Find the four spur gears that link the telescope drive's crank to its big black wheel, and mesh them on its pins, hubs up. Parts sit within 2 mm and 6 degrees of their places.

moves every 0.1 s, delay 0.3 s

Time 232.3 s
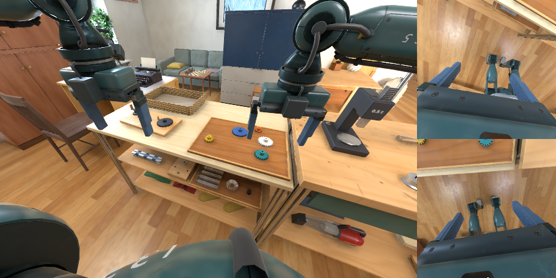C539 R538553319500600501598501479110e601508277 L450545318501600501598499478110e387491276

hold
B501501501
B503504502
B506507504
B509511507
B512514509
B515518511
B518521513
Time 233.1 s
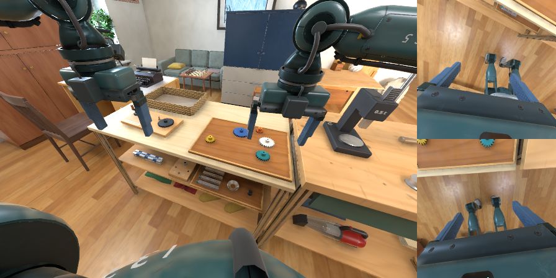C539 R538553319500600501598501479110e600508278 L450544318501600501598499478110e387491277

B521524515
B523527517
B525530518
B526532520
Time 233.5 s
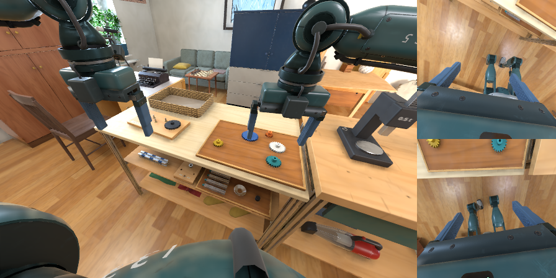C539 R538553319500600501598501479110e600508278 L450544318501600501598499478110e387491277

B528534521
B530536522
B531537523
B532538524
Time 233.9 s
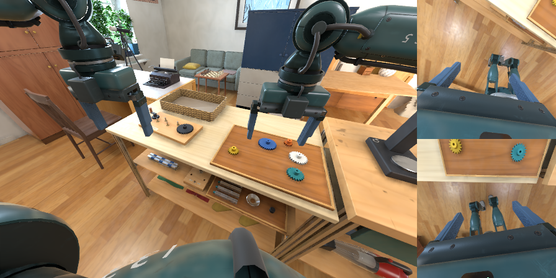C539 R538553319500600501598501479110e600508277 L450544318501600501598499478110e387491276

B532539524
B533540524
B533540524
B533540525
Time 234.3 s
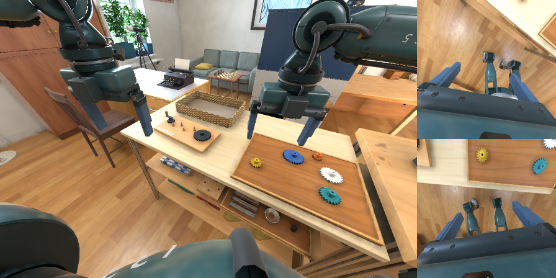C539 R538553319500600501598500479110e601508277 L450545318501600501598499478110e387491276

B532539524
B531538523
B530537523
B529535522
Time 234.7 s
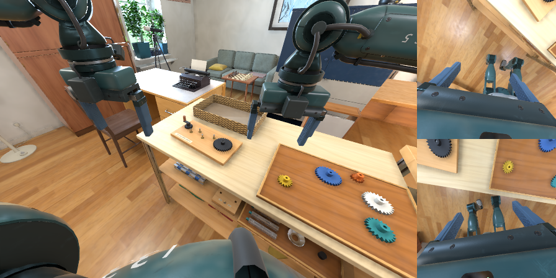C539 R538553319500600501598500479110e600508277 L450545318501600501598499478110e387491276

B528533521
B526531519
B524529518
B522526516
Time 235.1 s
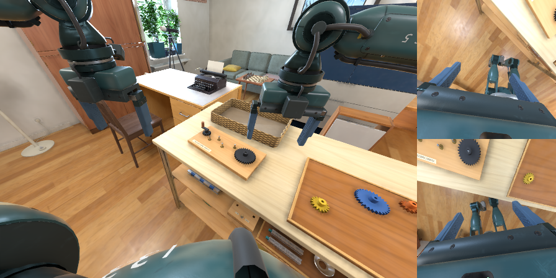C539 R538553319500600501598500479110e601508277 L450545318501600501598499478110e387491276

B519523514
B517520512
B514516510
B511513508
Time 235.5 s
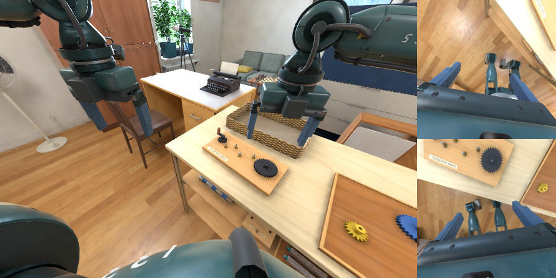C539 R538553319500600501598500479110e601508277 L450545318501600501598499478110e387491276

B508509506
B505506504
hold
hold
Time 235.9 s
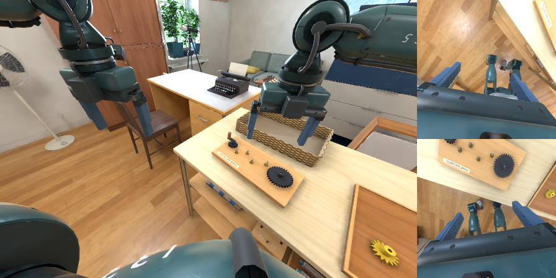C539 R538553319500600501598500479110e601508277 L450545318501600500598499478110e387491276

hold
R509505495499502500496
R519511489499505500489
R530517482499507500500
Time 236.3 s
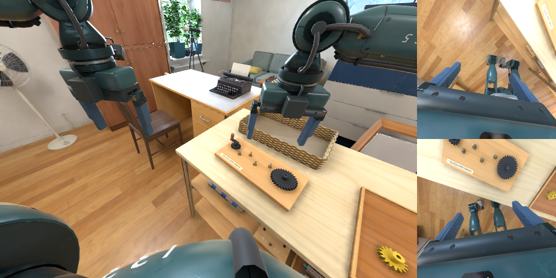C539 R538553319500600501598500479110e601508277 L450544318501600501598499478110e387491277

R537520478500509500493
R540522477500510500500
R540523476500510499492e530515464
R541523476499510499500e528515461
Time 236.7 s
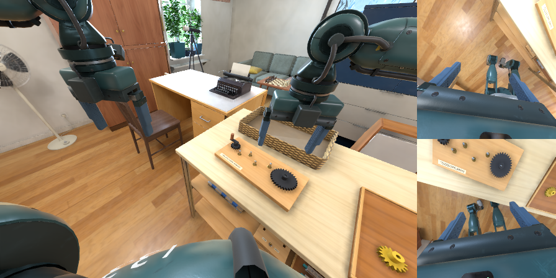C539 R548559313500600500596500471095e611512269 L450545318501600501598499478110e387491276

R541522476500510500493
R541523476500510500500
R541523476499510499493
R541523476499510499500
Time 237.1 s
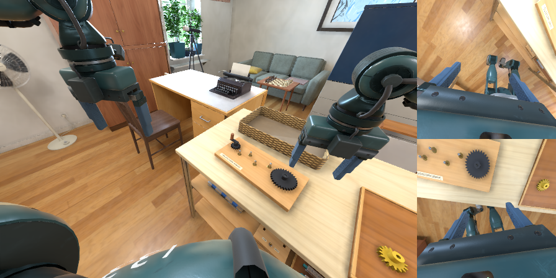C539 R565569303500600500590500457080e624520252 L450545318501600501598499478110e387491276

R541523476500510500492
R541523475500510500500
R541522475500510499493
R541522476499511499500
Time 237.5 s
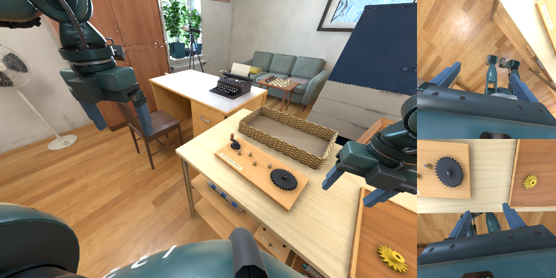C539 R581577294500600500584500445069e629528237 L450545318501600501598499478110e387491276

R540523477499510500494
R539525477500510500500
R536526479500509499500e491514464
R525524485500506499500
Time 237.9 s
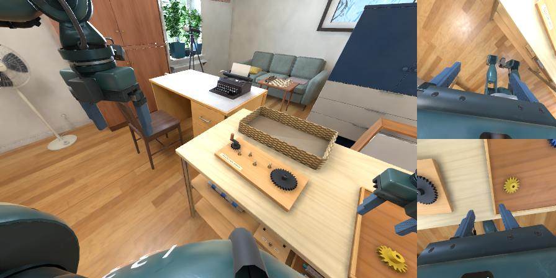C539 R598587283500600500574500433054e631537215 L450545318501600501598499478110e387491277

R514521492500503499500
R505514497
R501507500500501500497
R500502500500501500497
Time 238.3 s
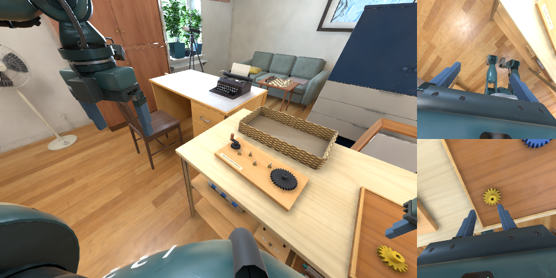C539 R613598274500600500565500424048e627543201 L450544318501600501598499478110e387491277

R500501500500500500500
hold
hold
hold
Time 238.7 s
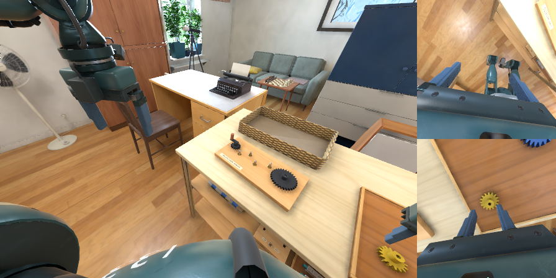C539 R614602274500600500564500423045e627543200 L450544318501600501598499478110e387491276

hold
R502507498500500500495
R504514496500500500493
R504516496
R502515497
R501514499
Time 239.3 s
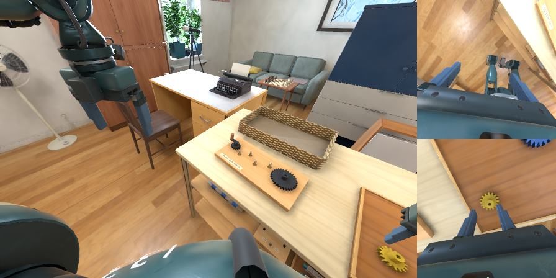C539 R614603273500600500564500423045e627543199 L450544318501600501598499478110e387491276

R501513499
R500508500
hold
R500500500
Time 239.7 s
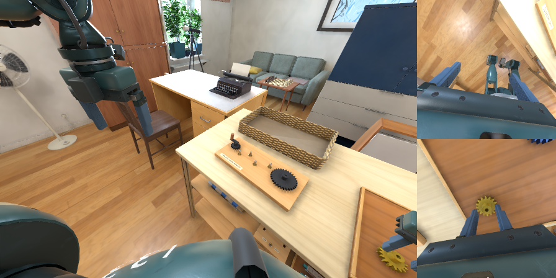C539 R616611272500600500564500423038e627542199 L450544318501600501598499478110e387491276

R500500500500500500462
hold
hold
hold
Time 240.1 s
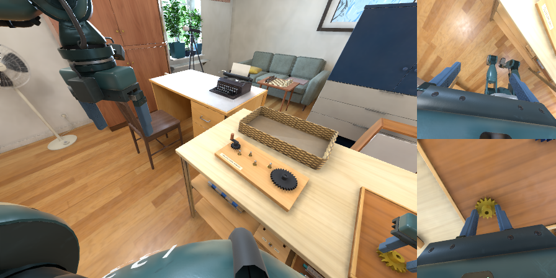C539 R616612272500600500564500423038e627542199 L450544318501600501598499478110e387491276

hold
hold
hold
hold
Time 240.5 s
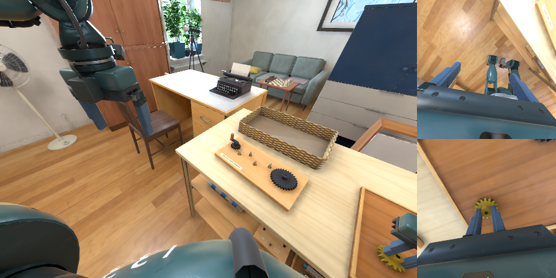C539 R616612272500600500564500423021e627542199 L450544318501600501598499478110e387491276

hold
hold
hold
R500500501
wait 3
R500489500
R500476500
R497464503
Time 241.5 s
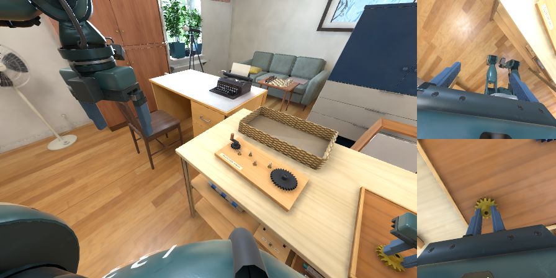C539 R616612272500600500564500423021e627542200 L450544318501600501598499478110e387491276

R493458508
R485466521
R476478532500499500500
R470490538500498500500
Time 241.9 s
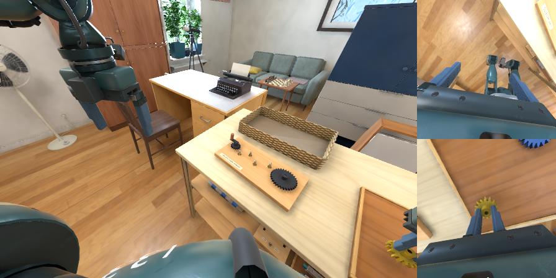C539 R615601273500600500564500423021e627542199 L450544318501600501598499478110e387491277

R468497540
R468500541500499500500e501483555
R468500541e497481554
R468500541501498500500
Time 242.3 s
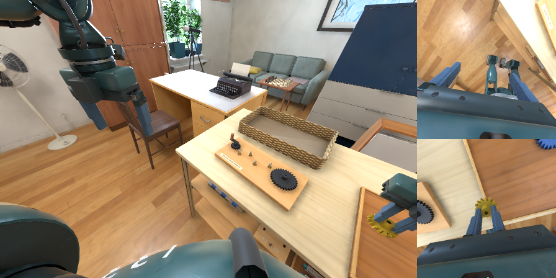C539 R604592287500600500566499424021e630538214 L450544318501600501598499478110e387491276

R468501541
R468501541
R468500541501498501500
R468500540
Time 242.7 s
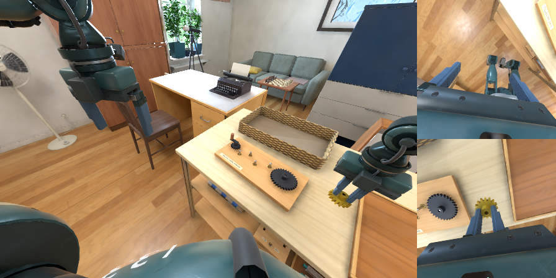C539 R591592305501600499567499426021e630531238 L450544318501600501598499478110e387491276

R468500540500498500500
R468500541e471494543
R468501540501499500500
R469501540501499500500
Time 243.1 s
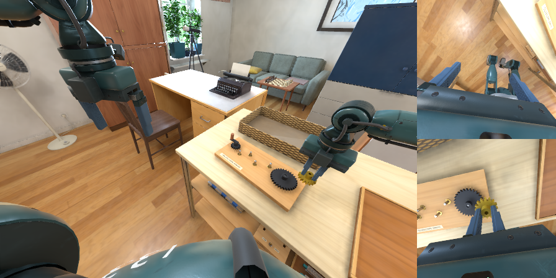C539 R577592322500600500568500427021e622528259 L450544318501600501598499478110e387491276

R471503537501498500500
R478507528
R486511518
R495510509
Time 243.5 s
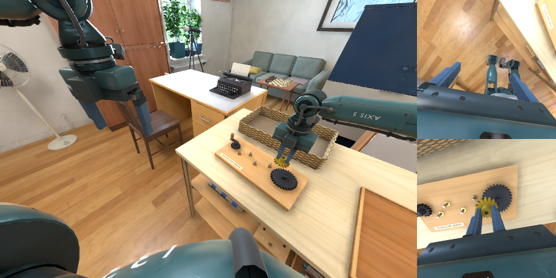C539 R563592340500600499570499428021e608527278 L450544318501600501598499478110e387491276

R499507502
R501504500
R501503499
hold
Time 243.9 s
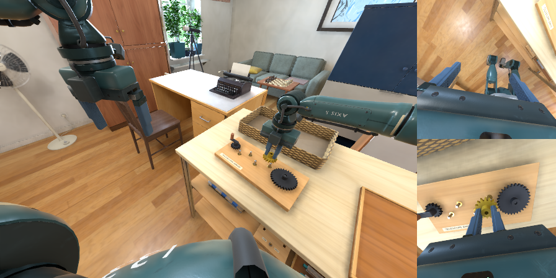C539 R558596347500600500570500429021e600530285 L450544318501600501598499478110e387491276

R500501500
hold
R500501500
hold
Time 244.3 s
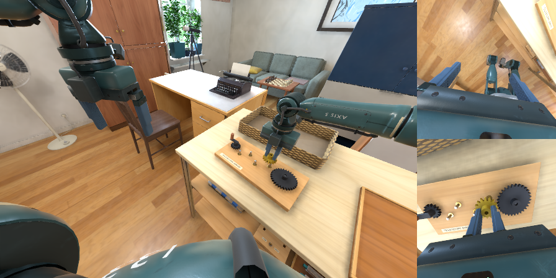C539 R558597346500600500570500429021e600531285 L450544318501600501598499478110e387491276

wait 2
R502503499
R505505498500501500500
R507507498
R506507498500501500500
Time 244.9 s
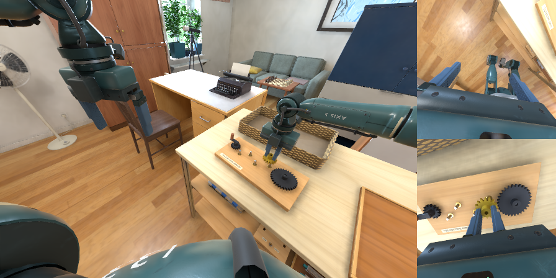C539 R558598346500600500570500429021e600531285 L450544318501600501598499478110e387491276

R504507499
R502506500
R500507500
R500507500
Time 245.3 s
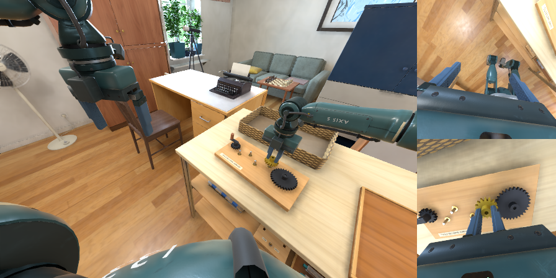C539 R561601346500600500569500428021e602532284 L450544318501600501598499478110e387491276

R500508500
R500509500
R500510499
R500509500
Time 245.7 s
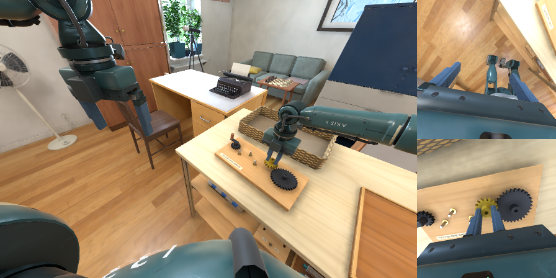C539 R561604346500600500569500428021e602533285 L450544318501600501598499478110e387491276

R500506500
hold
hold
R500501500500500500510
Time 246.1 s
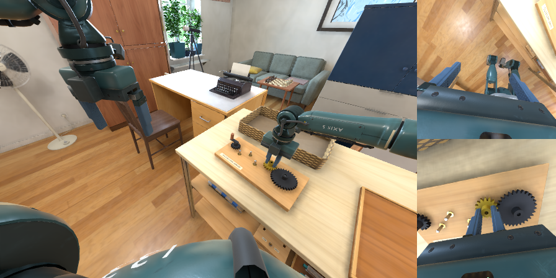C539 R561608346500600500569500428021e602535285 L450544318501600501598499478110e387491276

R500501500500500500508
R500500500
hold
hold
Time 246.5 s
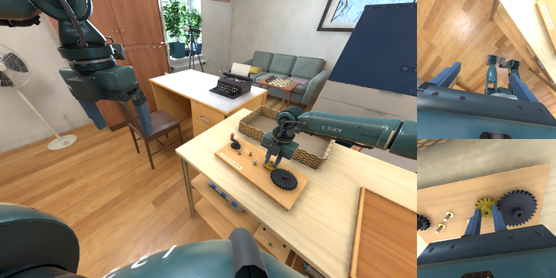C539 R561608346500600500569500428029e602536285 L450544318501600501598499478110e387491276

hold
R501488500
R504476497
R516473486500502500500
R530479474500504500503
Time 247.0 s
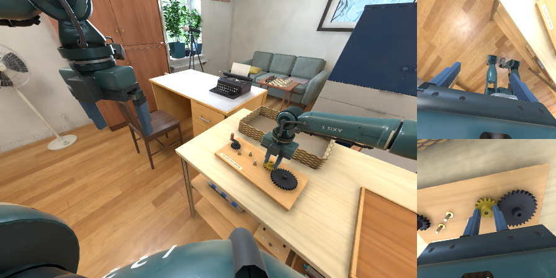C539 R561607345500600500569500428029e602536285 L450544318501600501598499478110e387491276

R539488467499504500500e533490465
R541496464499504500503e533494460
R542500463500505500500e531499457
R542501463500505500500
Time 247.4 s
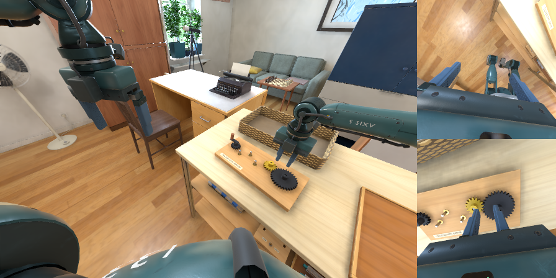C539 R570597338500600501567500426032e609531278 L450544318501600501598499478110e387491276

R542500463499505500500
R542500463499504500500
R543500463499504500500
R542500463499505500504
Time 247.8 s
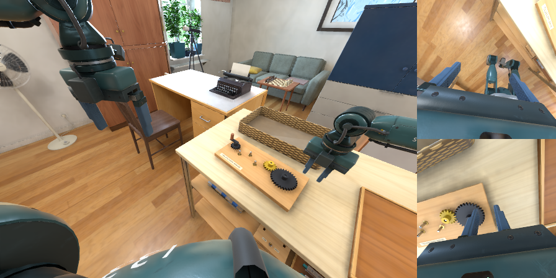C539 R590597320500600500561500420033e625531254 L450545318501600501598499478110e387491277

R542500463500505500500
R542500463500505500504
R542500464499504500500
R543500464499504499500
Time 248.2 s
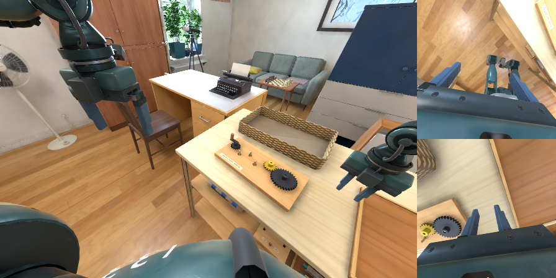C539 R606597306500600500556500417037e630533238 L450545318501600501598499478110e387491276

R543501463500505499500
R542501463500505500500
R542500463499505500500
R542500463499505500504e491510469
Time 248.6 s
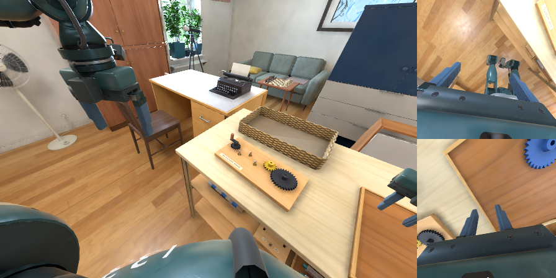C539 R624597290500600500550500414038e631538217 L450545318501600500598499478110e387491276

R542500463500504500500e491512472
R542500464500504500500e492510478
R542500464499505499500e492506480
R542500463499505499500e493504484
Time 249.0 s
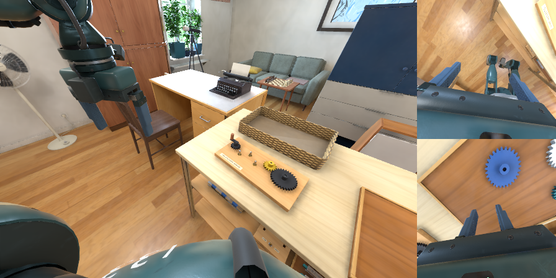C539 R645598271499600501543501410042e627543198 L450545318501600501598499478110e387491276

R542501463499505500500e494505488
R542501464500505500503
R541502464500504499500
R539503466500504499500
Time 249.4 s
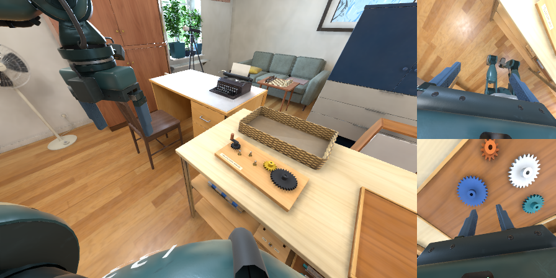C539 R661598257500600500537500407042e624545192 L450545318501600501598499478110e387491276

R530508475500503499500
R519513485499502499500
R509511493
R503506498
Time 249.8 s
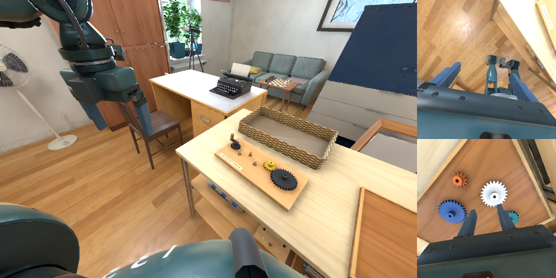C539 R679600241500600501531501405045e623546190 L450545318501600501598499478110e387491277

R500503500
hold
hold
hold
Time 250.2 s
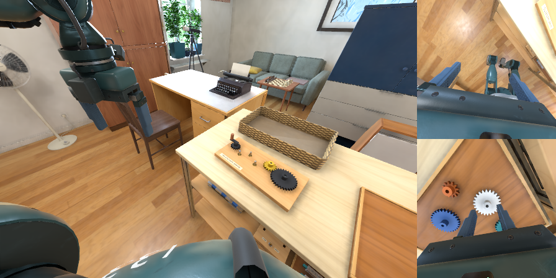C539 R681603239500600500530500405045e624545191 L450545318501600501598499478110e387491277

R499507499500500500495
R498514499500500500493e499506499
R499516499e499504499
R499515499e500502500
R499514499
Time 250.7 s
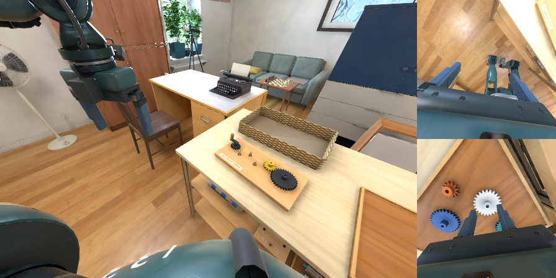C539 R681605239500600500530500405044e623545191 L450545318501600501598499478110e387491277

R500512500
R501507500
R500502500
hold
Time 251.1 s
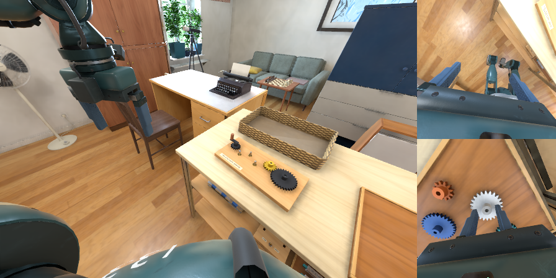C539 R680611239500600500530500405038e623547191 L450545318501600501598499478110e387491277

R500500500500500500462
hold
R500500500
hold
hold
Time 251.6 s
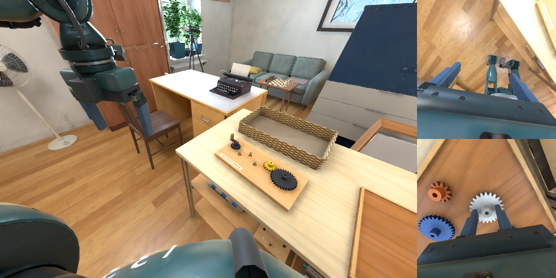C539 R681613239500600500530499405032e623547191 L450545318501600501598499478110e387491277

hold
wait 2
R500488500
R499475501
R493463506
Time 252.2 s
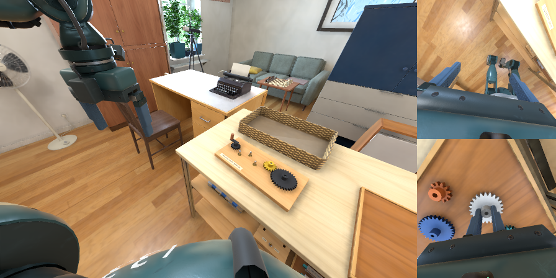C539 R681613239500600500530500405021e623547191 L450545318501600501598499478110e387491277

R486459512500499500500e499499497
R475469521500497501500e498502497
R464484529500496501500e500501500
R459495534500496500500e501499502
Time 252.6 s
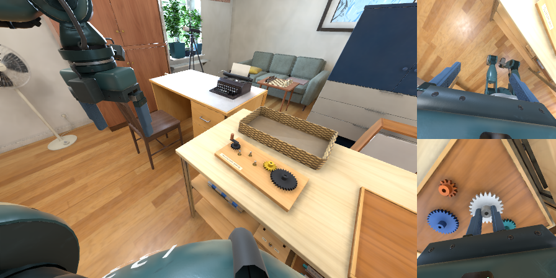C539 R679601240501600500531500405021e623546189 L450545318501600501598499478110e387492277

R457499535500495500500e502498504
R457501535500495501500e504498508
R457501535500495501500e506498513
R457501535500496501500
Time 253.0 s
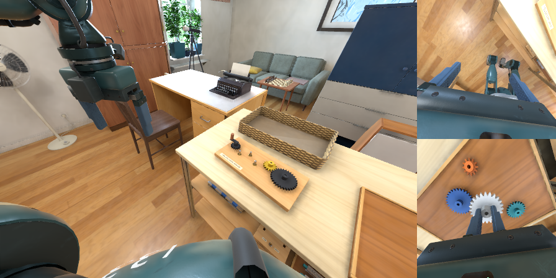C539 R666594251501600500535499406021e623546189 L450544318501600501598499478110e387491276

R457500535501496501500
R457501535501495501500
R458500535500495500500
R458500535500496500500
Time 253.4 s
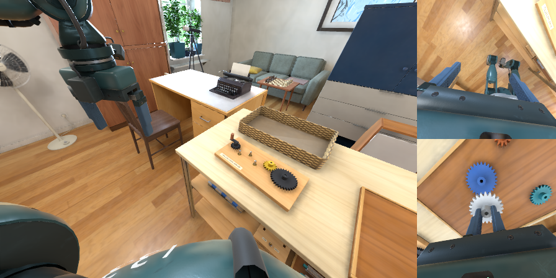C539 R647594266501600499542499409021e625544195 L450544318501600501598499478110e387491276

R457500535500496501500
R457500534500495501500
R458500534501495500500
R458500534501495500500e501487543
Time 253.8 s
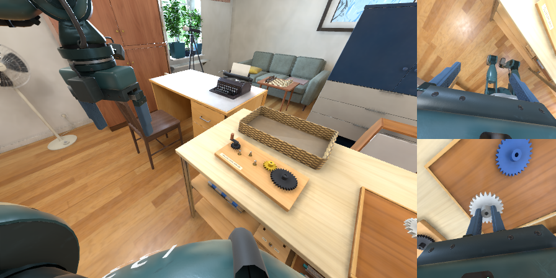C539 R629595281501600500547499412021e629540206 L450544318501600501598499478110e387491276

R458500535501495500500e498485546
R458500535500496500500
R458500534500496500500
R457500535501495501500
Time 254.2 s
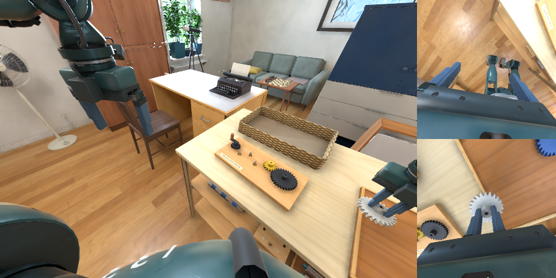C539 R611595296500600500554499416021e631536224 L450545318501600501598499478110e387491277

R458500534501495501500
R458500534500496500500e479492549
R457500535500496500500e476492547
R457499535501495500500e473494544
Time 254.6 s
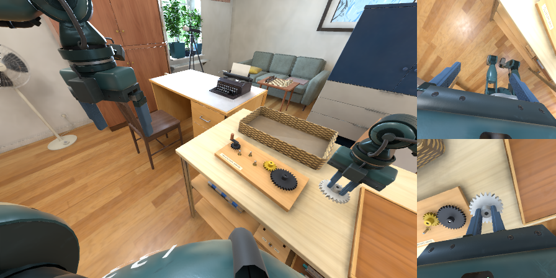C539 R592595311500600500559499420021e628531246 L450545318501600501598499478110e387491276

R457500534501495500500
R458500534501495500500
R458500534500496501500
R459501534500496501500
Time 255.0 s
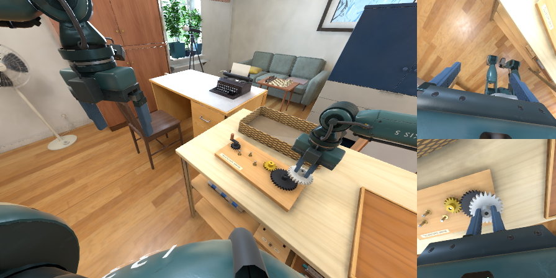C539 R572595328501600500565499424021e614528272 L450544318501600501598499478110e387491276

R461503532501496500500
R470508524501496500500
R480511516
R492510508
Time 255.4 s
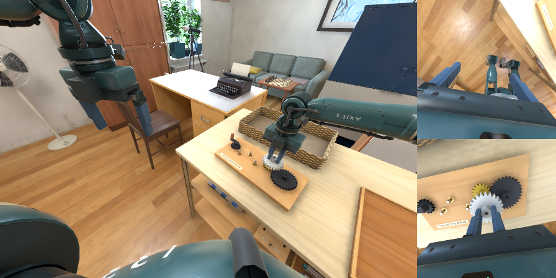C539 R556595342500600499569499428021e602529284 L450544318501600501598499478110e387491276

R498506503
R501504500
R501503499
R501502500
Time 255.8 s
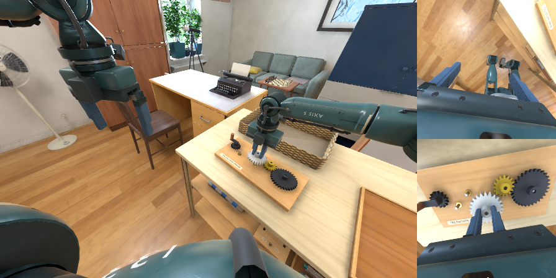C539 R546599349500600500572500431021e592532291 L450544318501600501598499478110e387491276

R500501500
R500501500
hold
hold
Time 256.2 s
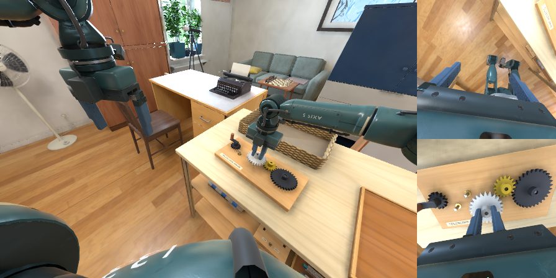C539 R546600349500600500572500430021e592533291 L450544318501600501598499478110e387491276

hold
R500503500500499500500
R500506499
R500508499
R500508500
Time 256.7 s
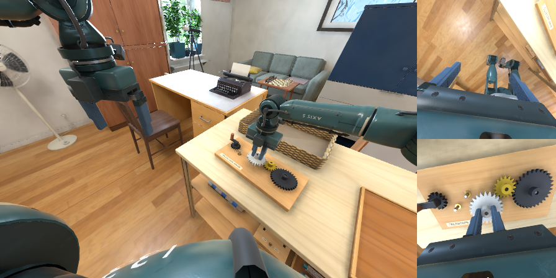C539 R546600349500600500572500430021e592533291 L450544318501600501598499478110e387491276

R500509500
R500510499
R500511499
R500510500
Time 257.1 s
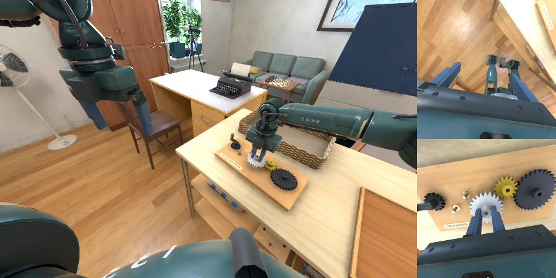C539 R546603349500600500572500431021e592535291 L450544318501600501598499478110e387491276

R500506500
hold
hold
R500500499500500500510
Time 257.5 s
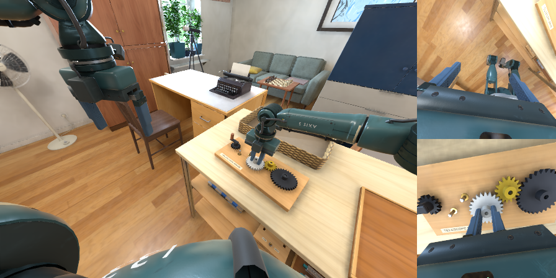C539 R546608349500600500572500431021e592537291 L450544318501600501598499478110e387491276

R500500499500500500509
R500500500
hold
hold
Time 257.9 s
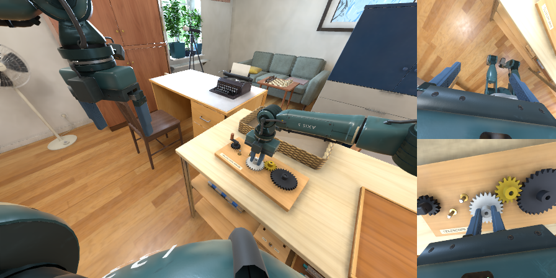C539 R546608349500600500572500431029e592537291 L450544318501600501598499478110e387491276

hold
R500489500
R504477498
R517473490500502500500e517482489
R531477482500504500500e529484480
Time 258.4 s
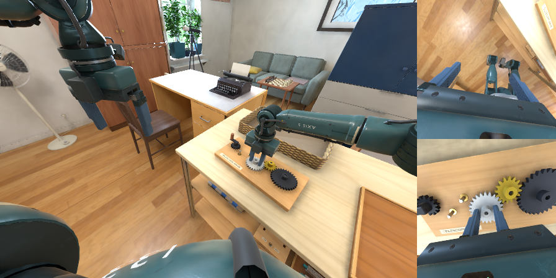C539 R546608349500600500572500431030e592537291 L450544318501600501598499478110e387491276

R542487476500505500500e536490473
R546496473500504500503e537494468
R547500472499504500500
R546500472499505500504
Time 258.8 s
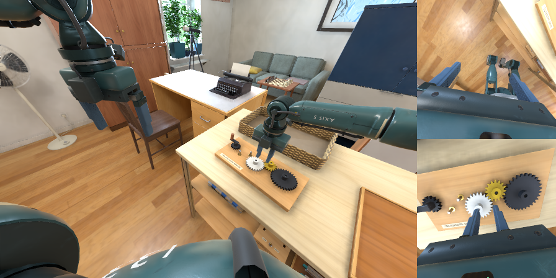C539 R553599345500600500570500429030e599532286 L450545318501600501598499478110e387491276

R547500472499505500500
R547500473500505500500
R547500473500505500500
R546500472499505500500
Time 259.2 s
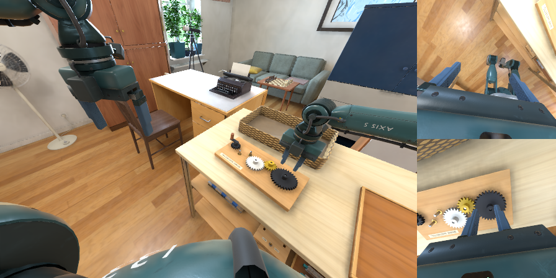C539 R573597333500600500565500424034e614530271 L450544318501600501598499478110e387491276

R546500472499505499500
R546501472500505499503e514502460
R546501473500504500500
R547500473500504500504
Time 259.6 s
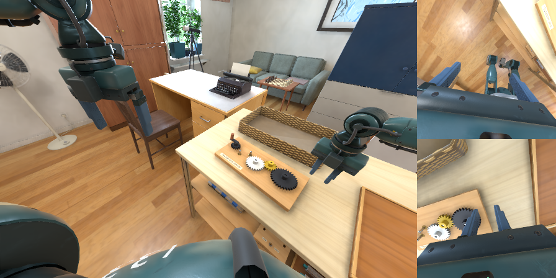C539 R593597321499600500560501420034e625531253 L450544318501600501598499478110e387491276

R547500472499505500500
R547500472499505500500
R547500473500505499500
R546500473500505499500
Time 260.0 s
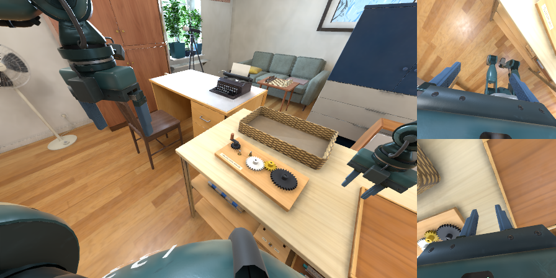C539 R616598307500600500553501415038e631535232 L450544318501600501598499478110e387491276

R546500472499505500500
R547500472499505500504
R547500472500505499500
R546501473500505499500
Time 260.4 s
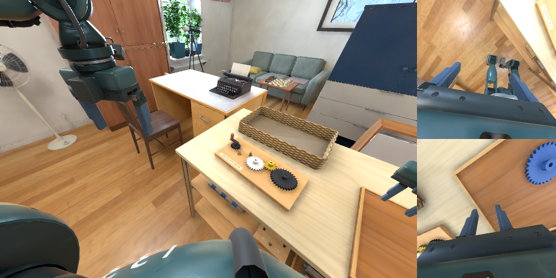C539 R636598295500600500547500412038e631537219 L450544318501600501598499478110e387491276

R546501473500505500500
R546500473500505500500
R547500472500505499500
R547500472500505499503
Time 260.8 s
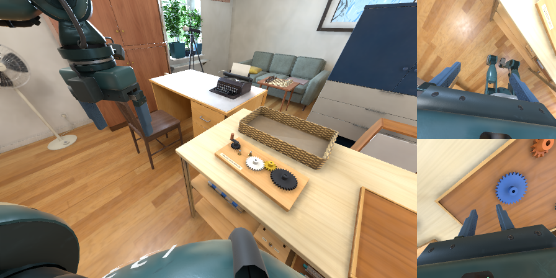C539 R654598284500600500541500409042e630539213 L450544318501600501598499478110e387491276

R546501473500504500500
R542504475499504500500
R532509482499503499500
R520513489500502499500
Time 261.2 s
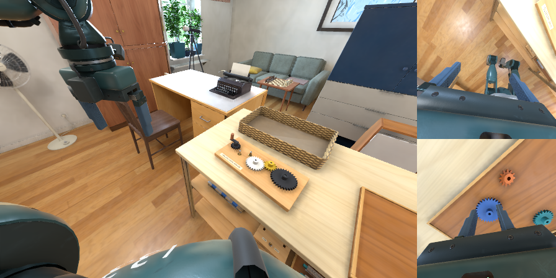C539 R674598272500600500534500406044e630539211 L450544318501600501598499478110e387491276

R509511495500501499500
R503506499
R500503501
hold
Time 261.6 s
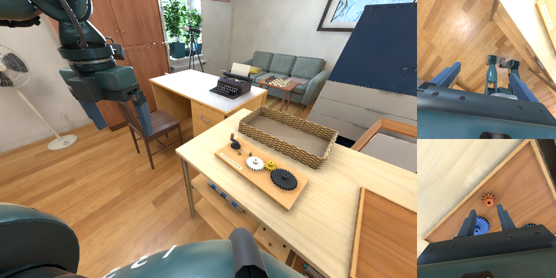C539 R688602263499600500529500404045e631539216 L450544318501600501598499478110e387491276

hold
hold
R499507499500500500495
R499514498500500500493
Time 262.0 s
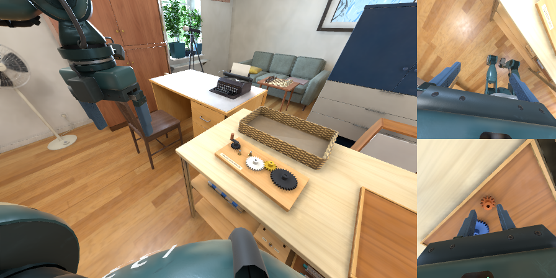C539 R689603263500600500529500404045e631539216 L450544318501600501598499478110e387491276

R500516497
R500515499
R500514499
R499512500
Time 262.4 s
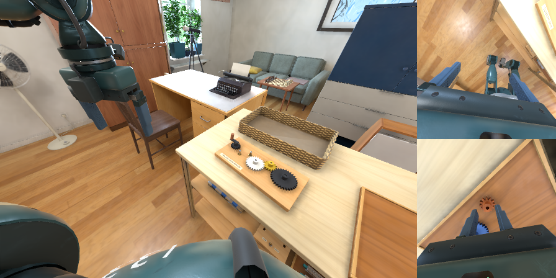C539 R688608262500600500529500404038e631540216 L450544318501600501598499478110e387491276

R500507500
hold
R500500500
R500500500500500500462
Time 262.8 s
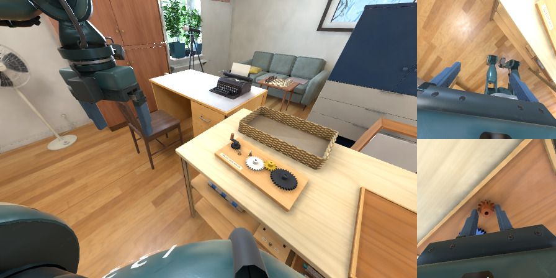C539 R688613262500600500529500404038e631540217 L450544318501600501598499478110e387491276

hold
hold
hold
hold
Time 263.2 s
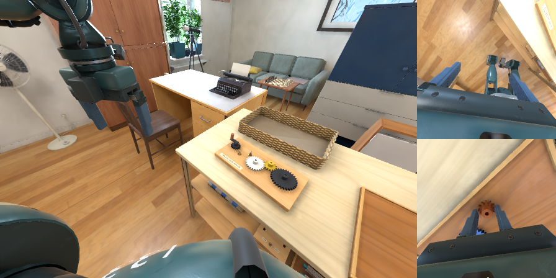C539 R688613262500600500529500404032e631540217 L450544318501600501598499478110e387491276

hold
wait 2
R500488500
R499474501
R493462505
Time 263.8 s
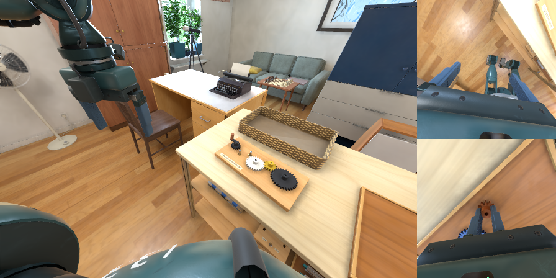C539 R688613262500600500529500404020e631540217 L450544318501600501598499478110e387491276

R485459510
R472470519500499500500
R461485527500498500500
R456496531500497501500
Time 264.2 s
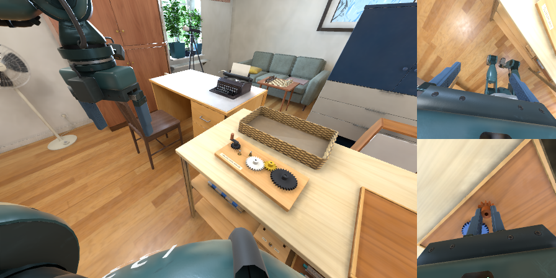C539 R686601264500600500529500404020e630539213 L450544318501600501598499478110e387491276

R455500532500498501500
R454501532500498501500
R453501532500498501500
R454500532500498501500
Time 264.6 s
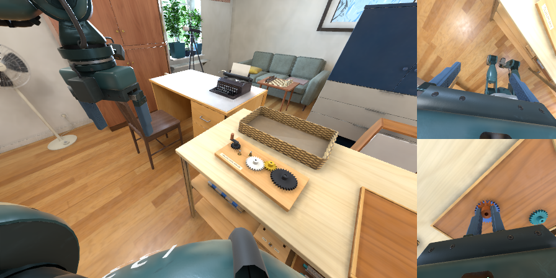C539 R670595275501600500532500405020e630539212 L450544318501600501598499478110e387491276

R455500531500498500500
R454501531500497500500
R454501531e501495525 Le500500500
R455500532500498501500e500494528
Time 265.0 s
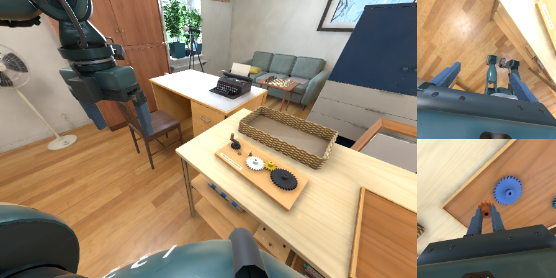C539 R653595288500600500534500406020e631539216 L450544318501600501598499478110e387491276

R455499532501498501500e498494531
R455501531500498500500
R455500531500498500500
R454500531500497500500
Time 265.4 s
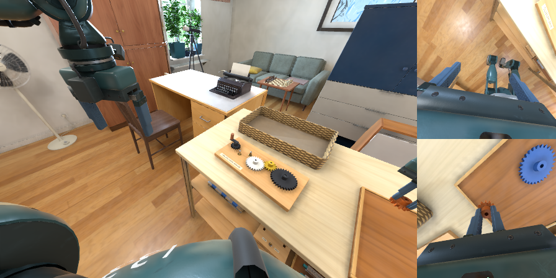C539 R633595301500600500538500407020e631537226 L450544318501600501598499478110e387491276

R454500532501497500500
R455500532
R455500531500498501500
R455501531500498501500e481495540
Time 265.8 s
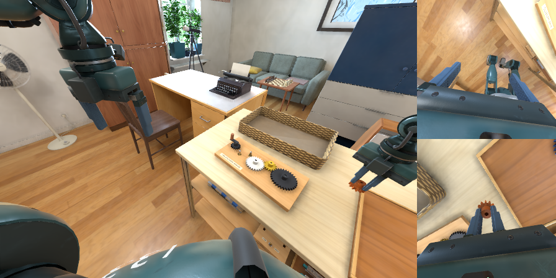C539 R613595315501600499541499409020e629536242 L450544318501600501598499478110e387491276

R455500531501498500500
R455500531501498500500
R455500531500497500500
R455500532
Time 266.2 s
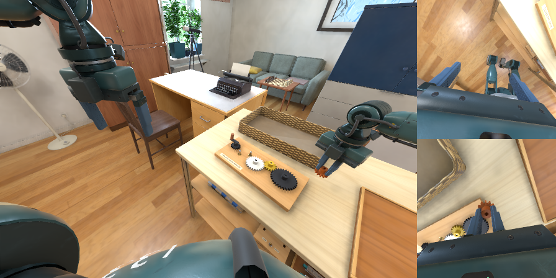C539 R594595329500600499544499410020e622534260 L450544318501600501598499478110e387491276

R455500532501498500500
R455500531501498500500
R455500531501498500500
R455502531501498500500
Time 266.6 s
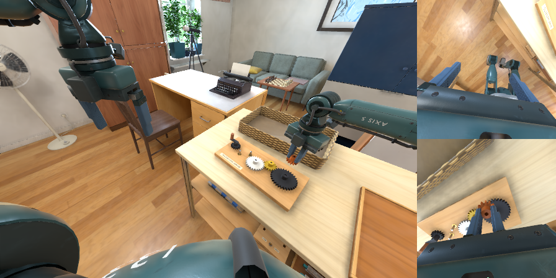C539 R574595342500600499546499411020e610534277 L450544318501600501598499478110e387491276

R458504529501497500500
R468508521
R480512513
R492512507
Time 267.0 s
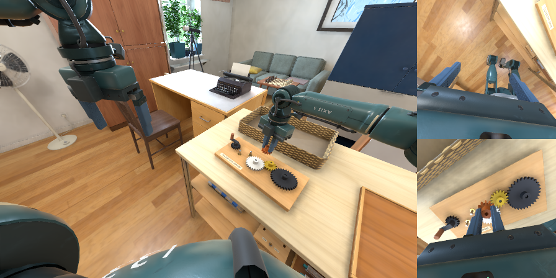C539 R552595358500600500549500413020e587536294 L450544318501600501598499478110e387491276

R498508503
R501504500
R500503499
R500502500
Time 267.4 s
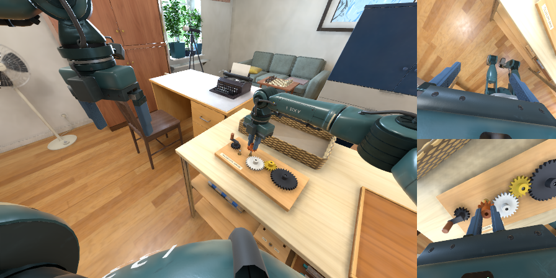C539 R545599363500600500551500414020e580539297 L450544318501600501598499478110e387491276

R500502500
hold
hold
hold
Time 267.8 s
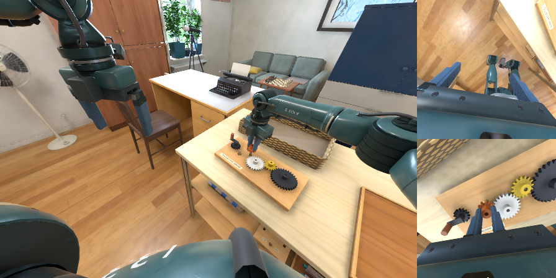C539 R545601363500600500551500414020e580539297 L450544318501600501598499478110e387491276

R501502500
R501505500
R501508500
R501508500
R500509500
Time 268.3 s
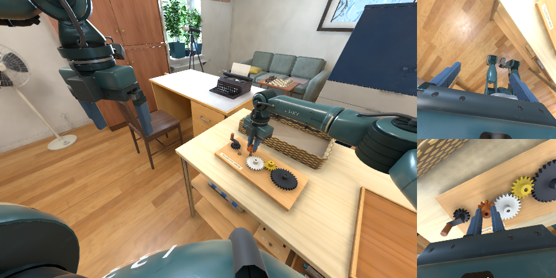C539 R545601363500600500551500414020e580540297 L450544318501600501598499478110e387491276

R500512500
R500512500
R500510500
R500506500
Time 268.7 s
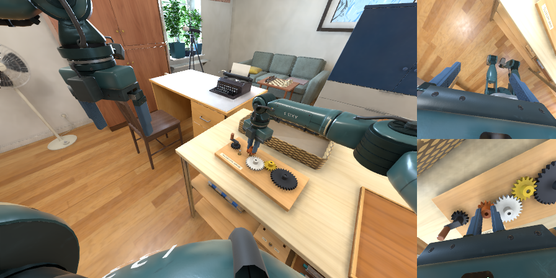C539 R545604363500600500551500414020e580541297 L450544318501600501598499478110e387491277

hold
hold
R500501500499500500510
hold
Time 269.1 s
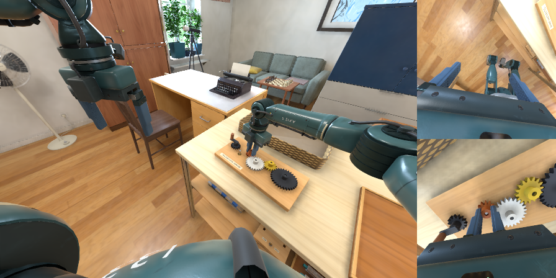C539 R545608363500600500551500414020e580543297 L450544318501600501598499478110e387491276

R500501500500500500500
hold
hold
hold
R501487500
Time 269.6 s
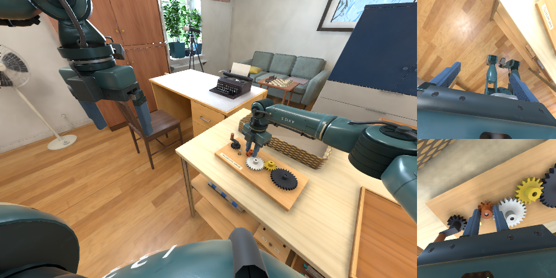C539 R545609363500600500551500414030e579543297 L450544318501600501598499478110e387491276

R503476497
R513471485500501500500
R524476472e540481482
R532485463500501500500
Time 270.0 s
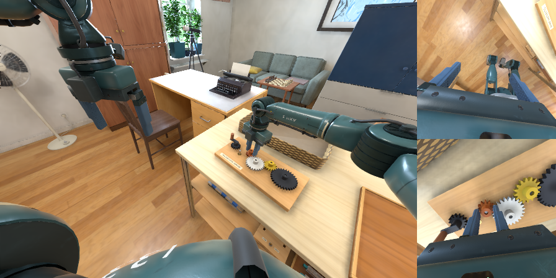C539 R545605363500600500551500414030e580542297 L450544318501600501598499478110e387491276

R535495459500501500503
R536500457499501500500
R537501457499502500500
R537501457
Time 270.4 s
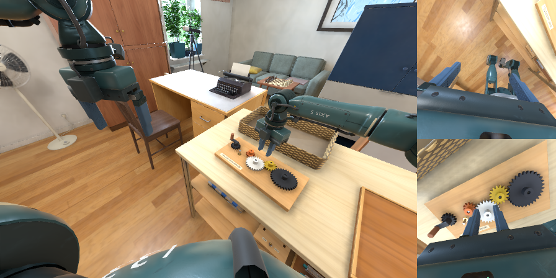C539 R556597350500600501550500413030e595535290 L450544318501600501598499478110e387491276

R536501456499501500500
R536501456499501500500
R537500457499501500503
R537500457499501500500
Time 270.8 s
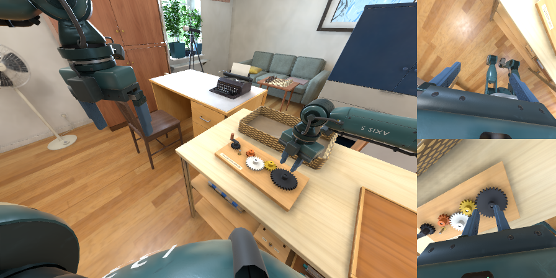C539 R571597332500600501548501412033e613534273 L450544318501600500598499478110e387491276

R536500457499501500504
R536501457499501500500
R536500457499502500500
R536500457
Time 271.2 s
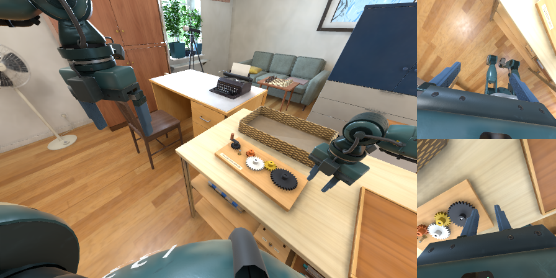C539 R589597311500600500546500411037e628536247 L450544318501600500598499478110e387491276

R536500458500501500500
R536501457500501500500
R536500457499501500503
R535500458499501500500
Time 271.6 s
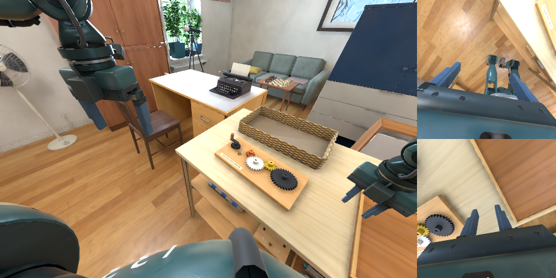C539 R602597294500600500545500411037e631537228 L450544318501600500598499478110e387491276

R535500458499502500500e486508451
R536500457e484509454
R536500458500501500500e482507458
R536500458500501499500e480506461
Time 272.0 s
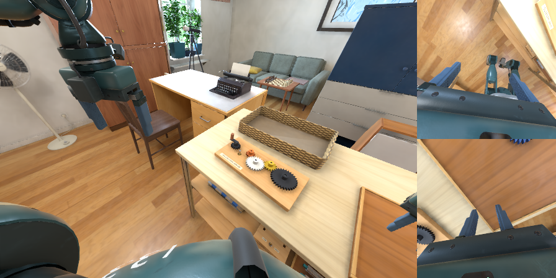C539 R617597276500600500543500410040e629540204 L450544318501600500598499478110e387491276

R535500458499502499503e480507465
R535500458
R536500457499501500500
R536500457500501500500
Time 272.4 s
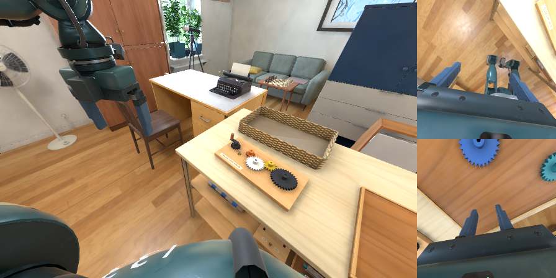C539 R633598257500600501541500409040e620544185 L450545318501600501598499478110e387492276

R536500458500501500503e485503482
R535502459e489505488
R533504461499501499500
R525509470500502499500
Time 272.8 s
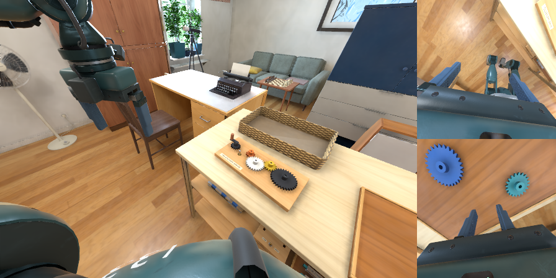C539 R648598239500600500540501408046e613544174 L450545318501600501598499478110e387491276

R516513482
R507511492
R502506498
R500502500
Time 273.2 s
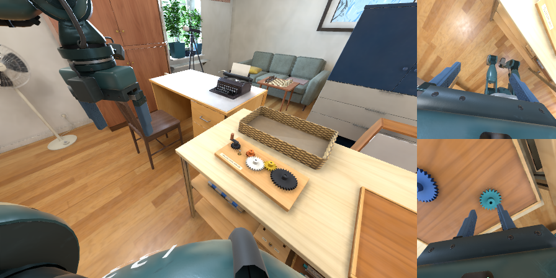C539 R660601224500600501538501408046e608545169 L450544318501600501598499478110e387491276

hold
hold
R499508499500500500494
R498515498500500500492
R498516498e498506499
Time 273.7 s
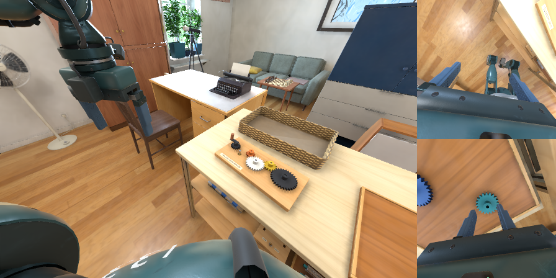C539 R661603223500600500538500408046e608545169 L450544318501600501598499478110e387491276

R498515498
R499514499
R500512500
R500507500
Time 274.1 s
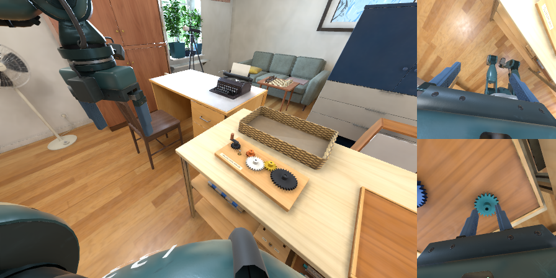C539 R661608222500600500538500408038e608546169 L450544318501600501598499478110e387491276

hold
hold
R500500500500500500462
hold
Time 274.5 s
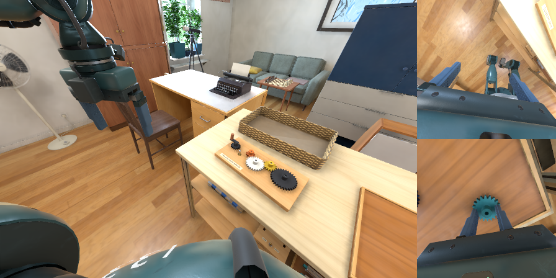C539 R661613222500600500538500407038e608547169 L450545318501600501598499478110e387491276

hold
hold
hold
hold
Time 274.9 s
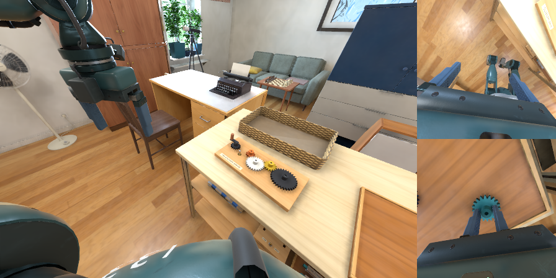C539 R661613222500600500538500407024e608547169 L450545318501600501598499478110e387491276

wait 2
R500487500
R499473502
R494462507e500495499
R487459515499499500500e502498502
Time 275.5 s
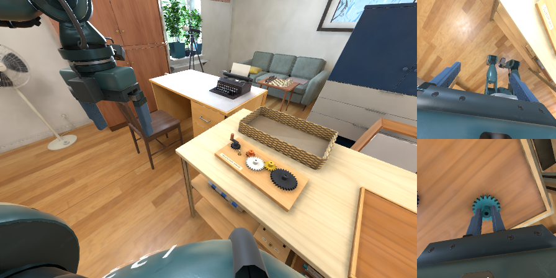C539 R661611222500600500538500408021e608547169 L450545318501600501598499478110e387491276

R476470526499497501500
R468486537500497501500
R463497541500497500500
R462499542500497500500e513500514
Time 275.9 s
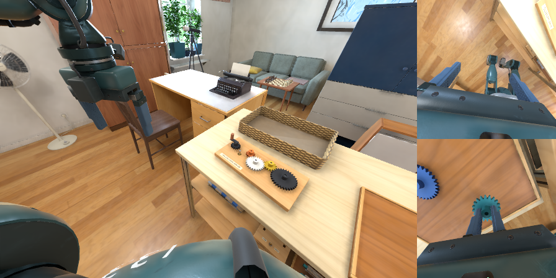C539 R657597226501600500539500408021e608546169 L450545318501600501598499478110e387492276

R462500542501497501500e516502520
R463500542501497501500e518500524
R463500542500496500500e520496528
R462501542500496500500e521495534
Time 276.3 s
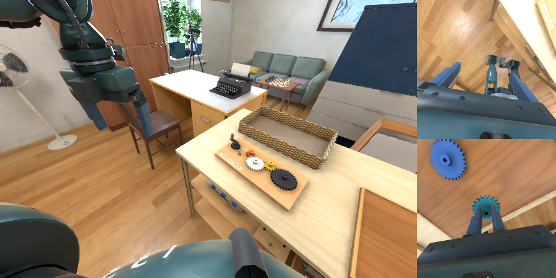C539 R641594244501600499543499410021e612543173 L450544318501600501598499478110e387491277

R462501542501497500500e520496537
R462500542501497500500
R462500542500497501500
R462500541500497501500
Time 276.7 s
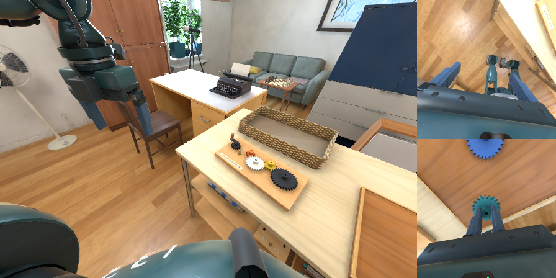C539 R625595262501600499548499412021e621543185 L450544318501600501598499478110e387491276

R463500541501497500500
R463500542501496500500
R462500542500496500500
R462500542500497501500
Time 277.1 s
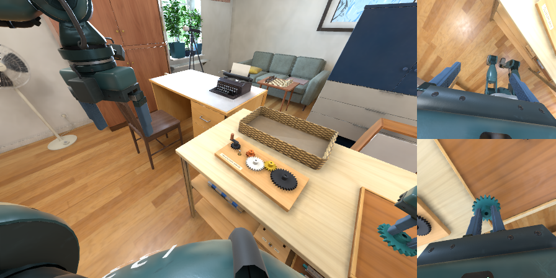C539 R608595280500600499552499414021e629540206 L450545318501600501598499478110e387491276

R462500542501497501500
R463500542501497500500e488492557
R463500542501497500500
R463500542501497500500
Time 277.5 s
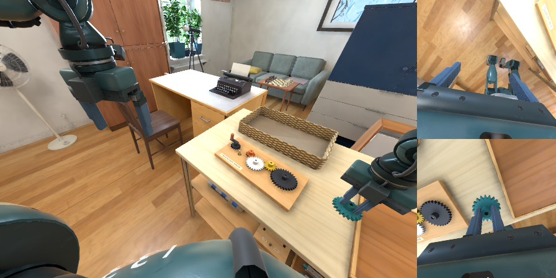C539 R590595301500600499556500417021e630537237 L450545318501600501598499478110e387491276

R462501541500496500500
R462500541500496500500
R462500541501497500500
R463500542501497500500
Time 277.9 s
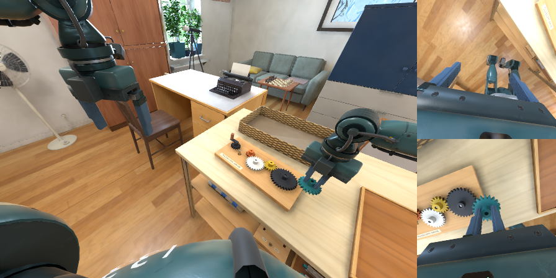C539 R574595319500600499560499420021e621534262 L450544318501600501598499478110e387491276

R463500542501497500500
R463500542501497500500
R463500541501497500500
R463500541501496501500
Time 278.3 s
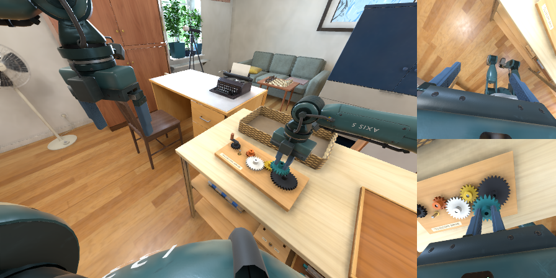C539 R560594335500600499564499423021e611534276 L450544318501600501598499478110e387491276

R463501541501496501500
R465503540501497500500
R474508531501498499500
R484511520501498500500
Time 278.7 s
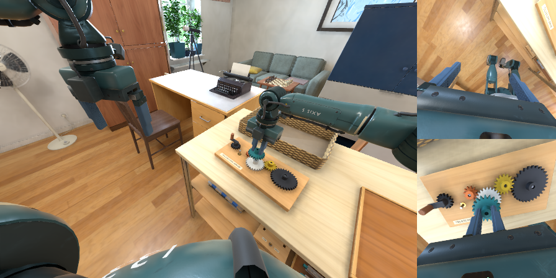C539 R544595353500600499567500426021e591536292 L450544318501600501598499478110e387491276

R494510510
R499507503
R501505501
R501503500
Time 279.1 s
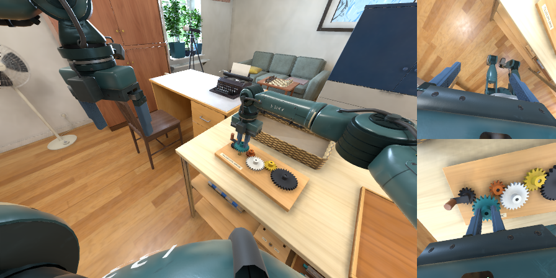C539 R533598364500600500570500428021e572539299 L450544318501600501598499478110e387491276

R500502500
hold
hold
hold
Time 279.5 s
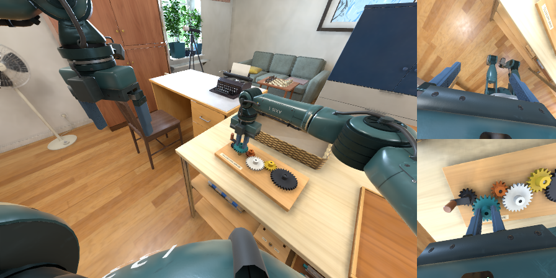C539 R533600365500600500570500428021e571540300 L450544318501600501598499478110e387491276

R500500500
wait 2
R500503499
R500505499
R501507500
R501508500
R500510499
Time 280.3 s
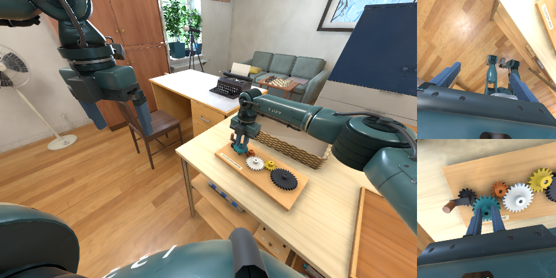C539 R533601365500600500570500428021e571541300 L450544318501600501598499478110e387491276

R500511500
R500511500
R500510500
R500506500
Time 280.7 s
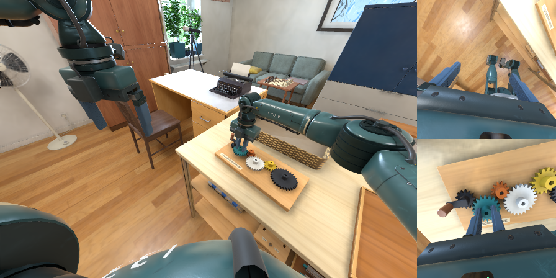C539 R533605364500600500570500428021e571542300 L450544318501600501598499478110e387491276

hold
hold
R500500500500500500510
R500500500500500500508
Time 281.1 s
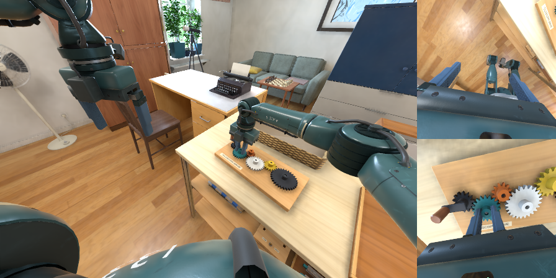C539 R533608365500600500570500428021e570544300 L450544318501600501598499478110e387491276

hold
hold
R500498500
R500488500
R500476500
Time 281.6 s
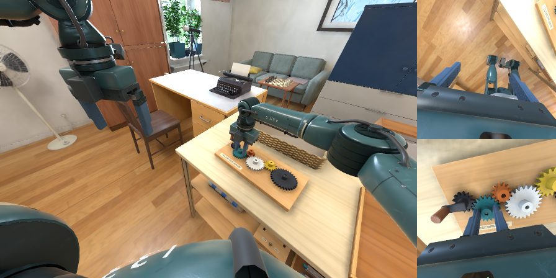C539 R533608365500600500570500428029e570544300 L450544318501600501598499478110e387491276

R501463497500500500503
R502455492500500500512
R503458480e522473494
R504466469500500500506
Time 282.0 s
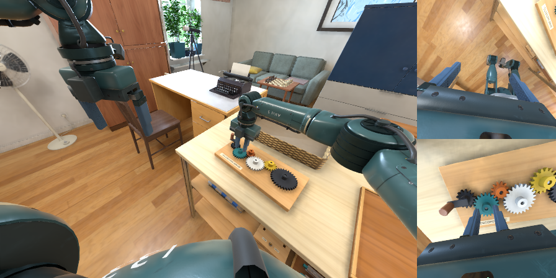C539 R533601364500600500570500428029e571542300 L450544318501600501598499478110e387491276

R505477469
R504485476499501500500
R502493486
R501499495499500500500
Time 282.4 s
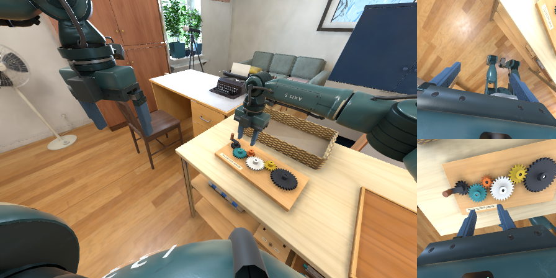C539 R535584355500600501570501428046e580531297 L450544318501600501598499478110e387491276

hold
hold
hold
hold
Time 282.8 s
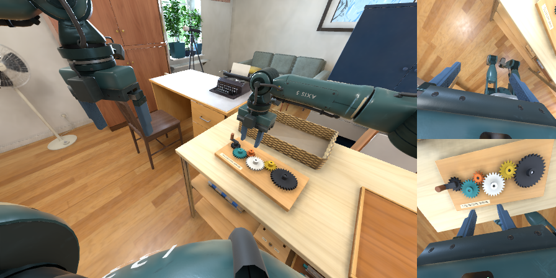C539 R536582350500600500569500428046e586529294 L450544318501600501598499478110e387491276

R500500500
hold
hold
hold
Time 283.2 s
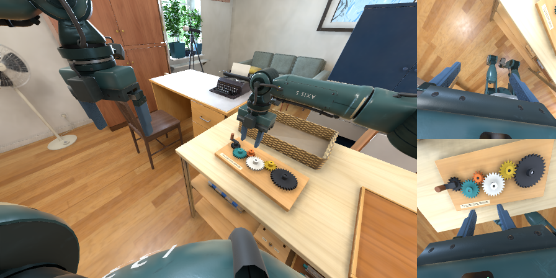C539 R536582350500600500569500428046e586529294 L450544318501600501598499478110e387491276

hold
hold
hold
hold
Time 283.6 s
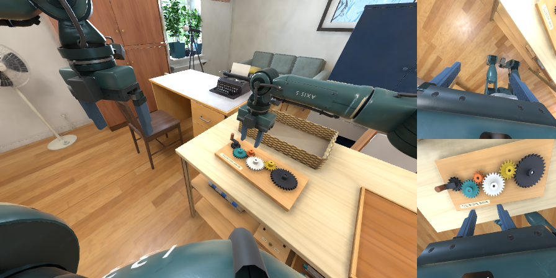C539 R536582350500600500569500428046e586529294 L450544318501600501598499478110e387491276

done
